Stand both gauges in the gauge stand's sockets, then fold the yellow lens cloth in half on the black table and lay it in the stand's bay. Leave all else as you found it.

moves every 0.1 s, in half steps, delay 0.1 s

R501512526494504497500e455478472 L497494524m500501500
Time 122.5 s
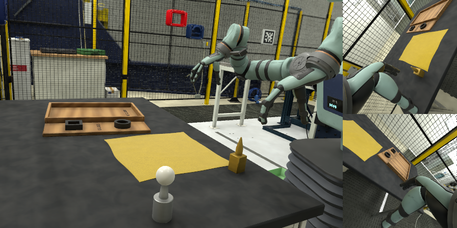C515 R534536513494600504402495481080t513490603i518589604m503590605e584535585 L563538393498600494598503518081t513510603i518411604m503410605e607516342

R503528504493500491500t500506501i500494501m500494500e435500454 L477496523506500497500t500494501i500506501m500506500
R502522480495498495500t500511501i500489501m500488500e426470448 L460500501t500489501i500511501m500512500
R504516452495496495500t500511501i500488501m500488500e411452435 L446504479500500498500t500489501i500512501m500512500e554572474
R507516426495492495500t500512500i500489500m500488500e394450410 L436508464500500498500t500488500i500511500m500512500e549588480
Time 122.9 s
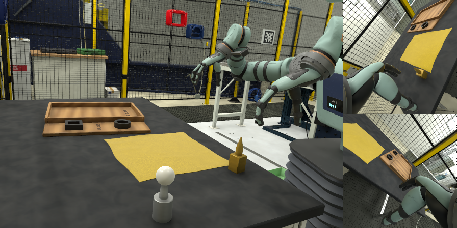C515 R535538506497600503403498478072t513497605i518581606m503582605e580536582 L558538391499600498598501519072t513503605i518419606m504418605e607519342

R507512410497490496500t500511500i500489500m500488500e387450387 L427506457502500500500t500488500i500511500m500512500e540586487
R506510402496488498500t500502500i500499500m500499500 L423508454t500498500i500501500m500501500e531582494
R506508400496486498500t500512500i500493500m500496500 L423510452500498500500t500488500i500507500m500504500e524578499
R508506400496486498500t500503500i500498500m500497500 L424510450t500498500i500502500m500503500
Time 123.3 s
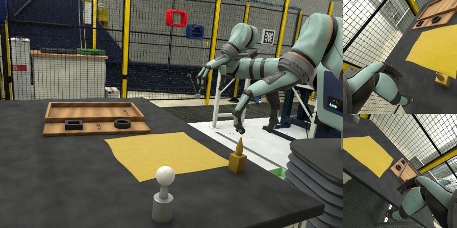C515 R537539484498600503405499470053t513506605i518572606m503572605e566532569 L542540379500600498598500519053t513493605i518428606m504428605e606529344

R509502398496486500500t500504500i500496500m500495500 L424510450t500496500i500504500m500505500
R509504398496486500500t500502500i500498500m500498500 L424510448500498500500t500496500i500503500m500502500
R509504398496486500500t501516497i500489498m500495499e444474332 L424510448t501482497i500512498m500505499
R509504398496486500500t500501500i500499500m500498500e459484328 L426510450t500499500i500501500m500501500
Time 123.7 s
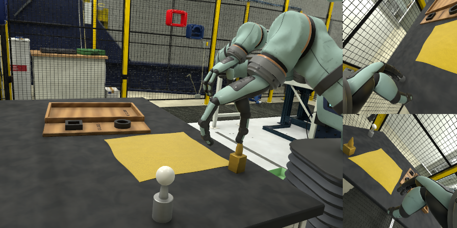C515 R539539464498600502408499462044t513511605i518568606m503569605e554529549 L527541368501600499598499521044t513489605i518432606m504432605e600536349

R509504398496486500500t500508499i500494499m500495499e473486327 L425510452500498502500m500501500
R509504398496488500500t499492501i500505501m500501501e485486329 L425508452t499509501
R510504401496488498500i500503500m500501500e499492331 L436508460
R511504399496486498500 L449508470500500502500
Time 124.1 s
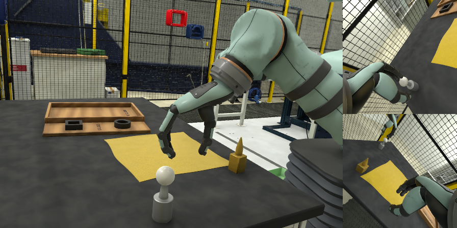C515 R541539438498600502412499452035t513517604i518564605m504565605e549529527 L508543354502600499598499522041t513487605i518433606m504433605e592536357

R511502399496486500500t500497500 L470504482
R510504401494488499500 L490502499500500502500
R510506401494488499500e537474349
R514506401496486500500e544462356
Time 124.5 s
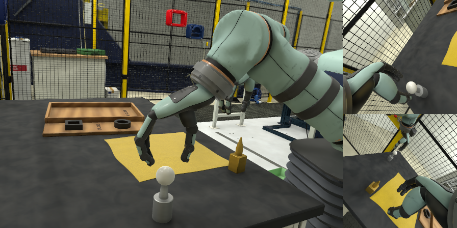C515 R543540415500600501417500444042t512512605i518567605m504567605e551530506 L502544350501600500598499522042t513488605i518433606m504433605e588532361

R516516423496488501500
R511534457
R508534485496496500500
R508514499
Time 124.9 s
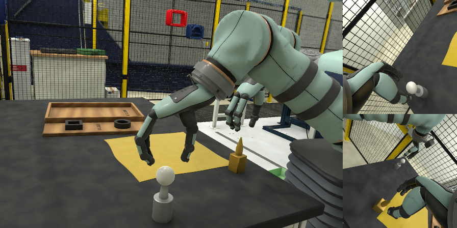C515 R544545400500600501420500440042t512512605i518567605m504567605e555529494 L502544350500600499598500522042t513488605i518433606m504433605e588533361

hold
hold
R516496502496496501500t500501500 L503504504
R514510502t501503500i500498500m500499500 L503520506
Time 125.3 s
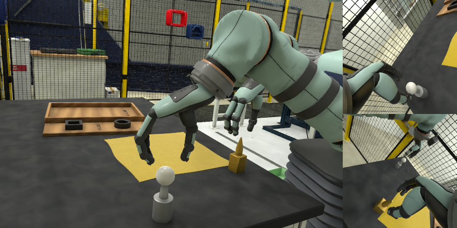C515 R543547400500600500420500440042t512512605i518567605m504567605e555530493 L502544350500600499598500522042t513488605i518433606m504433605e588533361

R512526501496498501500t501507499i500496500m500498500 L501536508502500500500
R512534501t500502500i500499500m500499500 L501546508
R512536501498498500500t500499500m500499500 L503548506
R512536501i500501500 L503548506500502498500
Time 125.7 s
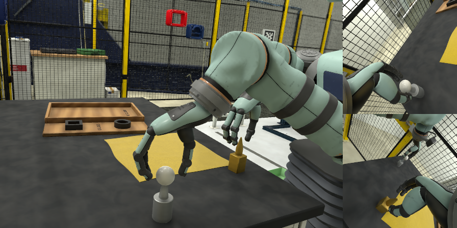C515 R543554400500600499419499441036t513516604i518564605m504565605e555534494 L502552350500600500598500522042t513488605i518433606m504433605e589537360

R512534501 L503546506
R512530501 L503542506
R510526501 L503538504
R510514501 L503522506
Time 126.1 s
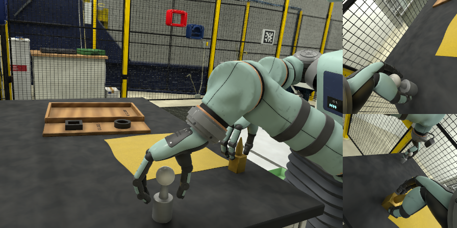C515 R543562400500600500419500441039t513514604i518565605m504565605e556539495 L502561350500600500598500521042t513488605i518433606m504433605e591542360

hold
hold
Rt500503500i500497500m500498500 Lt500496500i500503500m500503500
Rt500505500i500495500m500495500 Lt500493500i500505500m500505500
Li500505500
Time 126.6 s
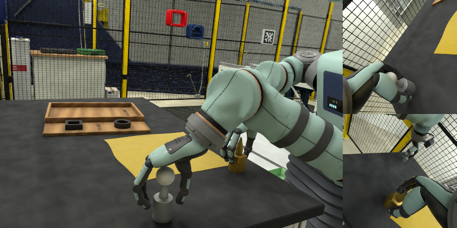C515 R543563400500600500419500441037t513515604i518564605m504564605e557540495 L502563350500600500598500521039t513486605i518434606m504435605e592543360

Rt500505500i500495500m500495500 Lt500494500i500506500m500505500
R512494501t500504500i500495500m500495500 Lt500495500i500506500m500505500
Rt500504500i500495500m500495500 Lt500500499i500506500m500505500
Rt500499500i500495500m500495500 Li500502500m500505500
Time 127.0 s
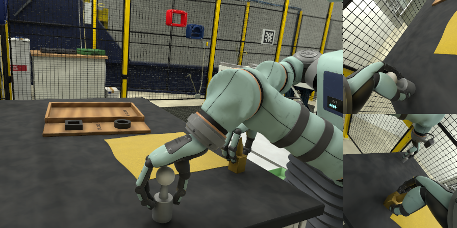C515 R543563400500600500419500441026t513519605i518558605m504558605e557540495 L502563350500600500598500521028t513481605i518440606m504441605e592543360

Rt500502500i500499500m500499500 L503502504m500503500
Rt501507498i500497499m500499499 Lt501493499i500505499m500500499
Rt501513497i500494498m500498499 Lt501487498i500508498m500501499
Rt501514497i500493498 Lt501488498
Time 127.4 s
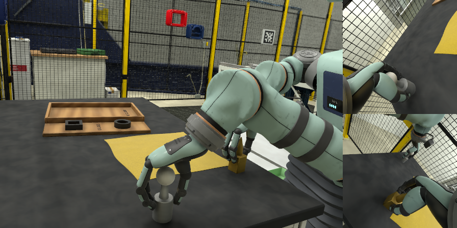C515 R543563400500600500419500441025t513519604i518557605m504557605e557540495 L502563350500600500598500521027t513482604i518442606m504442605e592543360

Ri500492498m500496499
Lm500502499
Lt500490498
Li499508498
hold
Lt500489498
R514494502 L503500506m500502500
R516494502 L505500509i499509498
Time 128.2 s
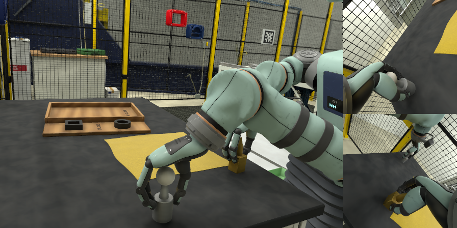C515 R543563400500600500419500441023t513520604i518556605m503557605e557540495 L502563350500600500598500521026t513481604i518442606m504442605e592543360

R516494502 Lt501488498
Lm500503499
hold
Li500510497
R512486501t502516496i499490497m500494498 L503492506t502485496i500512496m500505498
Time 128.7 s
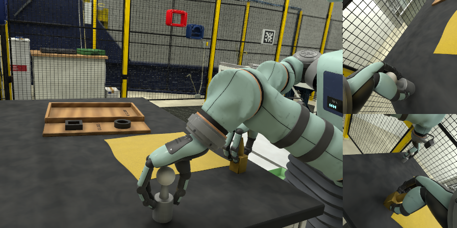C515 R544563400500600500419500441023t513521604i518556605m503557605e557540495 L502563351500600500598500521026t512480605i517441606m503442605e592544360

R512462501t502520494i499487496m500493497 L503468506t502480494i500515495m501506498
R509436509496498501500 L506444515500502500500t502479494
R498422530496502501500t502521494i499486496m500492498 L513436542500508500500i499515496m500506498
R481426554498506500500m500492498 L519446571500514498500
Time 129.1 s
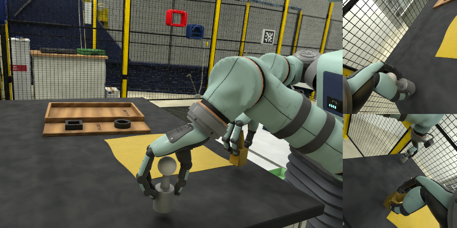C515 R543557400500600500419499442023t513521604i518556605m503557605e556537495 L502557351500600500598500521025t512480605i519442605m504443605e591541360

R465446572498510500500 L525470592500518498500
R457464583498512500500 L525490604500520498500
R455470587498514500500 L527500606500522498500t503479493
R451472587498516500500 L529500606500522498500
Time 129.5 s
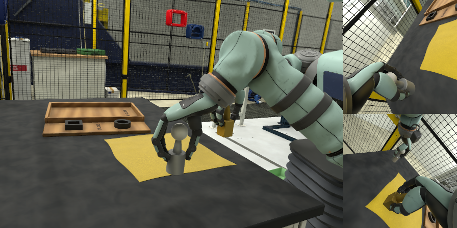C515 R535546415499600499414499449022t513521605i517556605m503556606e551532506 L507550368499600500600501509025t512480605i518442606m503443605e590541361

R449474588500516498500 L529500606502522498500
R446474590500518498500 L529500606502522496500
R446474590500518500500 L529500608500522496500
R446474590500516500500 L527500608500522498500e510524499
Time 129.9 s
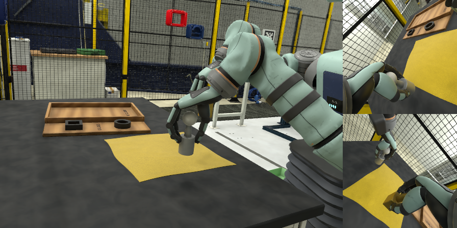C515 R524540433499600499408499460022t513521605i517556605m503556606e549529520 L513550390499600500600501493024t512479604i518442606m503443605e588543365

R447476588498516498500 L527500608502522498500e510526501
R447476588498518498500 L529500606502522498500e510520501
R447476588500518498500 L529500606500522498500e508518501
R447476588500516500500 L527500606500522498500
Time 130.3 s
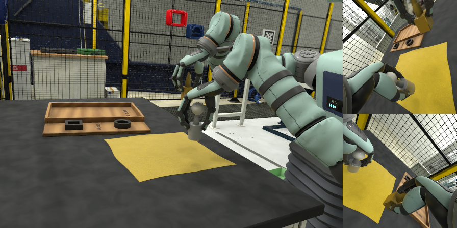C515 R512534452500600499404499473022t513521605i517556605m503556606e550527533 L519549413499600500597501477024t512479604i518442606m503443605e584545372

R446476590500516500500 L527500606502522498500
R447476588498518500500e494472471 L527498604502520498500
R447478588498518500500 L527498604500520498500
R454488581500514498500 L525500604502522498500e503518510
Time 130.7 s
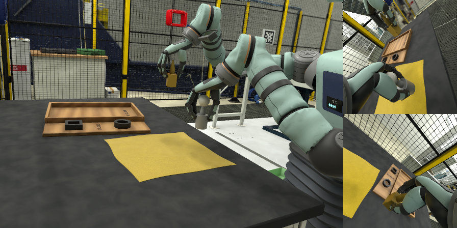C515 R500528471499600499401499485022t513521605i517556605m503556606e551524543 L525549435499600499592500461024t512479604i518442606m503443605e579544383

R467508558500510500500 L525502604502522498500e502522512
R480524534500506500500t501521494m501492497 L523506594502520498500
R492518517 L516520566502514498500
L509526537502508500500
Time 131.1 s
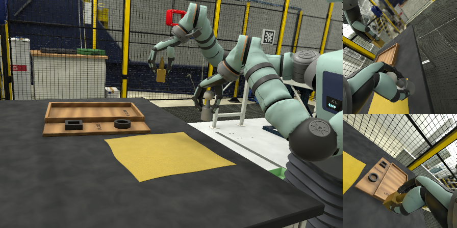C515 R493528483500600499400500493022t513521605i517556605m503556606e553525547 L531550457500600499585499447024t512479604i518442606m503443605e575544396

L504516517
Lt503480494i499516495m501507498
hold
hold
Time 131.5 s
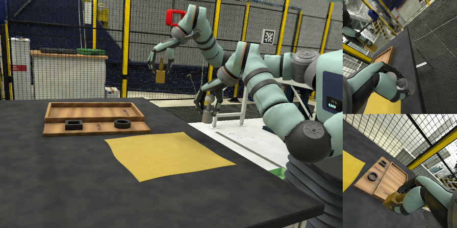C515 R493529483499600500400499494022t513521605i517556605m504556606e553525548 L532553462500600500583500444024t513479604i518442606m503443605e576547399

B501499501
B506495504
R498504504 B514488509
B523481515
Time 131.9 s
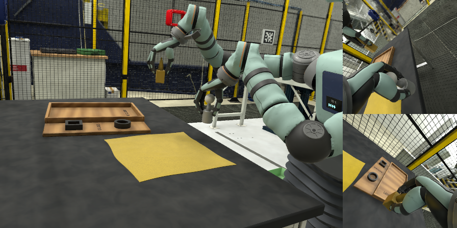C515 R492528483499600500400499493022t513521605i517556605m504556606e551525548 L532553462500600500583500444024t513480604i518442606m503443605e575547399

B531475521
L491504507 B538469525
B544465529
B548462532
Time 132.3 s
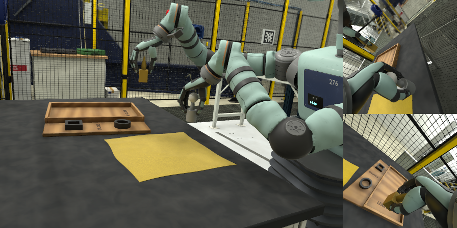C515 R476529481499600500401499487022t513521605i517556605m504556606e532525549 L517554462500600500586500450024t513480604i518442606m503443605e565547403

B550460532
B551455528
B549454527
B546458530
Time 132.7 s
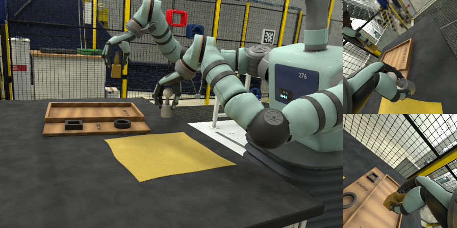C515 R454526477499600498403498477022t513521605i517556605m504556606e500526543 L496552462499600498591500458024t513480604i518442606m503443605e549548403

R519494473501500503500 B542464531
B536473527
Lt500479494 B528481521
B520488514
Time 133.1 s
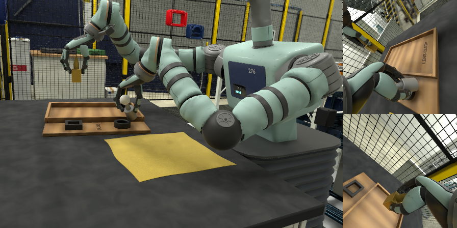C515 R428530469500600498405500469022t512521605i517556605m504556606e472523539 L471554458501600500594499466025t514480604i518442606m503443605e536550401

L496504505 B511493507
hold
hold
hold
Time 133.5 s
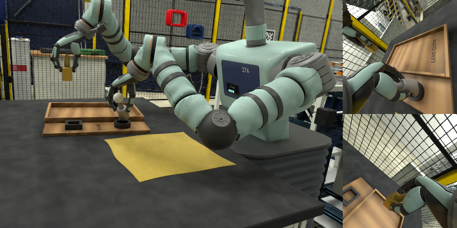C515 R422530466501600499406500467022t512521605i517556605m504556606e464524537 L466554456501600500595499469025t513480605i518443606m503443605e531550401

hold
hold
hold
hold
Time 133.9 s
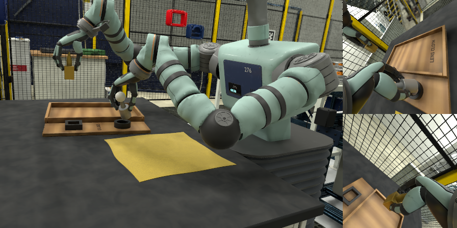C515 R424529465500600499406499467022t512521605i517556605m504556606e464524537 L468553455500600500595500469025t513480605i518443606m503443605e532550401

hold
hold
hold
hold
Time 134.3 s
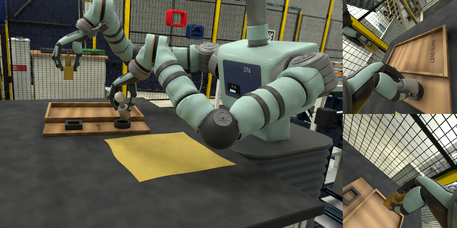C515 R423529466500600499406500467022t512521605i517556605m504556606e464524537 L468553455500600500595500469025t513480605i518443606m503443605e532550401

hold
hold
Lt500478493
hold
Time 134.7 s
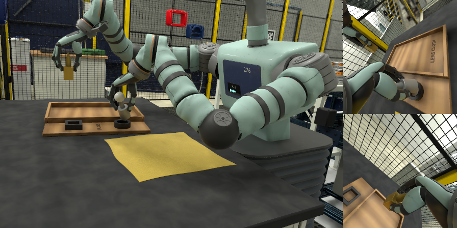C515 R423529466500600499406500467022t512521605i517556605m504556606e464524537 L467554455500600500595500469025t513480605i518443606m503443605e532550401

hold
hold
hold
L503500497
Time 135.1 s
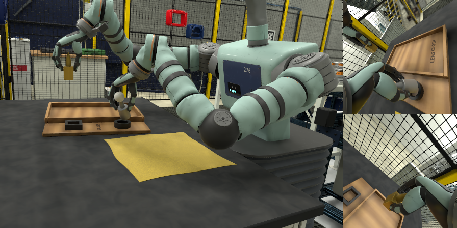C515 R423529466500600499406500467022t512521605i517556605m504556606e464524537 L468554455500600500595500469025t512480604i518443606m503443605e532550401

L504500495
hold
hold
hold
L504500502495500502500
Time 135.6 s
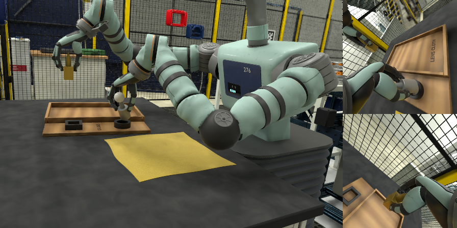C515 R423529466500600499406500467022t512521605i517556605m504556606e464524537 L468554455500600500595500469025t512480604i518443606m503443605e532550400

L502502501484500506500
L501504498480500507500
L503508499488500503500
L504510500
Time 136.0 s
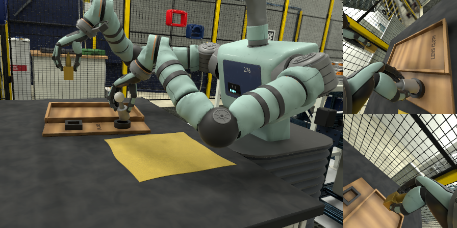C515 R423529466500600499406500467022t512521605i517556605m504556606e464524537 L467554455498600493595500469025t512480604i518443606m503443605e531549401

L503510499t503479494
L503512499
L504512502
L504498500
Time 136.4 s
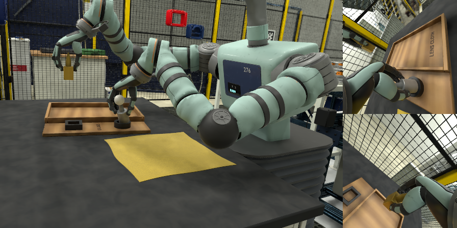C515 R423529466500600499406500467022t512521605i517556605m504556606e464524537 L467556454497599489595500469025t512480605i518443606m503443605e531550401

hold
L503498499
hold
hold
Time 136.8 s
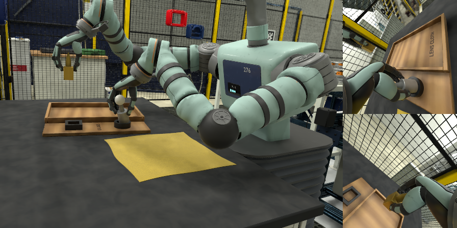C515 R423529466500600499406500467022t512521605i517556605m504556606e464524537 L467556455497599489595500469025t513480605i518443606m503443605e531550401

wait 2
L504502500
L504508500
L503512499499500502500
L503514499
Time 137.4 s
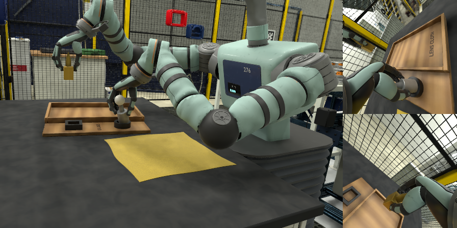C515 R423529466500600499406500467022t512521605i517556605m504556606e464524537 L467557455497599489595500469025t513480605i518443606m503443605e532550401

R504498500 L504496500
Lm501508497
L504498500500500500500
hold
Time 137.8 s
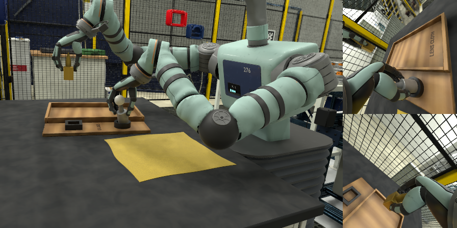C515 R423529466500600499406500467022t512521605i517556605m504556606e464524537 L467557455496599489595500469025t513480605i518442606m503442605e532550401

hold
hold
L504502500
L504506500
L504510500
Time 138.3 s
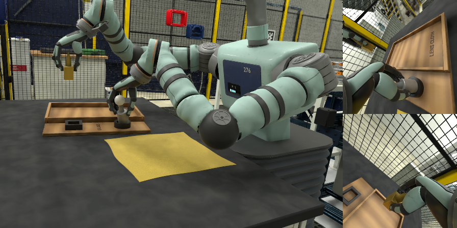C515 R423529466500600499406500467022t512521605i517556605m504556606e464524537 L467557455496599489595500469025t513480605i518442606m504443605e532550401

L504514500
R504498500 L504498500
hold
hold
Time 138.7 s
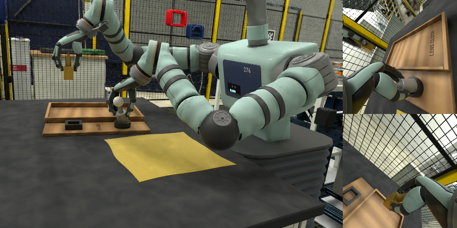C515 R423529466500600499406500467022t512521605i517556605m504556606e464524537 L467557455496599489595500469025t512480604i518442606m504442605e532550401

hold
hold
hold
L504486500
L504472500
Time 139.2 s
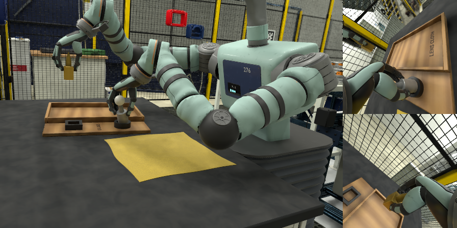C515 R423529466500600499406500467022t512521605i517556605m504556606e464524537 L467557455496599489595500469025t513480605i518442606m504442605e532550401

L504478500
hold
L503498499
hold
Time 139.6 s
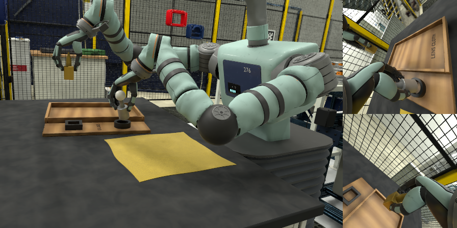C515 R423529466500600499406500467022t512521605i517556605m504556606e464524537 L467553455496599489595500469025t513480605i518442606m504442605e531548400

hold
L501502503496500494500
L500506504493500491500
L501508503
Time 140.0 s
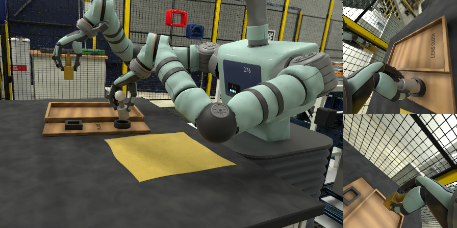C515 R424529466500600499406500467022t512521605i517556605m504556606e464524537 L467554455499599487595497469025t513480605i518442606m504442605e530547401

L502510501498500499500
L503510499
L503510499
L504510500
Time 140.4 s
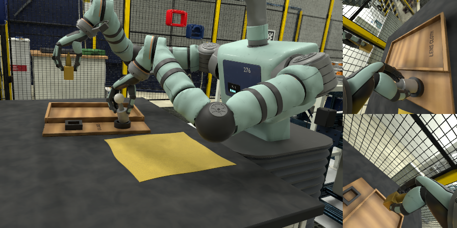C515 R423529466500600499406500467022t512521605i517556605m504556606e464524537 L467556455501599486595495469025t513480605i518442606m504442605e529547402

L504510500
L503512499
L504514500
R504498500 L504498500
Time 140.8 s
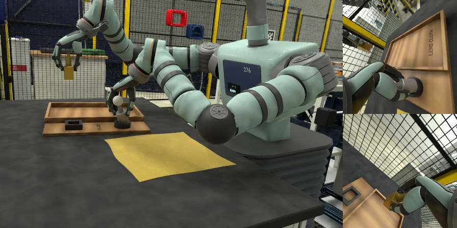C515 R423529466500600499406500467022t512521605i517556605m504556606e464524537 L467558455501599486595495469025t512479604i518442606m504442605e530548402

hold
hold
hold
hold
hold
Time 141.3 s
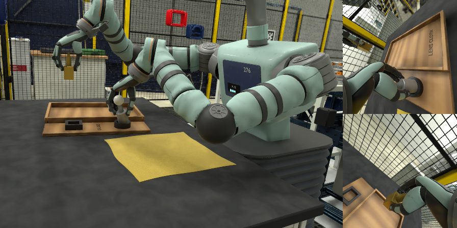C515 R423529466500600499406500467022t512521605i517556605m504556606e464524537 L467557455501599486595495469025t512480604i518442606m504442605e530547402

hold
L504504500
L504510500
L506514500t504480494i498516495
R504498500 L504498500
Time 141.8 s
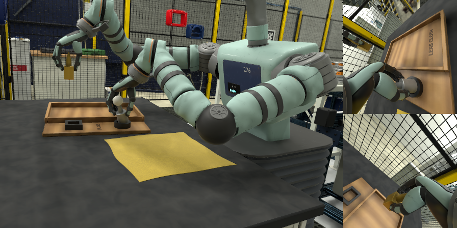C515 R423529466500600499406500467022t512521605i517556605m504556606e464524537 L467558455501599486595495469025t512479604i518442606m504442605e530548402

hold
hold
Rt501521493i500487496m500491496
hold
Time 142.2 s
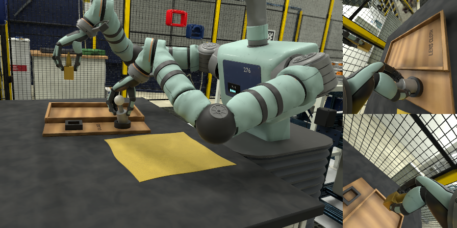C515 R424529466500600499406500467022t512521605i517556605m504556606e464524537 L467557455501599486595495469025t514480605i517442606m504443605e530547402

hold
hold
L504504500t501479494
L506508500
L506512500
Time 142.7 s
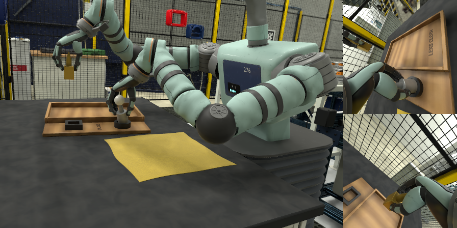C515 R424529466500600499406500467022t512521605i518556605m503556605e464524537 L467557455501599486595495469025t514480605i517442606m504443605e530548402

L506516500498502499500
L504496500500500500500
Lt502480494m501510496
hold
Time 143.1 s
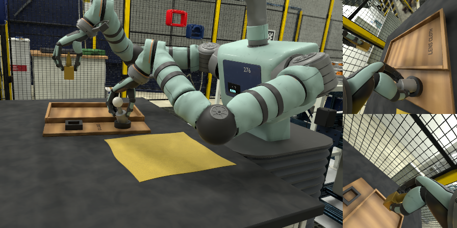C515 R424529466500600499406500467022t512521605i518556605m503556605e464524537 L467558455501599486595495469025t513479605i516442606m504442605e530547401

hold
hold
R504498500
L504492500500502500500
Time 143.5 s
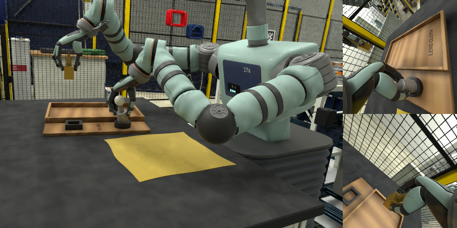C515 R424529466500600499406500467022t512521605i518556605m503556605e464524537 L467557455501599486595495469025t513480605i516442605m504442605e530547401

L504476500498502499500
L504470500
L504482502
hold
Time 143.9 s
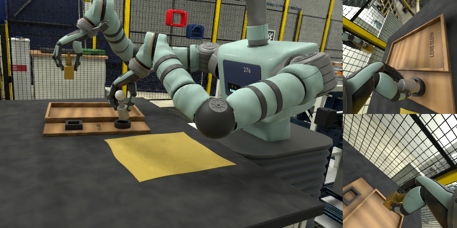C515 R424529466500600499406500467022t512521605i518556605m503556605e464524537 L467554455501599485595494468025t513480605i517443605m504443605e529544401

hold
hold
L504500502493500506500
L505502504485500511500
L506502507479500515500t500479494i500515496m500508497
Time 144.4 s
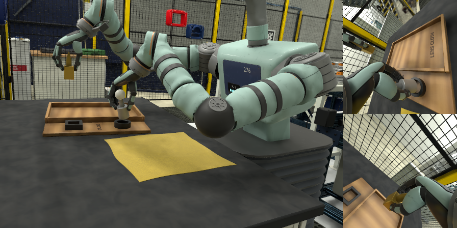C515 R424529466500600499406500467022t512521605i518556605m503556605e464524537 L467553455501599484595495468025t513480605i517443605m504443605e528544401

L508502508478500517500
Rt502521493 L506504507480500516500
L505504504485500511500
L505502504491500505500
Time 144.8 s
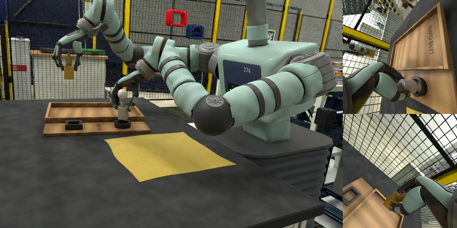C515 R424529466500600499406500467022t512521605i518556605m503556605e464524537 L468554456488594468595501469025t512480605i517443606m504443605e527543403

L504500502
hold
hold
L503502499502500501500
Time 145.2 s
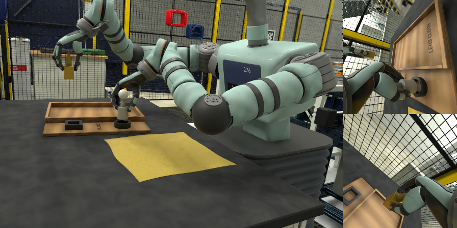C515 R424529466500600499406500467022t513521605i518556605m503556605e464524537 L468554457486592464595502469025t512480605i517443606m504443605e527543403

L503506499504500502500
L505508498506500500500
L505510498
L503510499
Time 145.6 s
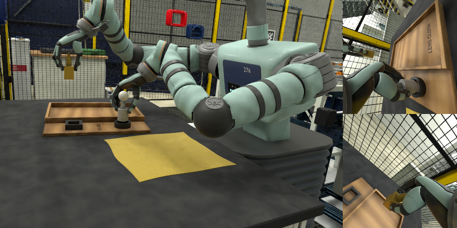C515 R424529466500600499406500467022t513521605i518556605m503556605e464524537 L468556457486594467595503469025t512480605i517443606m504443605e528544403

L503510499
L504512502
L504512502
L503510499
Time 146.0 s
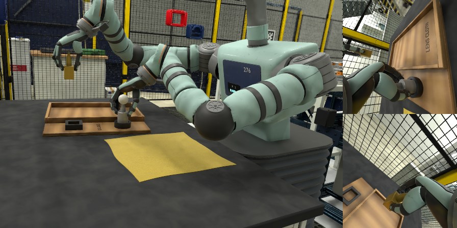C515 R424529466500600499406500467022t513521605i518556605m503556605e464524537 L468558457486594467595503469025t512480605i517443606m504443605e529546403

L503510499
L503510499
L503508499
L503506499
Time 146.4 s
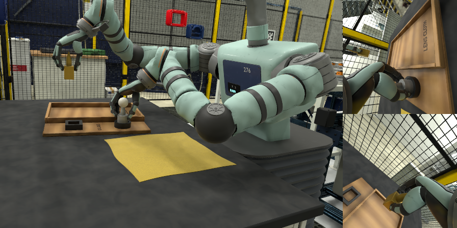C515 R424529466500600499406500467022t513521605i518556605m503556605e464524537 L468560457486594467595503469025t512480605i517443606m504443605e529547403

hold
L503500499
hold
hold
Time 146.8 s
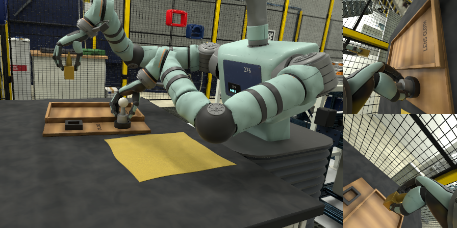C515 R424529466500600499406500467022t513521605i518556605m503556605e464524537 L468560457486594467595503469025t512480605i517443606m504443605e529548402

hold
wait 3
R504498500 Le492468488
Le489438476
Le489422474
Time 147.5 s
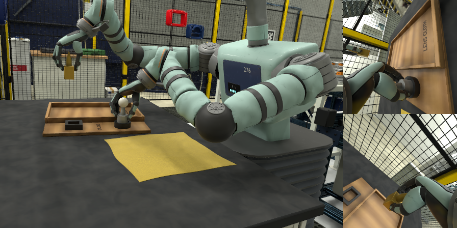C515 R424529466500600499406500467022t513521605i518556605m503556605e464524537 L468560457486594468595503469025t512480605i517443606m504443605e529546401

Le491428479
hold
hold
hold
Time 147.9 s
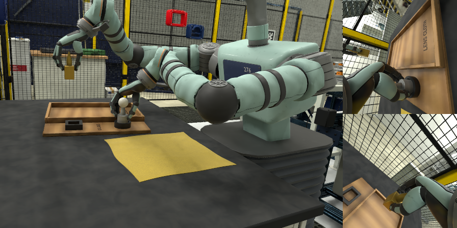C515 R424529466500600499406500467022t513521605i518556605m503556605e464524537 L468560457486593467595503469025t512480605i517443606m504443605e528534397

Lt502481495i500512496m500506498
R503500497 L504498502t501492499i500505499m500503499
R511516483 L508478508t500501500i500499500m500499500
R522534464 L510452517t500501500
R531550446502500501500 L513428525t500501500i500498500m500498500
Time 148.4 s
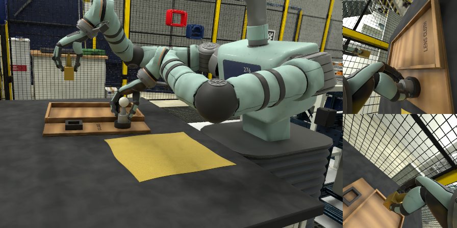C515 R424530464500600499406500467022t513521604i518556605m503556605e465524536 L468558457486594467595503469027t512482605i517443606m504442605e527533398

R538560436 L520418526500502500500t500503500i500495500m500496500
R539566432 L540438508503510497500t500508499i500490499m500490500
R538566436 L560470486508520492500t500512499i500486499m500485500
R527560451 L572500467511526489500t501513500i500486500m500486501
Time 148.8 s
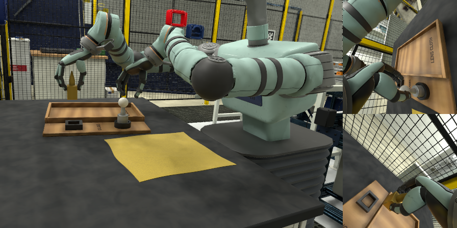C515 R431543451500600500406500467022t513521604i518556605m503556605e466530527 L473543462486594469594503466034t512484605i517438606m504438605e525522399

R516550472 L576522458511530489500m500491500
R508530490500500500500 L578534455509530489500i501496500
L578536455510530487500
L578534455512532488500e576548439
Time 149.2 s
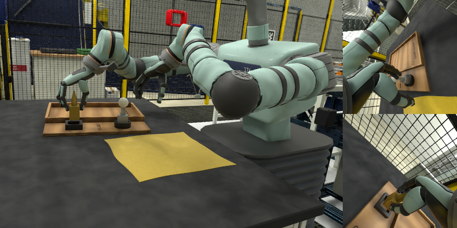C515 R435554444500600500406500467022t513521604i518556605m503556605e468536522 L489546454487597479584500446060t513497605i517424606m504425605e536529384

L578536455512532488500e582548445
L578536455510530487500e586540450
L578536455510530487500
L577536456512532488500
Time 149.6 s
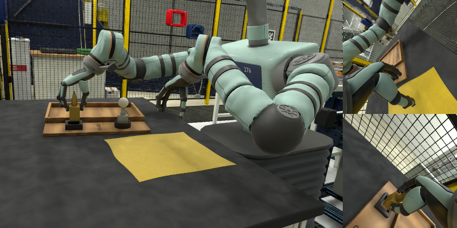C515 R435554444500600500406500467022t513521604i518556605m503556605e468536523 L506552444491599490569499428060t513497605i518425605m504424605e554541371

L574534457511530489500
L561530463508524490500
L546524474506520492500e551506487
L525516487e522500494
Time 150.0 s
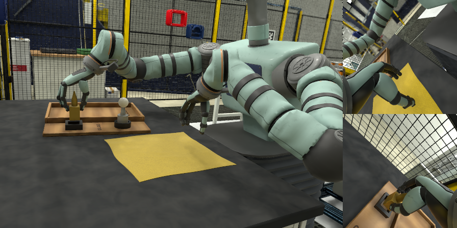C515 R435554444500600500406500467022t513521604i518556605m503556605e468536523 L521559435497600499552501415061t513497605i518425605m504424605e576547365

L508508497e502492496
L502502501499500497500
hold
hold
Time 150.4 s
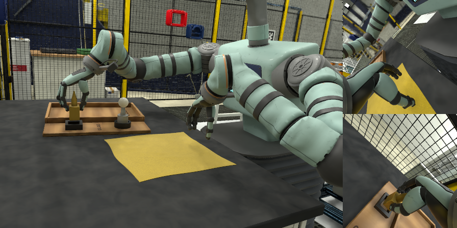C515 R435554444500600500406500467022t513521604i518556605m503556605e468536522 L524560433499600501548501412061t513497605i518425605m504424605e580549364

hold
hold
R501500503 L501504503
R498502504 L500504504
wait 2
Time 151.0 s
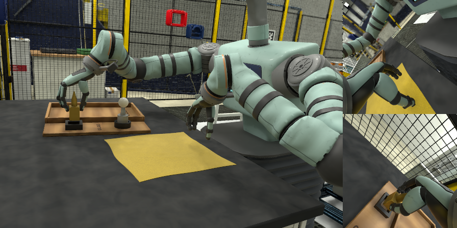C515 R435554444500600500406500467022t513521604i518556605m503556605e468536523 L524560434500600501548501412061t513497605i518425605m504424605e579549364

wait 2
R501502503
R501506503501502503500
R501510503
R502510501500500500500
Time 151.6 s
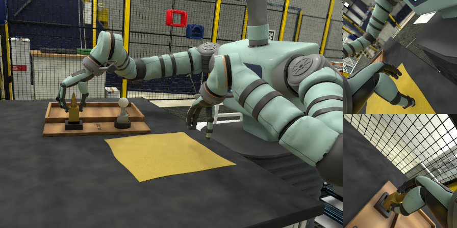C515 R434555444500600500406500467022t513521604i518556605m503556605e468536523 L524560434500600501548501412061t513497605i518425605m504424605e579549364

R502510501
R501510503
R501510503
R501510503
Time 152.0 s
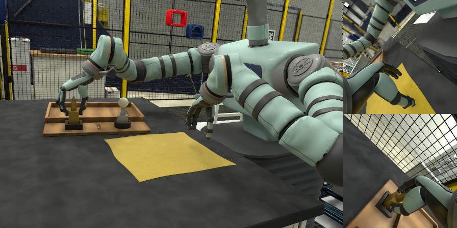C515 R434558444500600500405500468022t513521604i518556605m503556605e468538523 L524561434500600501548501412061t513498605i518425605m504424605e579549364

R502510501
R502510501
R501510503
hold
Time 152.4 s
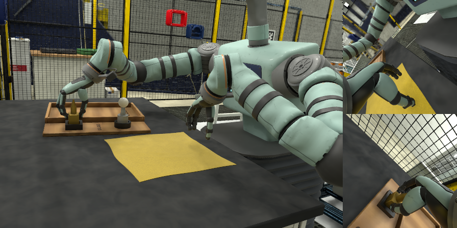C515 R434560444499600500405500468022t513521604i518556605m503556605e469539523 L524560434500600500548501412061t513497605i518425605m504424605e579549364

R503502503
hold
hold
R501500503
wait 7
Rt502520494i499487496m501492497
Rt501510498i499494498m500496498
Rt500499500i500501500m499500500
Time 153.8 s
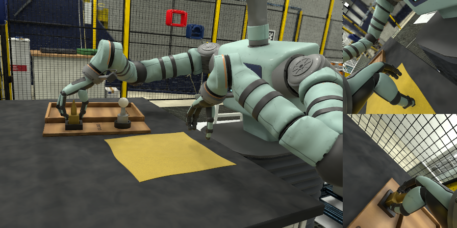C515 R434560444499600500405500468022t513521604i518556605m503556605e469539523 L524560434500600501548501412061t513497605i518425605m504424605e579549364

Rm499501500
Rt500499500i500502500m500502500
Rt500498500i500502500m500502500
Rt500497500i500503500m500503500
Rt500493500i500507500m500507500
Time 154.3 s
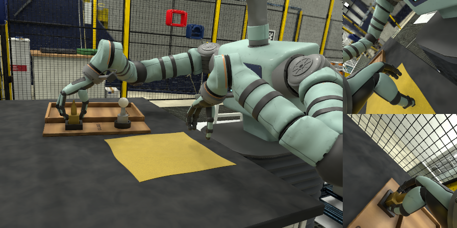C515 R434560444499600500405500468027t513518605i518558605m503558605e469539523 L524560434500600500548501412061t513497605i518425605m504424605e579549364

Rt500495500
hold
hold
hold
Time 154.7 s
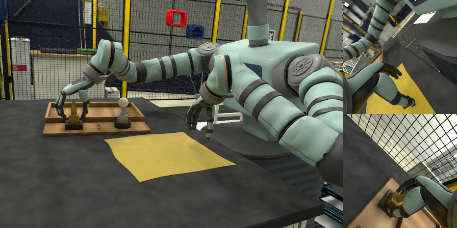C515 R434560444499600500405500468039t513513605i518565606m503565605e469539523 L524560434500600501548501412061t513497605i518425605m504424605e579549364

Rt500501500
R502486501t500495500i500505500m500505500
R502462501t500490500i500510500m500510500
R501434503
R501410503
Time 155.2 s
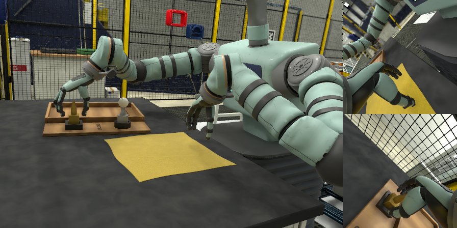C515 R434556444499600500405500468047t513510605i518569606m503569605e468537523 L524561434500600501548501412061t513497605i518425605m504424605e579549364

R510420496500490500500
R524450484500478500500
R533482477500470500500
R535506474500466500500
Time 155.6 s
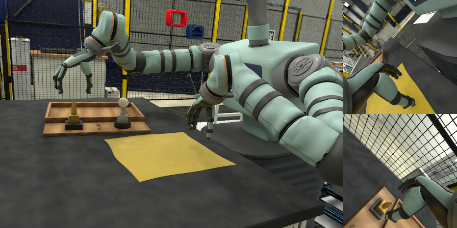C515 R437540442499600500408500460059t513503605i518575606m503575605e467529520 L524560434500600500548501412061t513497605i518425605m504424605e579549364

R536516472498464499500
R538520472498464499500
R537520474500464500500
R537520474500464500500
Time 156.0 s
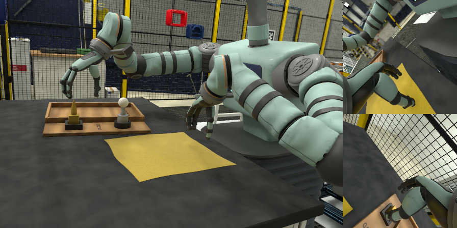C515 R444542436499600500420500440059t513503605i518575606m503575605e468532518 L524561434500600501548501412061t513498605i518425605m504424605e579549364

R537520474498464499500
R537518474498466499500
R538520472500466500500
R535520474500464500500
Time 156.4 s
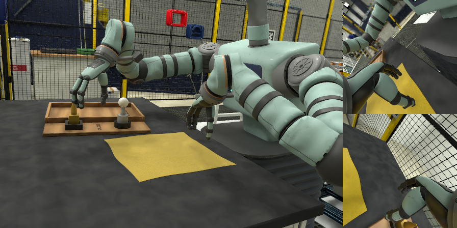C515 R453547429499600500442499418059t513503605i518575606m503575605e470536516 L524560434500600500548501412061t513497605i518425605m504424605e579549364

R537520474498464499500
R537520474498466499500
R537520474500466500500
R535520474500464500500
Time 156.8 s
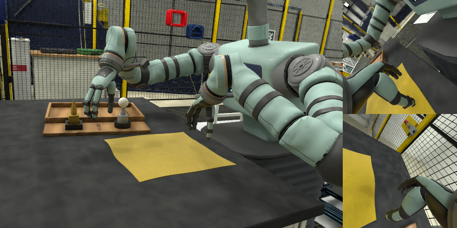C515 R460551423500600499466499406059t513503605i518575606m503575605e472540512 L524560434500600500548501412061t513497605i518425605m504424605e579549364

R535520474500464500500
R538518472498466499500
R537518474498466499500
R537520474500464500500
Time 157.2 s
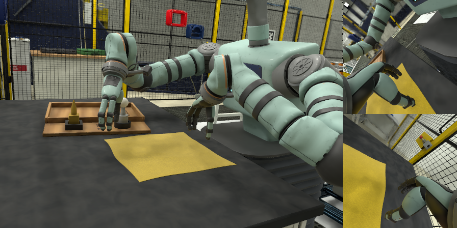C515 R468555416500600499493499400059t513503605i518575606m503575605e475542507 L524560434500600500548501412061t513497605i518425605m504424605e579549364

R535520474500466500500
R535518474498466499500
R533516479498470499500
R526512485500476500500
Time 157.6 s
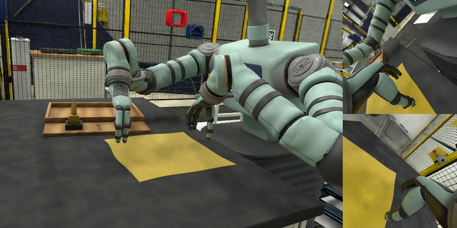C515 R476559410500600499520499402059t513503605i518575606m503575605e479543500 L524560434500600500548501412061t513497605i518425605m504424605e579549364

R515508491500484500500
R508504497
hold
hold
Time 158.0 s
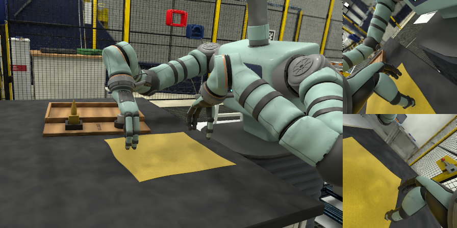C515 R480561407501600499532499405059t513503605i518575606m503575605e481543497 L524560433500600501548501412061t513497605i518425605m504424605e579549364

hold
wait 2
Re484468506
Re470442515
Re469430517
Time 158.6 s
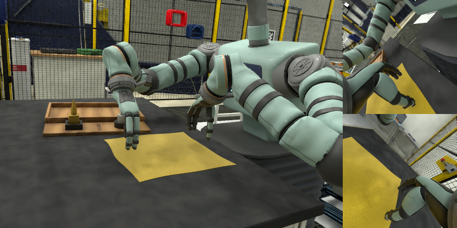C515 R480561407501600499532499405059t513503605i518575606m503575605e480541498 L524561433500600501548501412061t513497605i518425605m504424605e579549364

Re475426513
Re481424509
Re489424506
Re495426502
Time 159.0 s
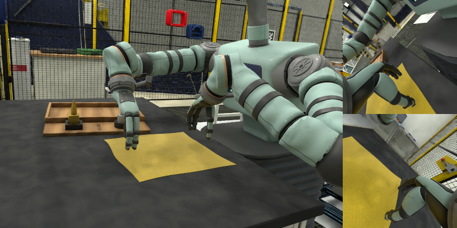C515 R480561407500600499532499405059t513503605i518575606m503575605e474527501 L524560434500600501548501412061t513497605i518425605m504424605e579549364

Re498446499
hold
hold
hold
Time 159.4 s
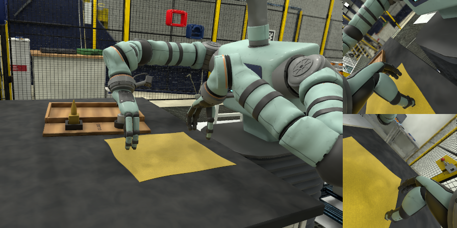C515 R480561407500600499532499405059t513503605i518575606m503575605e473517502 L524561434500600501548501412061t513497605i518425605m504424605e579549364

hold
R498516504499500502500 L497520501
R494534504 L492536499500502500500
R495540502 L493540501
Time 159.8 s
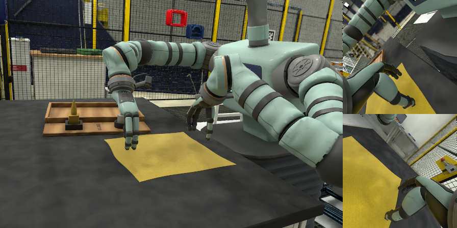C515 R479562407500600499532499405059t513503605i518575606m503575605e473518502 L524562433500600500548501412061t513497605i518425605m504424605e579550365

R497534503 L495536502
R500520504 L499522502
R503508503
hold
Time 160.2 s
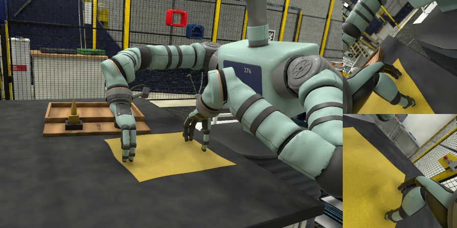C515 R478569407500600499532499405059t513503605i518575606m503575605e473522502 L522569433500600501547501412061t513497605i518425605m504424605e581555366

hold
hold
R501504503 L501506503
R501506503 L501508503
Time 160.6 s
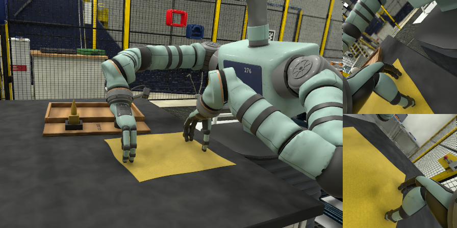C515 R478569407500600499532499405059t513503605i518575606m503575605e473522502 L522569433500600501547501412061t513497605i518425605m504424605e581555366

R501508503 L501508503i500502500m500501500
R501510503 Lt500495500i500505500m500502500
Rm501500500 Lt500490500i499508500m500504500
Lt501488500i499508500m500504500
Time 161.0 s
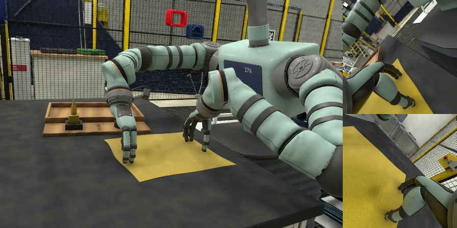C515 R479569407500600499532499405059t512503605i518575606m503575605e474523502 L523569433500600500547500412060t512498605i518426605m503425605e581555367

Lt501490500i500506500
Rm501501501 Lt501493500i500504500
Lt500495500i500502500m500503500
Lt500496500m500502500
Rt500502500i500498500m501497501 Lt500494500i500503500m500503500
R501510503t500505500i500496500m500495500 Lt501485500i500508500m500505500
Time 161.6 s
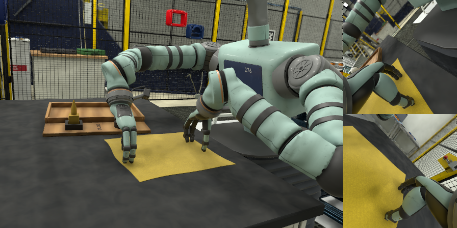C515 R478569407500600499531499405060t513503605i518575606m503575605e474523502 L523569433500600500547501412055t512496605i517430605m503427605e581555367

L500508500t502475497i500515498m500509499
Ri500496500m500495500 Lt502470495i500518497m500510498
Ri500496500m501500500 Lt502471494i500517497m500510499
Rt500501500i500496500 Lt502474493i500513497m500510499
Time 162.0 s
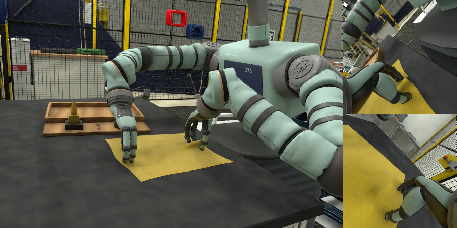C515 R479569407500600499532499405058t513502604i518572605m503574605e474523502 L523569433500600500547500412028t513481604i517444603m503436604e581555366

Ri500496500 Lt502483495i500510498m500511499
Ri500495500 L501506503t501490497i500509498m500511499
L502508501t501492498i499509498m500509499
L502508501t501490496i499511497m500507499
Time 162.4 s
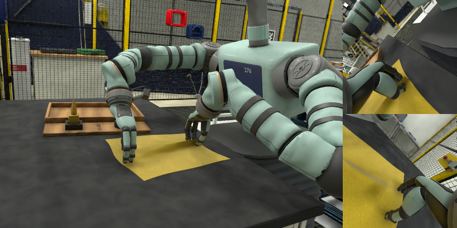C515 R478569407500600499531499405057t513503604i518570606m503575605e474523502 L522570433500600501547501412002t514464600i518451603m503447603e582556367

R500510504 Lt501489495i499512496m500506499
Lt501488495i500513496m500506499
L500510500t501487495
R500512504t500502500i500500499 Li500514495m501506498
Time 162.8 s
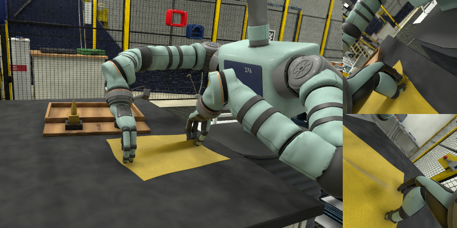C515 R478569407500600499531499405057t513503604i518570606m504575605e474523502 L522569433500600501547501412000t514464600i517452604m503451603e582556367

Rt500512500i500493499m500496500 Lt501485494i499515495m501506498
Rt501523498i499486498m500492499 Li499515494
Rt502531496i499482498m500489499 L502510501t501484493m500507498
Rt502531495i500485498m500488499 Lt501483492i499515493m500507497
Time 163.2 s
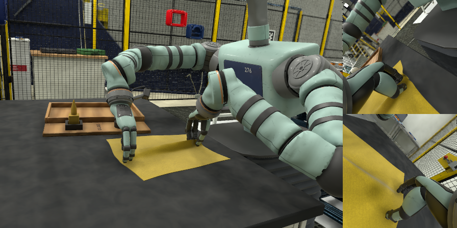C515 R478569408500600499532499405048t513506604i517561604m503573604e473523502 L522569433499600501547501412000t515465601i519453604m504452604e581556367

R502510496t502530494i500489498m500489499 L503510499m500507497
Rt502525493i500490497m500489499 Lt500482492
Rt501516495i500490497m500489499 Li494514494
R500508504i500491497m500490499 Lm500506498
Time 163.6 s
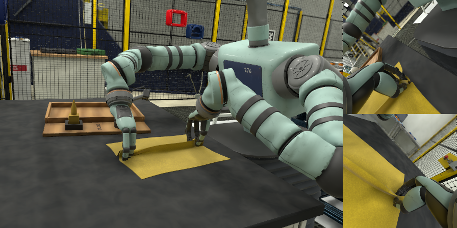C515 R478570407500600499532499405007t514535600i517548602m504561603e474523501 L522569433500600501548501412000t515464601i523454604m504454603e581556367

R500510506t501509497m500491499
Rt501510496i499489497m500492499 Li497516493
Rt501511495i499488496m500494499 Lt503482491m501506497
Rt501511495i499487496m500496500
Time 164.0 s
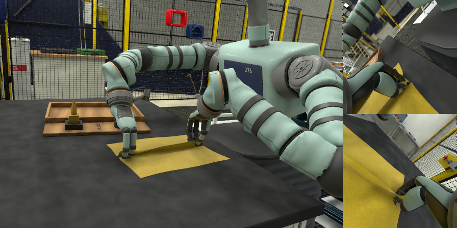C515 R479570407500600499532499405001t515537600i518548603m503551602e474524502 L523569433500600501547501412000t511464602i518454604m503455604e582555367

Rt501513495i499486495m500496500 Li502517493
Rt501514494m500496499
Ri500485494m500495499
Rt502516493i500484494 Lt505481491m501507497
Li501517492
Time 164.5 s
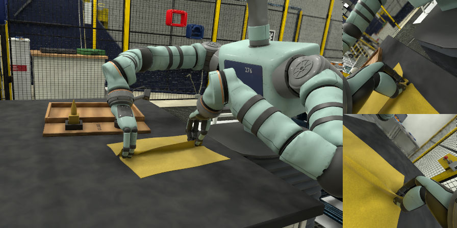C515 R479570407500600498532498405000t514536601i517547604m503549603e474524502 L523569433499600501547501412000t510464602i515454605m503455604e582556367

Rm501495498
Rt501517492
Rt501518492i494485494
Rm500496499
hold
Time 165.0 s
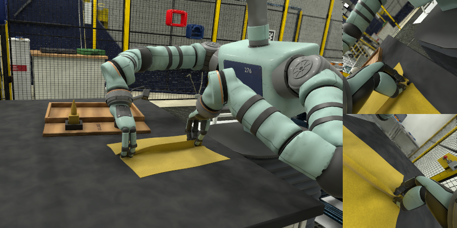C515 R478570407500600498531498405000t515536602i522545604m504546603e474523502 L522569433499600501547501412000t511464602i517455605m503455604e581555367

Rt501519491i495484493m500495499
Ri495483492m500494498
Rt502520490
Ri497482492
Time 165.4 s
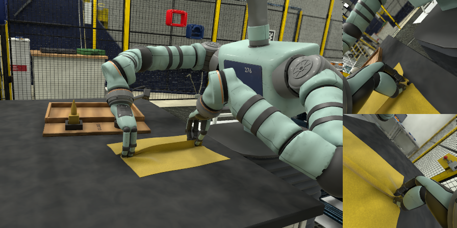C515 R479569407500600498532498405000t513536602i519545605m503545604e474523502 L522569433499600501547501412000t511464602i517455605m503455604e581555367

Rt503521490
R497512503 L502508501
R497510503i497482491m501494497 L502506501
R496500505t503522489 L503496499
R497488507 L502484496
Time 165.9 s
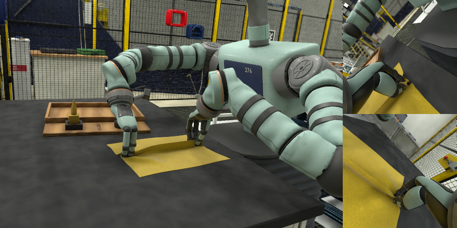C515 R479569407500600499532499405000t513535603i519544606m503545604e474523502 L522569433499600501547501412000t511464602i517455605m503455604e581555367

R499476508 L502474496t504480491i499517492
R501468507 L503470499
R504478506 L504480502
Lm501508496
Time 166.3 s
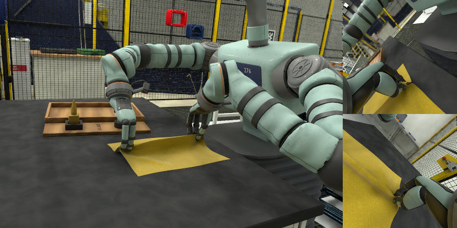C515 R478564408500600499532499405000t513536603i519544606m503545604e473520503 L523564432500600501547501412000t511464602i517454605m503455605e580550364

R501502503 Li499518491
Lt505480490
Lm501509496
L501502503
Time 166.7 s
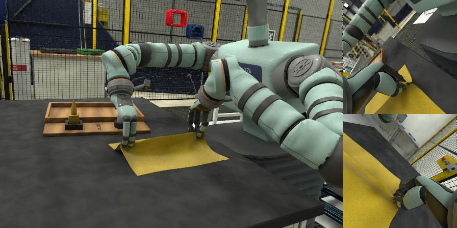C515 R478563408500600499532499405000t513536603i519544606m503545604e473520503 L523563432500600501547501412000t512464602i518454605m503455605e580550364

hold
R503494499 L503494499
R509474489 L507476488
R516450478 L514454478
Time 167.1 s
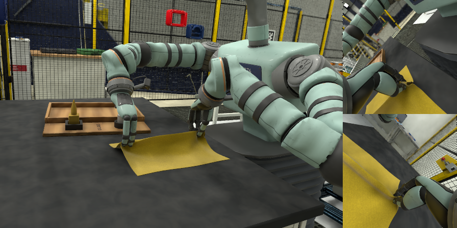C515 R479562407500600499532499405000t513536603i519544606m503545604e473519503 L523561431500600501547501412000t512464603i518454605m503455605e580549364

R522432468 L520434467e517436479
R524420463 L523422462e524430480
R525416461 L523420460e527424481
R516434477 L517436475e514438487
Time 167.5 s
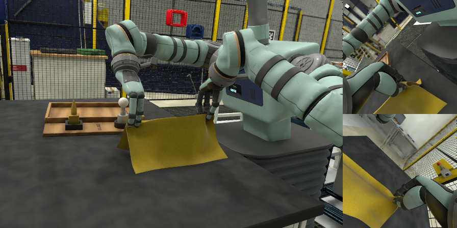C515 R483546399500600499532499405000t513536603i519544606m503545604e478511495 L527545423499600501547501412000t512464603i519454605m503455605e585537360

R497476512 L499478508
R481516540 L480518537
R472540551 L472540551
R474548552 L474548552
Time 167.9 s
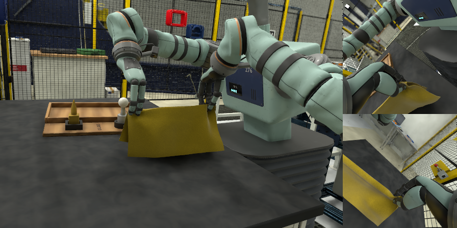C515 R482542402500600499532499405000t513536603i519544606m503545604e478508496 L526542426500600501547501412000t512464603i519454605m503455605e583532359

R477550549 L478550547
R479550545e478514541 L479550545
R479550545 L478552547
R478550547 L478552547e453540528
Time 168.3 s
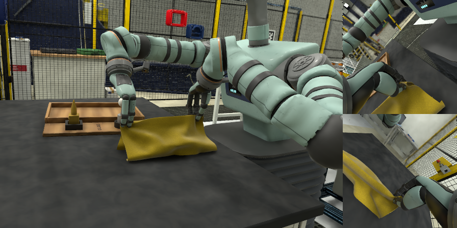C515 R476553412500600499532499405000t513536603i519544606m503545604e471513506 L521553436500600501547500412000t512464603i519454605m503455605e573540363

R475550548 L476552546
R478548547 L476550546
R480544542 L480544542
R487534531 L487534531
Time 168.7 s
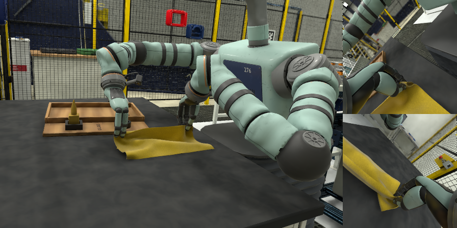C515 R471564422500600499532499405000t513536603i519544606m503545604e468519516 L515564446500600501547500412000t512464603i519454605m503455605e564550370

R494518515 L496518516
R500506504 L500506504
hold
hold
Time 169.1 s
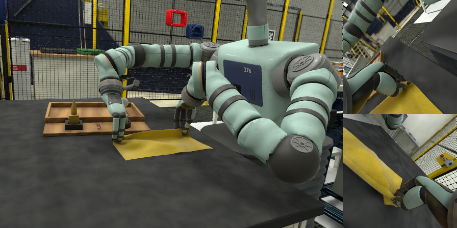C515 R469567425500600499532499405000t513536603i519544606m503545604e467522519 L514566449500600501547501412000t512464603i519454605m503455605e562553373

R502474501 L501476503
R502444501 L501446503
R501426503 L502428501e467432491
R501418503 L502420501e467426491
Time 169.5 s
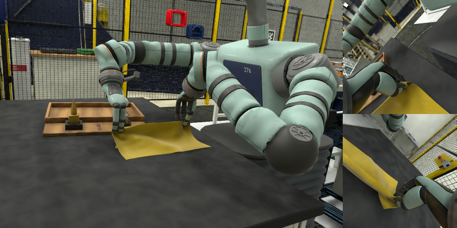C515 R469559425500600499532499405000t513536603i519544606m503545604e467519519 L514558449500600500547501412000t512464603i519454605m503455605e559548371

R502414501 L501416503e469418491
R504414500 L502416501e474418494
R507416494 L506418492e486420492
R511424483 L511424483e500428489
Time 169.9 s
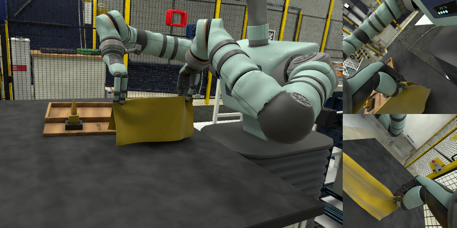C515 R470539425500600499532499405000t513536603i519544606m503545604e467508519 L514539448500600500547501412000t512464603i519454605m503455605e554533370

R524446463 L523446462
R535468443 L533470442
R539488432 L539490434
R540498430 L538500429
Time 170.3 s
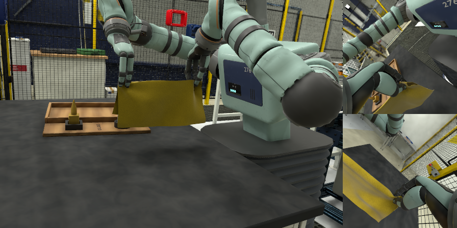C515 R475529415500600499532499405000t513536603i519544606m503545604e472501510 L519529439499600501547501412000t512464603i519454605m503455605e561523365

R539504434 L538504431e581500473
R538502436 L538506436e578500481
R535502443 L534506440e571496486
R530502454 L529504451e558492492
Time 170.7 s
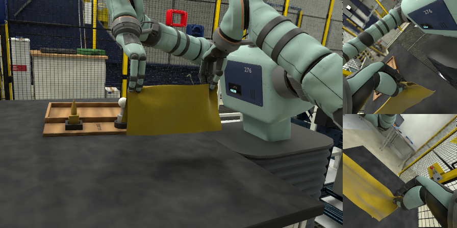C515 R483528399500600500532500405000t513536603i519544606m503545604e481500494 L527529423499600501547501412000t512464603i519454605m503455605e579525359

R517504475 L516504472
R506502496 L505504493
hold
R500502506
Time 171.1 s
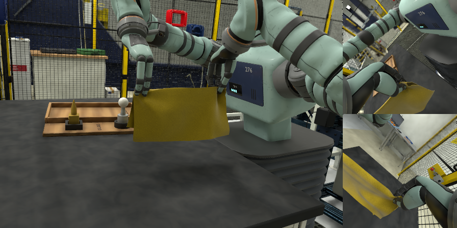C515 R486529394500600499532499405000t513536603i519544606m503545604e486500487 L530529418500600501547501412000t512464603i519454605m503455605e588525358

hold
hold
hold
R504502506 L504502502
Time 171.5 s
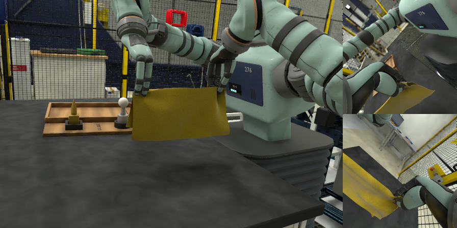C515 R486529394500600499532499405000t513536603i519544606m503545604e486500487 L530529418500600501547501412000t512464603i519454605m503455605e588525358

hold
L501502503
hold
hold
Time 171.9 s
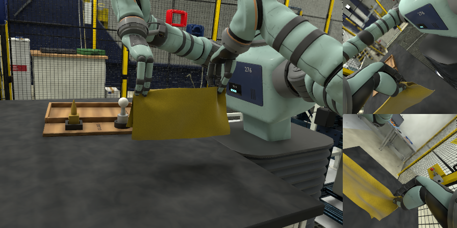C515 R486529394500600499532499405000t513536603i519544606m503545604e486500487 L531529418500600501547501412000t512464603i519454605m503455605e588525358

hold
hold
hold
hold
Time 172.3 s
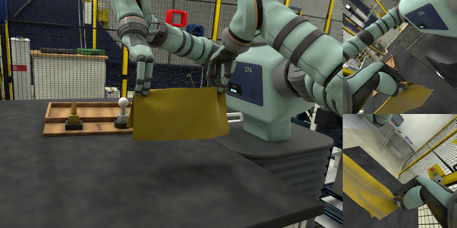C515 R486529394500600499532499405000t513536603i519544606m503545604e486500487 L530529418500600501547501412000t512464603i519454605m503455605e588525358

hold
hold
hold
hold
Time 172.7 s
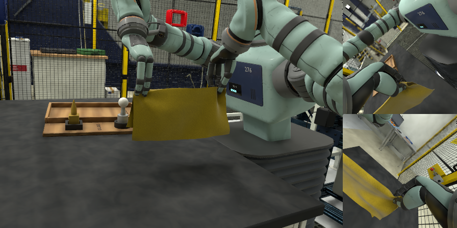C515 R486529394500600499532499405000t513536603i519544606m503545604e486500487 L530529418500600501547501412000t512464603i519454605m503455605e588525358

hold
hold
Le505478498
Le520452498
Le530434500
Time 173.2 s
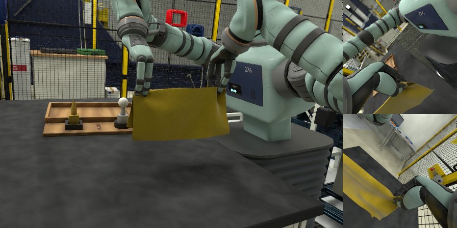C515 R486529394500600499532499405000t513536603i519544606m503545604e486500487 L530529418500600501547501412000t512464603i519454605m503455605e589523358

Le529434503
Le526444505
hold
hold
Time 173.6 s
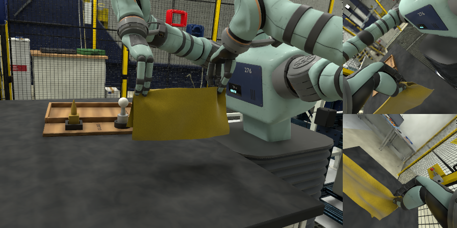C515 R486529394500600499532499405000t513536603i519544606m503545604e486500487 L530529418500600500547500412000t512464603i519454605m503455605e596511358

hold
hold
hold
hold
R508522490 L508520490e519490501
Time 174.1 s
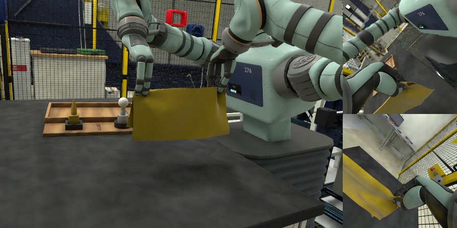C515 R486529394500600499532499405000t513536603i519544606m503545604e486500487 L530529418500600501547501412000t512464603i519454605m503455605e597510358

R516546478 L516538478e542490504
R518562477 L517550475
R513570486 L512558481
R501570507e491524505 L500562504
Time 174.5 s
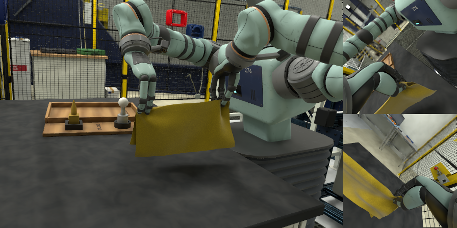C515 R489539389500600499532499405000t513536603i519544606m503545604e488505484 L533537413500600501547501412000t512464603i519454605m503455605e604509359

R488566529e472518525 L488562528
R478554547 L480554543
R473544554 L473544554
R471528559 L471530559
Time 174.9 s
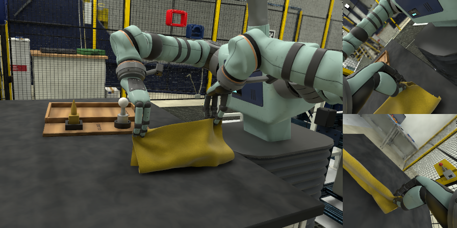C515 R486551394500600499532499405000t513536603i519544606m503545604e482511489 L531548418500600501547501412000t512464603i519454605m503455605e600517358

R469516563 L472520562
R470510566 L469514563
R468510565 L468514565
R470514561 L470520561
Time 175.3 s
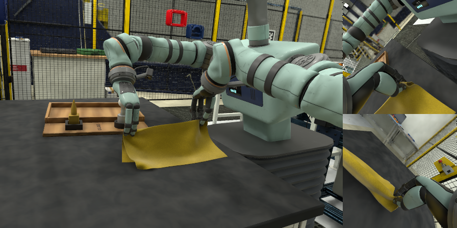C515 R480556407500600499532499405000t513536603i519544606m503545604e473514502 L524553431500600501547500412000t512464603i519454605m503455605e583526358

R471520557e480498548 L472526556
R476528551 L475536548
R480536542 L480544543
R483538536 L483544536
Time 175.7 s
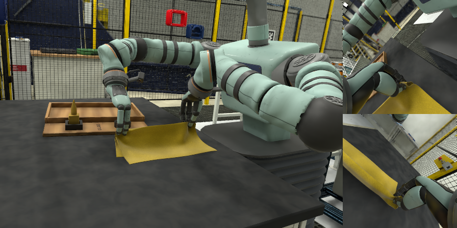C515 R473561420500600499532499405000t513536603i519544606m503545604e468516514 L517560444500600500547500412000t512464603i519454605m503455605e567533363

R488534529 L486540529
R493520517 L493524517
R499508508
R501502503 L502502501
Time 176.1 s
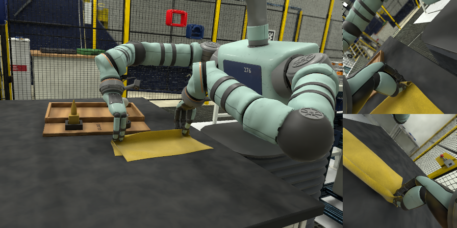C515 R470566425500600499532499405000t513536603i519544606m503545604e467520519 L514567449500600501547500412000t512464603i519454605m503455605e562539367

hold
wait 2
L499502502
R500502500
L499502502
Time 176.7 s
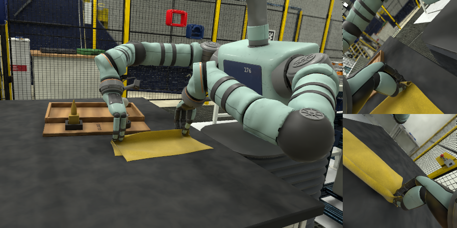C515 R470567425500600499532499405000t513536603i519544606m503545604e467520519 L514567449500600501547501412000t512464603i519454605m503455605e562540367

hold
hold
hold
R500488504t502519491i497485493m501496498 L501488503t503483492i498516493m501506496
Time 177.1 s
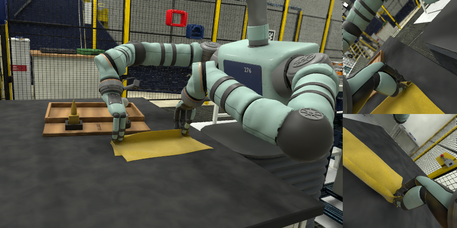C515 R470567425500600499532499405000t513536603i519544606m503545604e467520519 L514567449500600501547501412000t512464603i519454605m503455605e561540367

R500476506t501505497i498497497m500504500 L500476504t502497498i499503498m500497499
R500472506t500488501i499512500m500513501 L500474506t501513501i500489500m500487500
R500474506t500482501i499516500m500515501 L500476506t501519502i501485500m500486500
R500486504t500479502i499518500m500516501 L500486504t501521502i500483500m500485501
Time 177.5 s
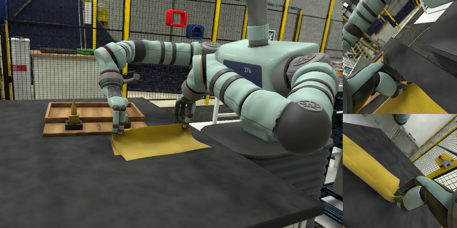C515 R469562426500600499532499405005t513532603i518549605m503552604e466518520 L513562449500600501547501412006t512468603i518450605m503449605e560536367

R502496501t500487501i499510500m500508501 Lt500512501i500491500m500492500
Rt500495501m500503501 Lm500497500
Ri500499500m500499500
R504502502500502500500t500506500i500497500m500497500 Lt500499500i500501500
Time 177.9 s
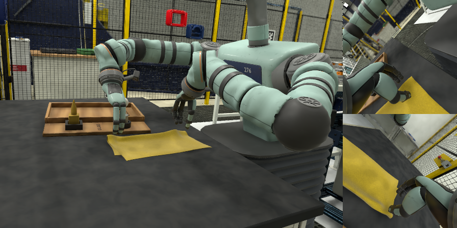C515 R469560426500600499532499405033t513516605i517562605m503563606e466517520 L513560449500600501547501412033t513483604i518438605m503438605e559535367

R508506497500508500500t500508500i500492500m500494500 Lt500499500
R514512493500516500500t500506500i500495500
R521518487500524500500t500505500i500495500m500495500
R522526483500528500500t500504500i500495500m500494500
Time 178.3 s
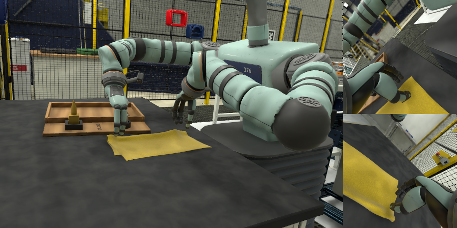C515 R471562424500600499523499403021t513523605i517556605m503557606e466516520 L513560450500600501547501412032t513483604i518439605m503438605e559535367

R518534488500520500500t500503499i500497499m500498499
R510536496500510500500t501512496i500492497m500496498
R504524500t500502499i500498499m500499499
Rt501510497i500494499m500496499
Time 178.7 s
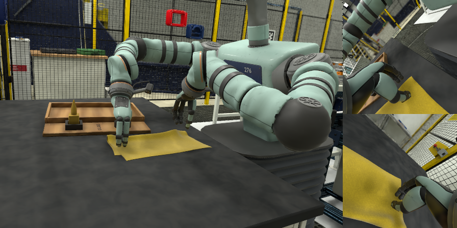C515 R474569422500600500511500401009t513530603i517550604m504553604e467516517 L513560449500600501547501412032t513483604i518439605m503438605e559535367

Rt501515494i500490497m500494498
Rt502520491i499487495m500492497
Rt499491503i500505502m500503502
R501504503m500505503
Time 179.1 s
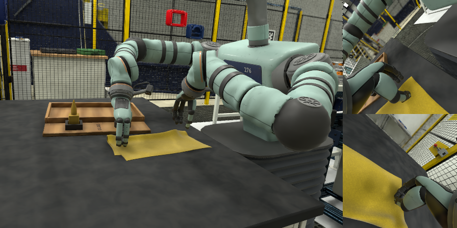C515 R474569422500600500511500401000t513540600i517546603m503546602e467516517 L513560449500600501547501412032t513483604i518439605m503438605e559535367

R501506503m500505503
R501506503t500494502
R501508503i501502501m500502501
R502510501t500498501
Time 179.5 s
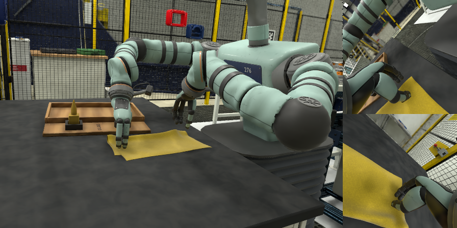C515 R474569422500600499511499401009t513528604i517550605m504550605e467517517 L513560450500600501547501412032t513483604i518439605m503438605e559535367

Ri501503501
Rt500497501
Rm500503501
Ri500504500
hold
R501512503t499496501i500504501
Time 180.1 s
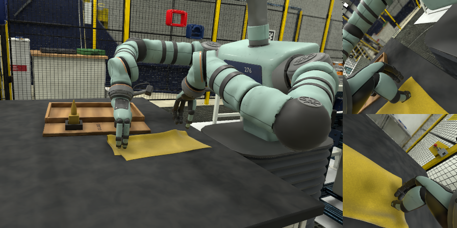C515 R474569422500600499511499401009t513528604i518550605m504551605e467517517 L513560450500600501547501412032t513483604i518439605m503438605e559535367

R496510509i500503501m500504502
R491508516
R488508519t499495500
R485510520m499501501
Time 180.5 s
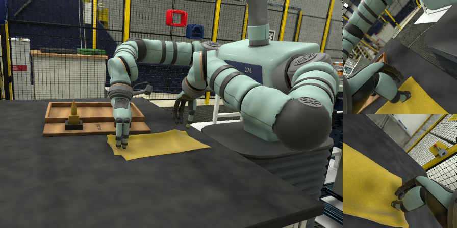C515 R474569422500600499511499401012t513528604i518554606m504553605e467517519 L513560449500600501547501412032t513483604i518439605m503438605e559535367

R484510522i500499500
R484508522i500498500m499499501
R485508520t501505499i500495499m500498499
R488508519t502513497i499491497m500495498
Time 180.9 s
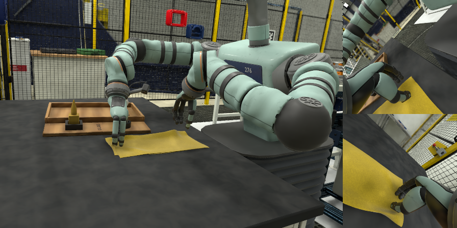C515 R470569426500600499511499401017t512524604i518554606m503555606e466517522 L513560449500600501547501412032t513483604i518439605m503438605e559535367

R492508514t502519494i499488495m501493497
Rt502516494i499489496
Rt501509496i500494498m500496499
Rt500505498i500496499m500499500
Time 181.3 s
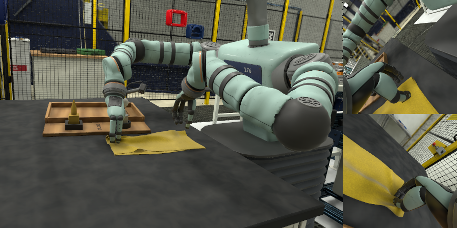C515 R468570428500600499511499401000t514535602i517547603m504549603e465518524 L513560449500600501547501412032t513483604i518439605m503438605e559535367

Rt500503499i500497499
Rt500501500i500499500m500501501
R501498503t500499501
R501484503t500496501i500503501m500504501
R501470503t499488502i500509501m500509501
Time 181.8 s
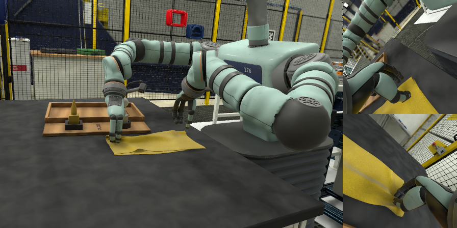C515 R468569429500600500511500401001t514534602i517547604m504549604e465517524 L513560449500600501547501412032t513483604i518439605m503438605e559535367

R498462504t499484502i500514501m500512501
R496464505t499486502
R497480503
R499494502t500496500
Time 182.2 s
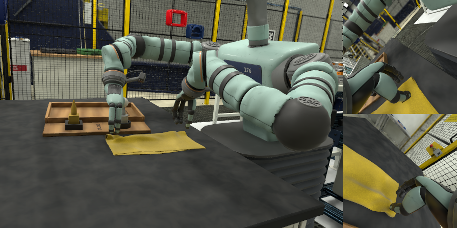C515 R468561429500600499511499401027t512520605i517560605m504560605e465513525 L513560450500600501547501412032t513483604i518439605m503438605e559535367

hold
hold
R500522504499500502500 L498522504499506502500
R499542508 L496540505499512502500
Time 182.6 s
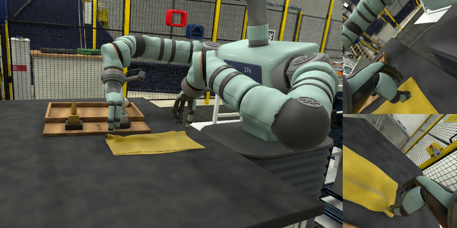C515 R467561429500600500511500401031t512518604i518561605m504561605e465513525 L513560449500600501547501412032t513483604i518439605m503438605e559535367

R500548506 L496544505500510500500
R499540502 L498538504
R501524503 L501524503
hold
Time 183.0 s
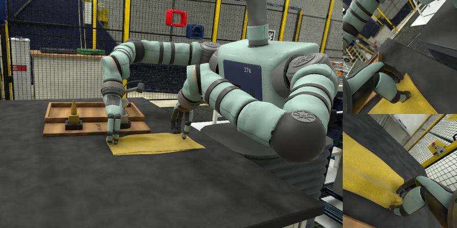C515 R467569430500600499511499401031t513517604i518561605m504561605e465518526 L512569450500600501542501409032t513483604i518439605m503438605e560541368

Ri500501501
hold
Rt500503500i500499501m500498501 Lt501498500i500502500m500502500
Rt500505500i500495500m500496500 Lt501496500i500504500m500504500
hold
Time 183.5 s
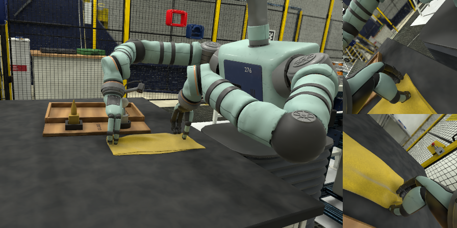C515 R467569430500600498511498401030t513518604i517560605m504561605e465518526 L512569450499600500542501409031t512483604i518439605m503439605e560541369

R501510503t500505500i500494500m500495500 Li500505500m500504500
Rt500504500i501496500m500495500 Lt501496500i500506500m500504500
Rt500504500i501499500m500495500 Lm500504500
Rt500504500m500495500 Lt500495500i500502499m500504500
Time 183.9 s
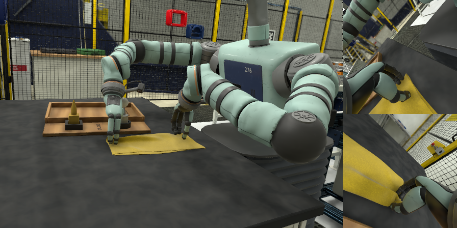C515 R467569430500600498511498401021t513523605i517558606m504556605e465518526 L512569450499600501542501409027t512482604i518441606m504444605e560541369

Rt500504500m500495500 Lm500504500
Rt500505500m500495500 Lt500495500m500504500
Rt500505500m500499500 Lt500494500m500504500
Rt500506500 Li500499500m500504500
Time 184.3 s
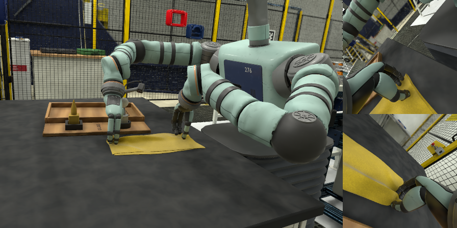C515 R467569430499600498511498401016t513526605i518558606m504553605e465518526 L512569450499600500542501409022t512480605i518442605m504449605e560541369

Rt500506500m500501500 Lt501499499m500504500
Rt500507499 Lt501499499m500505500
Rt500508498i500495499m500498499 Lm500505500
Rt501517493i499488497m500493498 Lm500505500
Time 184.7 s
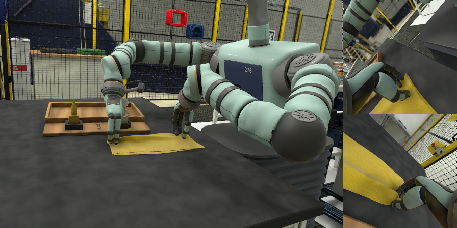C515 R467569430499600499511499401015t513528606i518559606m504554605e465518526 L512569450499600500542500409021t512480604i518442605m504453605e559541369

Rt503526488i499482494m500490496 Lt501499500m500505500
Rt503526487i499482494m500491497 Lm500505500
Lt501490498i500505499m500503498
Ri499488496 Lt502479494i499512497m500506496
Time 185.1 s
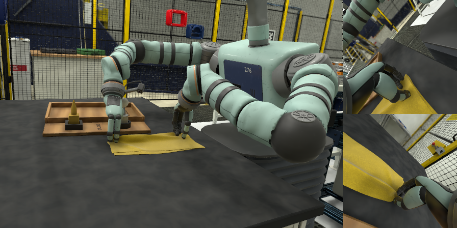C515 R467569430500600499511499401001t513537603i518551604m503550604e465518526 L512569450499600501542501409020t512481604i518442605m503456606e559541369

Lt503471490i499517495m501508495
hold
Ri500488495m501493497 Lt502485494i500508497m501507497
Lt501486494i500508497m500508497
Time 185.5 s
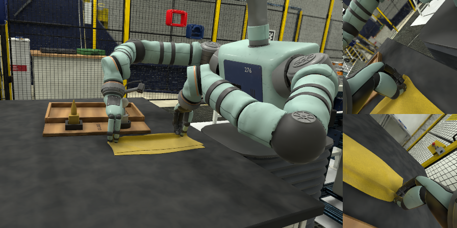C515 R467569430500600499511499401001t513537603i517551604m503550604e465518526 L512569450499600501542501409000t514465601i517453602m504460603e560542369

hold
Lt500485494i500509497m499508497
Lt500485493m499508496
L503506499t500484493i499510496m499509496
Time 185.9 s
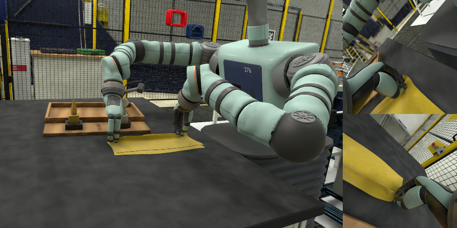C515 R467569430499600499511499401001t513537603i518551604m504550604e465518526 L512569450499600501542501409000t515464601i518453603m504462604e560542369

Lt500483493i499512496m502508497
hold
Lt501483492m501508496
Lt501482491i500514494
hold
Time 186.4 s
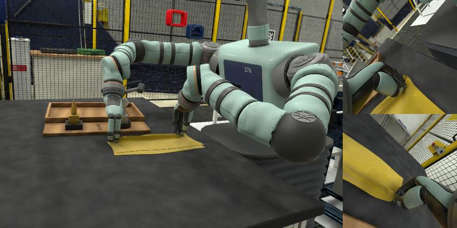C515 R467569430499600499511499401001t513537603i518551604m504550604e465518526 L512569450499600501542501409000t515464602i517453604m503464604e560541369

Li499514494
hold
Lt500481491
hold
R502504501 L503504499
R502498501 L502496501t500481490
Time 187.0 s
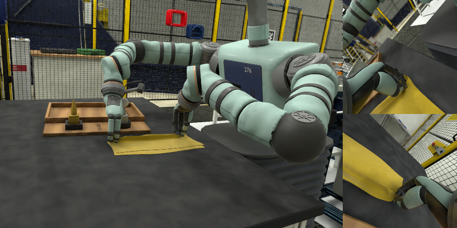C515 R467569430499600499511499401001t513537603i518551604m504550604e465518526 L512569450499600501542501409000t516464602i520454604m503464604e560541369

R502486501 L502484501
R502474501 L502476501
R503468503 L502470501t502485492
R503474503 L502476501
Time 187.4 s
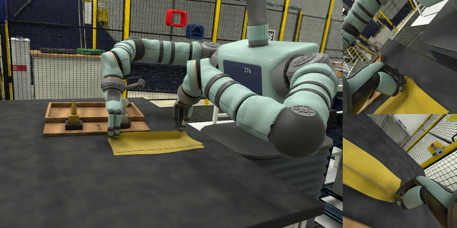C515 R467565430500600499511499401001t513537603i518551604m504550604e465516526 L512565450499600501542501409000t514460601i520456603m504464604e559539368

L501488503
R502498501
hold
hold
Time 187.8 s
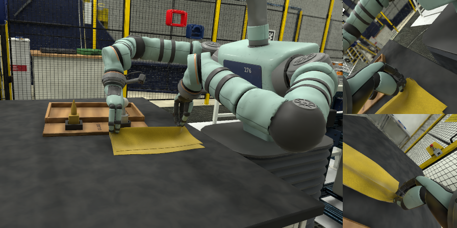C515 R467563430500600499511499401001t513537603i518551604m504550604e465514526 L512562450499600501542501409000t514459601i520456604m504465604e558536368

hold
hold
L502488501
L500474500
L498468499
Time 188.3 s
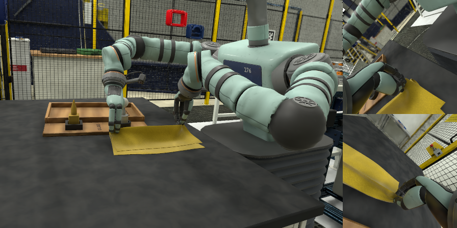C515 R467563430500600499511499401001t513537603i518551604m504550604e465514526 L512560450499600501542501409000t514458600i520456604m504465604e558535368

L498472499
L499484502
hold
L502502501m500502499
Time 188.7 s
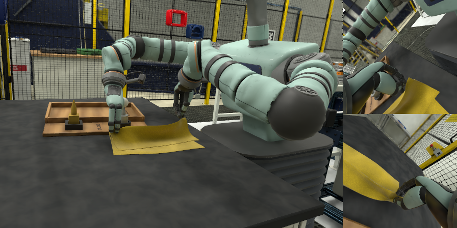C515 R467563430500600499511499401001t513537603i518551604m504550604e465514526 L511554450499600501542501409000t513457600i520456603m504469601e556530368

Lt503489494
hold
Lm500498499
hold
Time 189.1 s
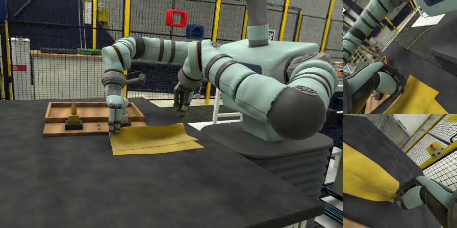C515 R467563430500600499511499401001t513537603i518551604m504550604e465514526 L511554450499600501542501409000t513457600i520456603m504469601e556530367

hold
Lt502494497i497508496m500497501
Lt500502500i498503499m499494503
Lt499510503i499498501m499492504
Lt499511503i500498501m499492505
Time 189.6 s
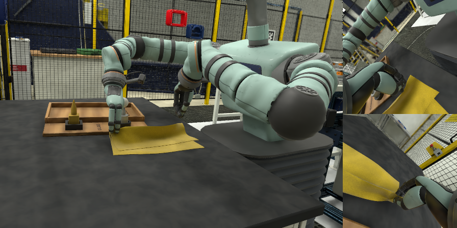C515 R467563430500600499511499401001t513537603i518551604m504550604e465514526 L511554450499600501542501409000t513457600i519454604m504468600e557530367

hold
hold
Lt498510502i500496501m500490501
Lt498513502i500491501m500482502
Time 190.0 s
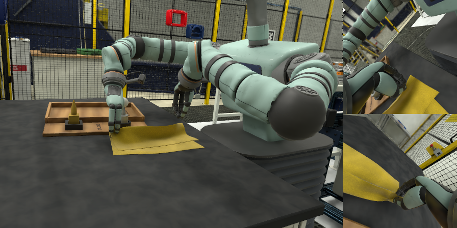C515 R467563430500600499511499401001t513537603i518551604m504550604e465514526 L511554450499600501542501409000t513465602i519452605m503461604e557530367

Lt499517502i499486501m500482501
Lt500514501i499487500m500483501
hold
Lt501504500i500497499
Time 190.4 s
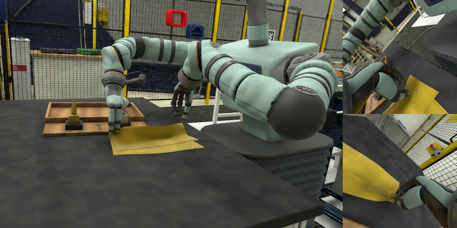C515 R467563430500600499511499401001t513537603i518551604m504550604e465514526 L511554450499600501542501409027t512481604i518440606m503442606e557530367

hold
hold
hold
hold
L504530500
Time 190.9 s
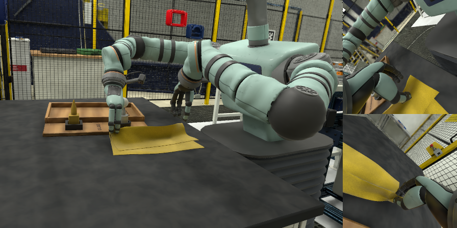C515 R467563430500600499511499401001t513537603i518551604m504550604e465514526 L511554450499600501542501409035t512485604i518437605m503437606e557530367

L510558498
L510566498
L507560499
L504538500
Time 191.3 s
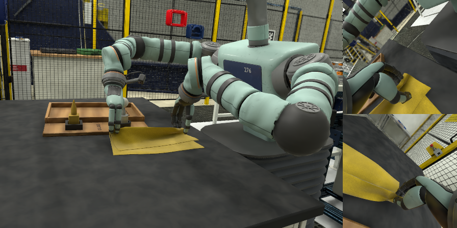C515 R467563430500600499511499401001t513537603i518551604m504550604e465514526 L512566449500600501542501409035t512485604i518437605m503437606e559537367

hold
hold
hold
L502504501500502500500i500499501
hold
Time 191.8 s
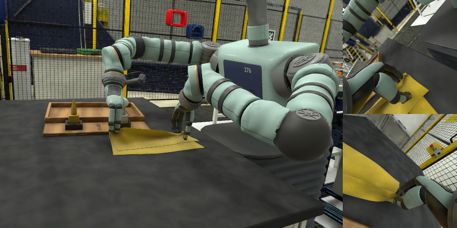C515 R467563430500600499511499401001t513537603i518551604m504550604e465514526 L513568449499600501542501409035t512485604i518438605m503437606e561540367

hold
L501506503
L501508503i500498500
hold
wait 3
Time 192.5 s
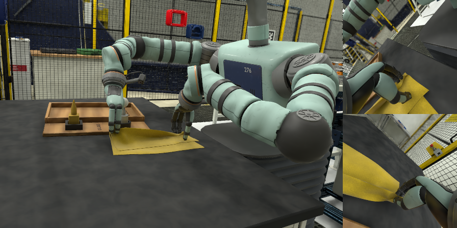C515 R467563430500600499511499401001t513537603i518551604m504550604e465514526 L513569449499600501541501409035t512485604i518438605m503437606e561540367

L502508501t500495500i500504500m500506499
hold
Lm500505500
Lt500496500i500505500m500505500
Lt500496500m500505500
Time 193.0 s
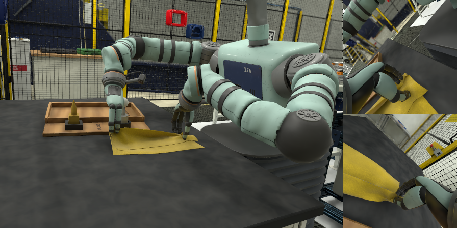C515 R467563430500600499511499401001t513537603i518551604m504550604e465514526 L513569449499600501541502409029t512481604i517439605m503441605e561540367

L503510499i500505500m500506500
Lt500496500i501500500m500506500
Lt500496500m500506500
Lt500496500m500507499
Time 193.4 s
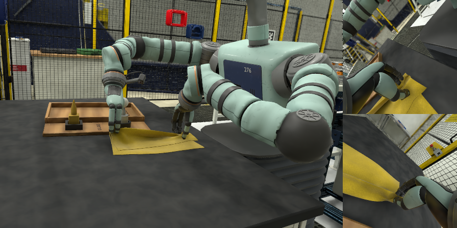C515 R467563430500600499511499401001t513537603i518551604m504550604e465514526 L512569449499600502541502409023t513478604i517440605m503445606e561541368

L503508499t500496500m500502499
Lt500496500
Lt500496500i500499500
L503510499t500496500
Lt500495500
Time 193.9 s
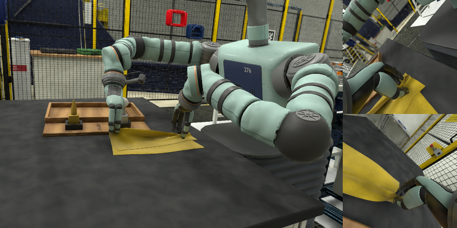C515 R467563430500600499511499401001t513537603i518551604m504550604e465515526 L512569449499600501541502409018t513473605i518440605m503444606e561540368

Lt500495500
L503508499t500494499i500499500
Lt500494499
L502510501t500494499
hold
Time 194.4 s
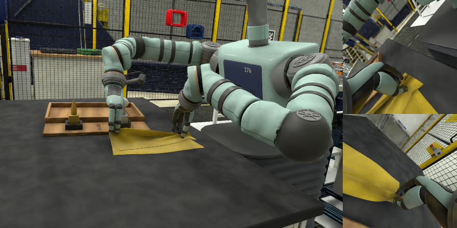C515 R467563430500600499511499401001t513537603i518551604m504550604e465515526 L513569449499600501541501409014t512468605i517439605m503444606e561540367

Lt500496500m500502499
L503508499
Lt500496500
Lt500495500i500499501m500501500
L502510501
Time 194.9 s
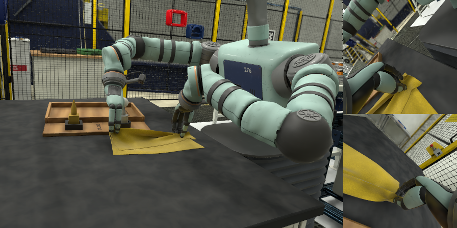C515 R467563430500600499511499401001t513537603i518551604m504550604e465514526 L513569449499600501541502409010t512464605i517439605m503444605e561540367

Lt501490496i500506500m501505499
Lt503479491i500514497m501511497
L502508501t504473486i500519494m501513495
Lm500513495
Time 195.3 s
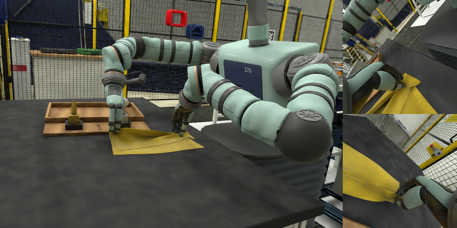C515 R467563430500600499511499401001t513537603i518551604m504550604e465514526 L513569449499600502541502409002t513458603i517441605m503445606e561540368

hold
hold
hold
hold
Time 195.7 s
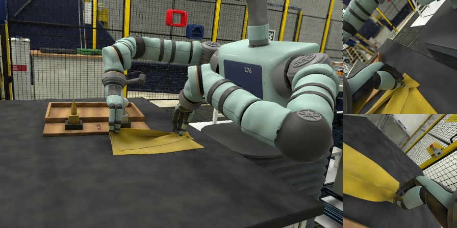C515 R467563430500600499511499401001t513537603i518551604m504550604e465514526 L513569449499600501541502409000t512456603i518444604m503447605e561540367

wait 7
L502504501
L500502500
L500492500
L500480500
L499472502
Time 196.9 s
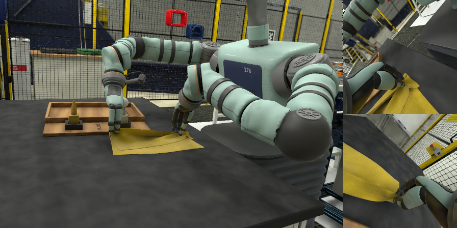C515 R467563430500600499511499401001t513537603i518551604m504550604e465514526 L513568449499600501541501409000t512456603i518445604m502448605e561539367

L499472502i499514496
L502484501
hold
hold
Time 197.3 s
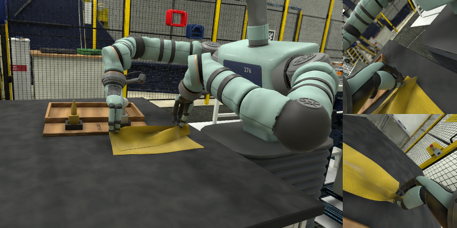C515 R467562430500600499511499401001t513537603i518551604m504550604e465514526 L512562449499600501541501409000t512455603i518445604m502449605e559535367

Li499514495
L503502499
L509494484t504477488
L516484468
L521482455
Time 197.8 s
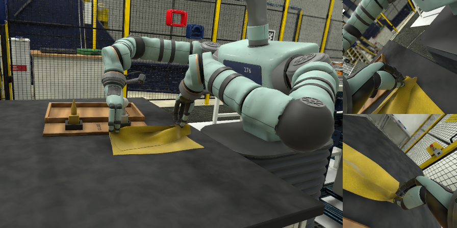C515 R467563430500600499511499401001t513537603i518551604m504550604e465514526 L513561447499600501541501409000t512455603i518445604m502449605e561534366

L524486449
L524494449
L523504451
L520518463
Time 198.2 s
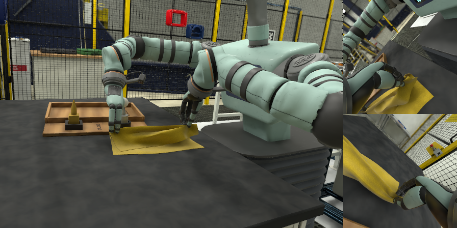C515 R467563430500600499511499401001t513537603i518551604m504550604e465514526 L518558436499600501541501409000t512455603i518445605m502449605e573530361

L514532478
L505536498
L497534516
L493526527
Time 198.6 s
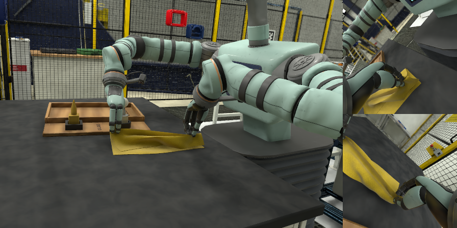C515 R468563430500600499511499401001t514537603i518551604m504550604e465514526 L520563430499600501541501409000t512455603i518445605m502448605e581531359

L491520533
L490516535
L491514533
L493510521
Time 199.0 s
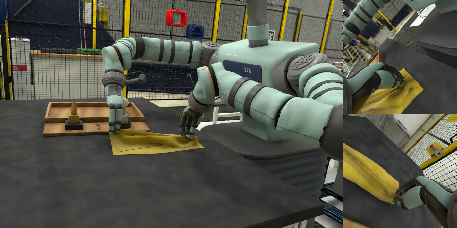C515 R467563430500600499511499401001t514537603i518551604m504550604e465514526 L518567435500600501541501409000t512455603i518445605m502448605e575536361

hold
hold
hold
L503506508
L503510512t504478488
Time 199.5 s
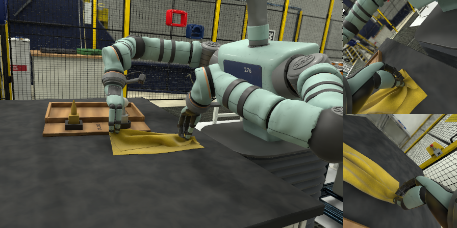C515 R467563430500600499511499401001t513537603i518551604m504550604e465514526 L517568439499600501541501409000t512455603i518445605m502448605e572537362

Lt503490494i499509497m501504497
Lt501513501i499499500m501495500
Lt501527502i500492501m501488500
Lt502526501i500490501m501488500
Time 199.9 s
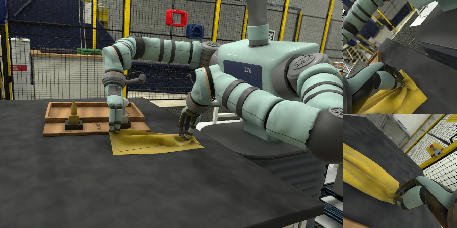C515 R467563430500600499511499401001t513537603i518551604m504550604e465514526 L517568440499600501541501409000t512457603i518445604m502447605e571538363

Lt500524500i500488501m501489500
Lt500515499i500489501m501493500
Lt499507500i500490501m500498501
Lt500502500
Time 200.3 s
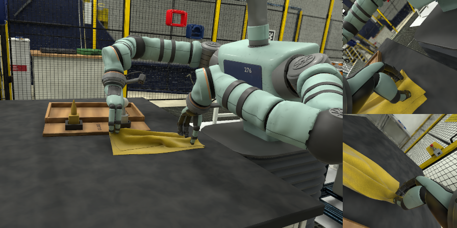C515 R467563430500600499511499401001t513537603i518551604m504550604e465514526 L517569440499600501541501409035t513484604i518438605m504434605e572538363

Li500493500m500502500
L499504502t500499500m500503499
L499490502
L500474506t500496500i500501500
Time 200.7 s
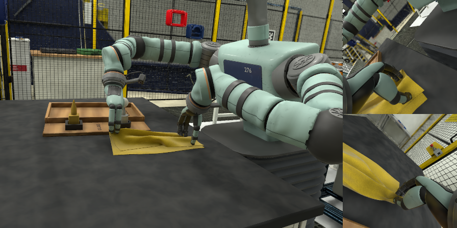C515 R467563430500600499511499401001t513537603i518551604m504550604e465514526 L517568440499600501541501409040t513486604i518433605m503435605e572538363

L491468522t500490499i500509500m500503500
L483472536t501482497i500516498m500505499
L482482538t500502500i500502500m500499500
L486490533e457494519
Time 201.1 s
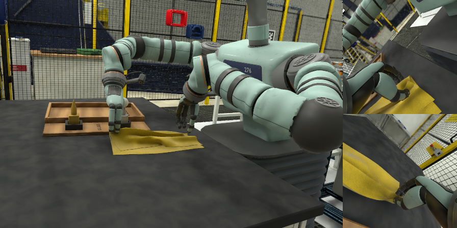C515 R467563430500600499511499401001t513537603i518551604m504550604e465514526 L515562444500600501541501409027t513478603i518439605m503438605e565534364

L492498518t499511502m500497501
L500502506
hold
hold
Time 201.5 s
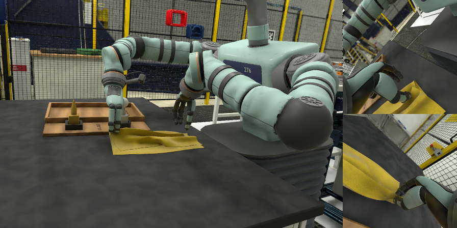C515 R467563430500600499511499401001t513537603i518551604m504550604e465514526 L513561448500600501541501409036t513485605i518437605m503436605e560534367

L498518504t500497500i500502500m500503500
L498534506t500495500m500501500
L498540506t501486498i500507499m500504499
L499536502t500498500i500501500m500501500
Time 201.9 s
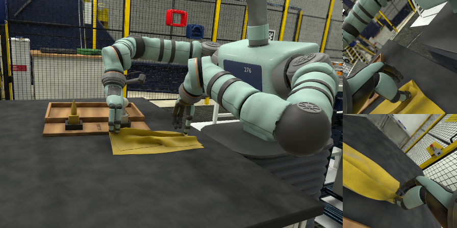C515 R467563430500600499511499401001t513537603i518551604m504550604e465514526 L513565449500600501541501409032t513482605i518438605m503438605e560537367

L501522503t500502500i500501500m500502500
hold
hold
L502504501500498500500t500504500
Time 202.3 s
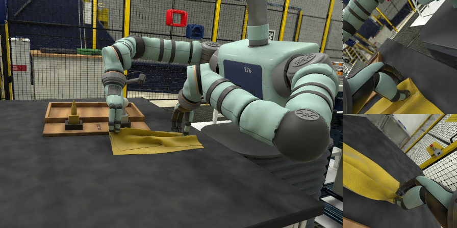C515 R467563430500600499511499401001t513537603i518551604m504550604e465514526 L512569449500600501541501409028t513480604i518440605m503440605e560540368

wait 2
L502502501
Lt501502501
hold
L502504501
L502506501
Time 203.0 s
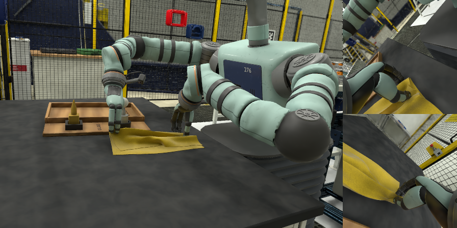C515 R467563430500600499511499401001t513537603i518551604m504550604e465514526 L512569449500600501542501409030t513483605i518440605m503440605e561540368

L501508503
L501510503t500501500
L502508501t501500500
hold
Lt501499500
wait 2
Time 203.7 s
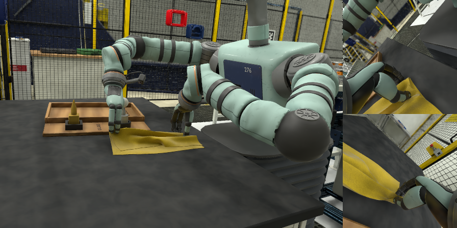C515 R467563430500600499511499401001t513537603i518551604m504550604e465514526 L512569449500600500542500409030t512483604i518440605m503440605e561540368

Lt500495500i500504500m500505500
hold
hold
Lt500499500i500504500m500505500
Li500504500m500505500
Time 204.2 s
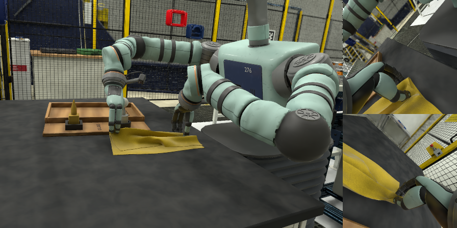C515 R467563430500600499511499401001t513537603i518551604m504550604e465514526 L513569449500600500542500409025t512482605i518444605m504444605e561540368

hold
Li500504500m500505500
Li500504500m500505500
Li500504500m500505500
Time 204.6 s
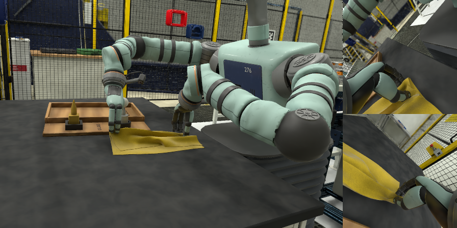C515 R467563430500600499511499401001t513537603i518551604m504550604e465514526 L512569449500600500542500409022t512482605i518447605m504449605e561540368

L501510503i500504500m500505500
Li500504500m500505500
Li500505500m500505500
L500508500t501499500i500505500m500506500
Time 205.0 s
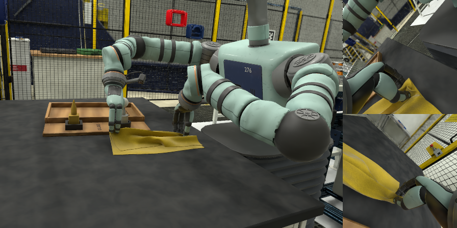C515 R467563430500600499511499401001t513537603i518551604m504550604e465514526 L513569449500600500542500409016t512483605i518452605m503455606e560540368

Li500505500m500506500
Li500506499
Li500506499
Lt500496500i500502500
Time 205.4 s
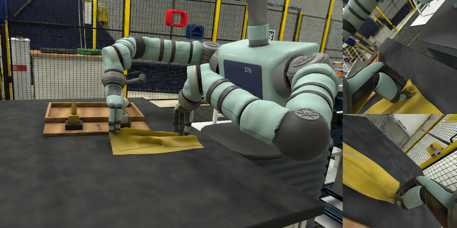C515 R467563430500600499511499401001t513537603i518551604m504550604e465514526 L512569449500600501542501409012t512483605i518458605m503460607e561540368

L502510501t501485497i499506497m501506496
Lt502474493i498513494m501509495
L502508501t503468489i498517491m501511493
Lt503472490i498514493
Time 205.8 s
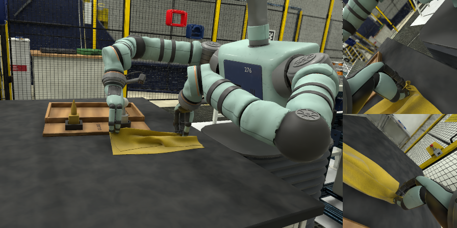C515 R467563430500600499511499401001t513537603i518551604m504550604e465514526 L512569449500600500542501409003t512478604i517462604m504463605e561540368

hold
Lt503472489i498514492
Lt503471489
L501508503
L501502503500500500500
hold
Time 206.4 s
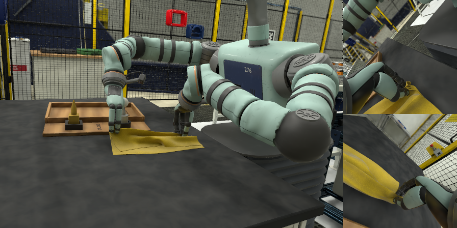C515 R467563430500600499511499401001t513537603i518551604m504550604e465514526 L512569449500600501542501409001t512477604i517464603m504463605e561540368

L500498504i498515491
L501488503
L501478503
L501472503
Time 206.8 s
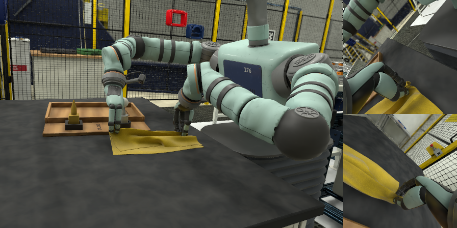C515 R467563430500600499511499401001t513537603i518551604m504550604e465514526 L512567449500600500542500409000t512476604i517464603m504463605e560539368

L502478501
hold
L502500501
hold
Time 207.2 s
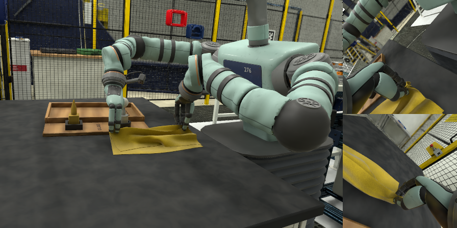C515 R467562430500600499511499401001t513537603i518551604m504550604e465514526 L512562449500600501542501409000t512476604i517463603m504463605e559535367

hold
R502474501 L501474503
R502442501 L501444503
R503418503 L501420503
R503404503 L501406503
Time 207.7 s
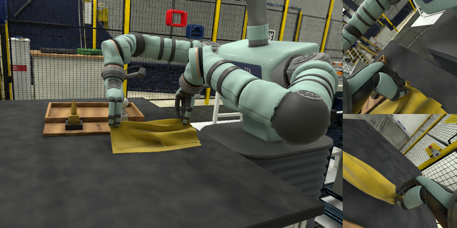C515 R467556430500600499511499401001t513537603i518551604m504550604e465511526 L512556449500600500542501409000t512476604i517463603m504463605e558530367

R501396503 L502398501
R502396501 L502396501
R501396503 L499398502
R495398507498500499500e517444490 L495400507
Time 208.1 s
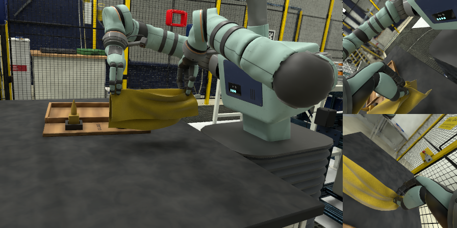C515 R467537430500600499511499401001t513537603i518551604m504550604e467500526 L512537449499600500542501409000t512476604i517463603m504463605e556514367

R475410518494500500500e513456501 L476410516500502500500
R455426531489498500500e505476513 L456426527500504500500
R435454542486498498500 L434454539500504500500
R421480549482498497500 L422480547500504500500
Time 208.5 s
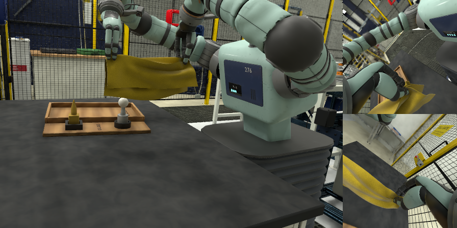C515 R463515432500600496511496401001t513537603i518551604m504550604e469492528 L509515451500600501541501409000t512476604i517463603m504463605e550501373

R417498552482498497500 L417498548499504502500
R417502552482498497500 L418504546499504502500
R417504552481496499500m500492497 L420504545499504502500
R420506551481496499500 L420506545500504504500
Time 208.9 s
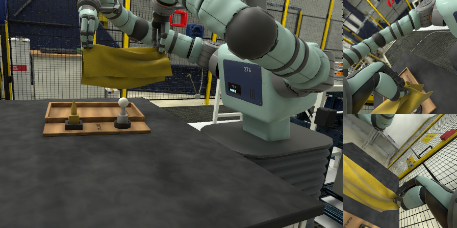C515 R443510444503598481513481403001t513537603i518551604m504550604e467499536 L489510462501600500537500407000t512476604i517463603m504463605e536498387

R425512549483498499500e493534495 L422514545500504504500
R433526546486498498500e493538486 L430528542499504502500
R454550537490500498500e493542495 L452550532
R479566524e498540510 L475568522
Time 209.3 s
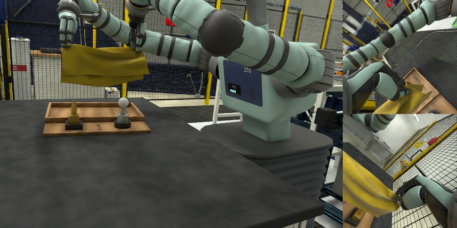C515 R426513454506595468515468407001t514538602i518551604m504550604e465508538 L472512472501600500533499406000t512476604i517463603m504463605e525500403

R494566515499500502500e498532510 L491572516
R500558511e500524506 L500560511501500503500
R502534505 L502534505
R506512502
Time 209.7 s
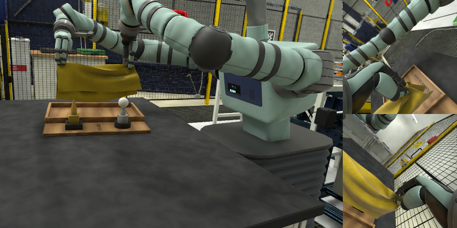C515 R422526458506594466515465407001t514538602i518551604m504550604e464517542 L468526476500600500533500406000t512476604i517463603m504463605e523508405

L504504500
hold
hold
R503502499
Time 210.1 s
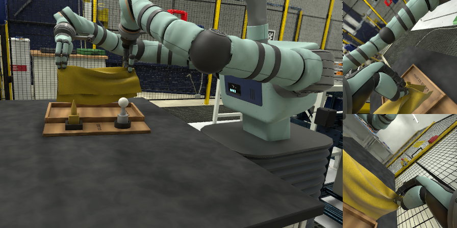C515 R422528459505594466515466407001t514538602i518551604m504550604e465518543 L468527476500600500533500406000t512476604i517463603m504463605e523509405

L503502497
L506502496
hold
hold
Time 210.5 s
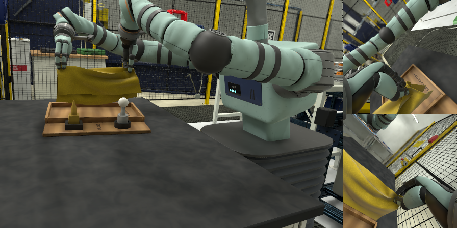C515 R422528459506594466515466407001t514538602i518551604m504550604e464518543 L468527476500600500533500406000t512476604i517463603m504463605e523509405

hold
hold
hold
hold
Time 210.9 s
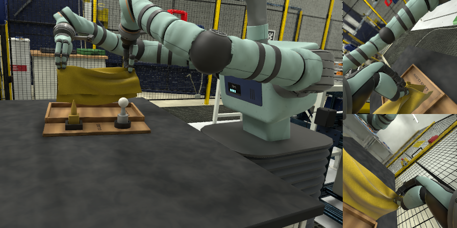C515 R422528459505594466515466407001t514538602i518551604m504550604e464518543 L468527476500600500533500406000t512476604i517463603m504463605e523509405

hold
hold
hold
hold
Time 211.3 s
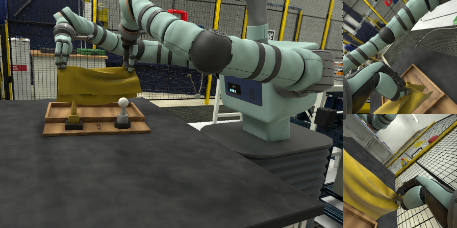C515 R422528459505594466515466407001t514538602i518551604m504550604e464518543 L468527476500600500533500406000t512476604i517463603m504463605e523509405

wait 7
R504504500 L503506499
R504524495 L502526494
R505548489 L503548488
R504564486 L502564486
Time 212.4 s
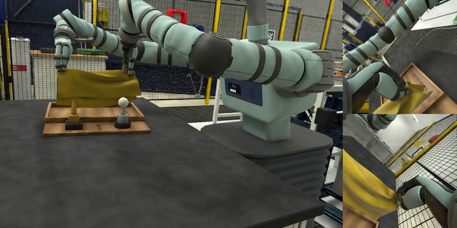C515 R422530459505594466515466407001t514538602i518551604m504550604e464519543 L468530476500600500533500406000t512476604i517463603m504463605e523511404

R502572490 L498572488
R499570502 L497570501
R497564516 L496564516
R492548536 L492550534
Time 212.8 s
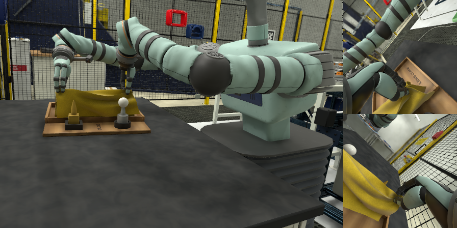C515 R421547457506594466515466407001t514538602i518551604m504550604e465527543 L467546474500600500533500406000t512476604i517463603m504463605e523520402

R485534550 L486536548
R484524558 L482524558
R483520560e501492522 L481518561
R482518558e501494518 L483518560
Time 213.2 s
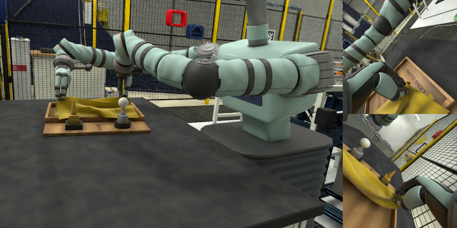C515 R418554469505594466515465407001t514538602i518551604m504550604e466532548 L463553486501600500533500405000t512476604i517463603m504463605e520524411

R483518556e502508510 L485520557
R485526550 L485524550
R488532545 L486530544
R490534539 L490534539
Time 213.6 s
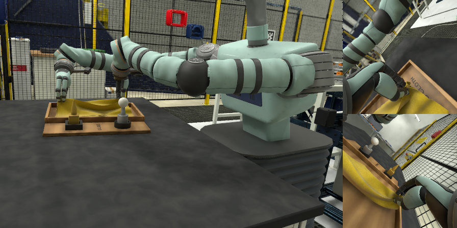C515 R413559481506594466515466407001t514538602i518551604m504550604e467534553 L459558498501600500533500405000t512476604i517463603m504463605e517525424

R494530530e503514493 L494532530
R499520517 L497518516
hold
hold
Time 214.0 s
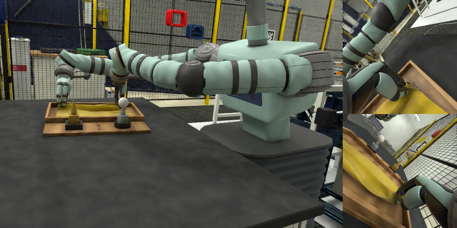C515 R412564486506594466515465407001t514538602i518551604m504550604e468538554 L457563503501600500533500406000t512476604i517463603m504463605e517528433

hold
R503500499
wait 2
L504500500
hold
L503500499
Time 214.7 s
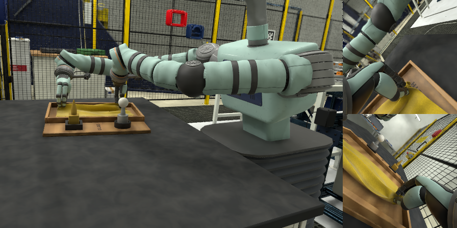C515 R411564486505594466515466407001t514538602i518551604m504550604e468538554 L457563503500600500533500406000t512476604i517463603m504463605e517528433

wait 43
Rt502518491i499488496m500493497 Lt503474491i498513493m501506496
Rt501505497i500496498m500499499 Lt502485496i500500499m500495499
Rt499488501i500505500m500507500 Lt501500499i501484502m500484501
Rt499481502i500509501m500510501 Lt500507500i500479502m500481501
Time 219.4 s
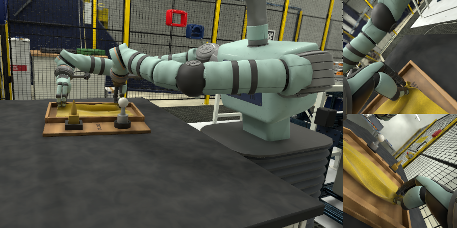C515 R411564486506594466515466407001t513537602i518551604m504551604e468538554 L457563503500600500533500406001t513474604i518461604m502460604e517528433

Rt499479502i500511502m500511501 Lt500510501i499480501m501484500
Rt500487501i500506501m500506500 Li500486500m501488500
Rm500502500 Lt500503500i500494499m501494500
Rt500499500 Li500498500
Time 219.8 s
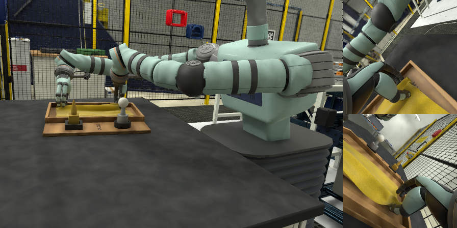C515 R411564486506594466515466407030t513519604i518561605m504561605e468538554 L457563503500600500533500406027t513481605i517441606m503443605e517528433

hold
hold
R503488503t500495500i500506500m500505500 L504490500t500505500i500496500m500495500
R501462513t500489500i500511500m500511500 L504468500t500511500i500490500m500489500
R502434520 L505442498t500511500i500490500m500489500
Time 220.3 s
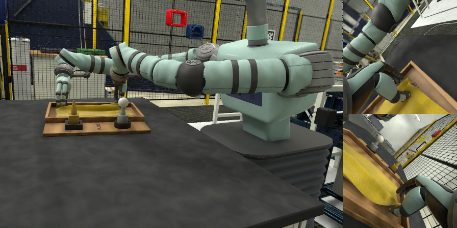C515 R411562487506594466515466407035t513516604i518563605m504563605e468537554 L457561503500600500533500406033t513483604i517437606m504438605e517527433

R509412521e494460504 L509420499
R518402510 L525414502
R532406485i500501500 L550424504
R541416470 L568434503
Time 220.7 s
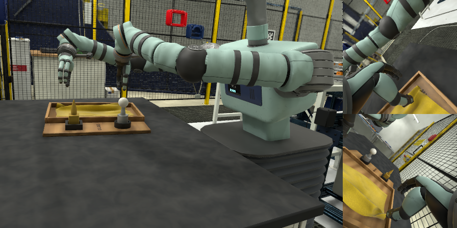C515 R413542490505594466515466407052t513507604i518571605m504572605e468530557 L460544504500600500533500406052t513493604i517429606m504428605e517518431

R537432470 L576440504
R526454479 L574450505
R515480491 L561462504
L542476504
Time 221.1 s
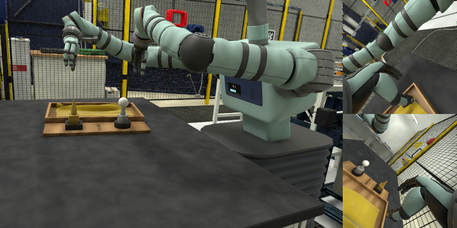C515 R419529484505594466515466407052t513507604i518572605m504572605e467525558 L475532505499600500533500406052t513493604i517428606m504428605e518511423

L521490502
hold
hold
hold
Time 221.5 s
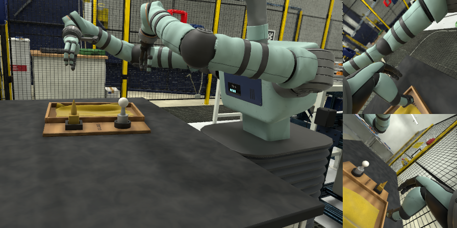C515 R419529485506594466515466407052t513507604i518572605m504572605e467524558 L479529505500600500533500406052t513493604i517428606m504428605e518508421

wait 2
R507502499
hold
R505500498
hold
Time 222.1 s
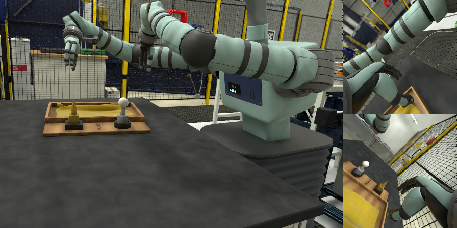C515 R420529484505594466515466407052t513507604i518572605m504572605e467525558 L479529505500600500533500406052t513493604i517428606m504428605e518508421

hold
hold
hold
hold
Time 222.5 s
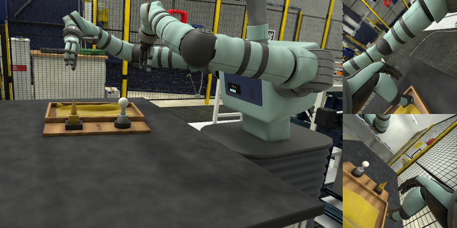C515 R420529484505594466515466407052t513507604i518572605m504572605e467525558 L479529505500600500533500406052t513493604i517428606m504428605e518508421

hold
hold
hold
hold
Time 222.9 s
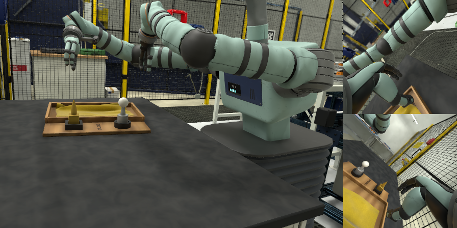C515 R420529484505594466515466407052t513507604i518572605m504572605e467525558 L479529505500600500533500406052t513493604i517428606m504428605e518508421

done
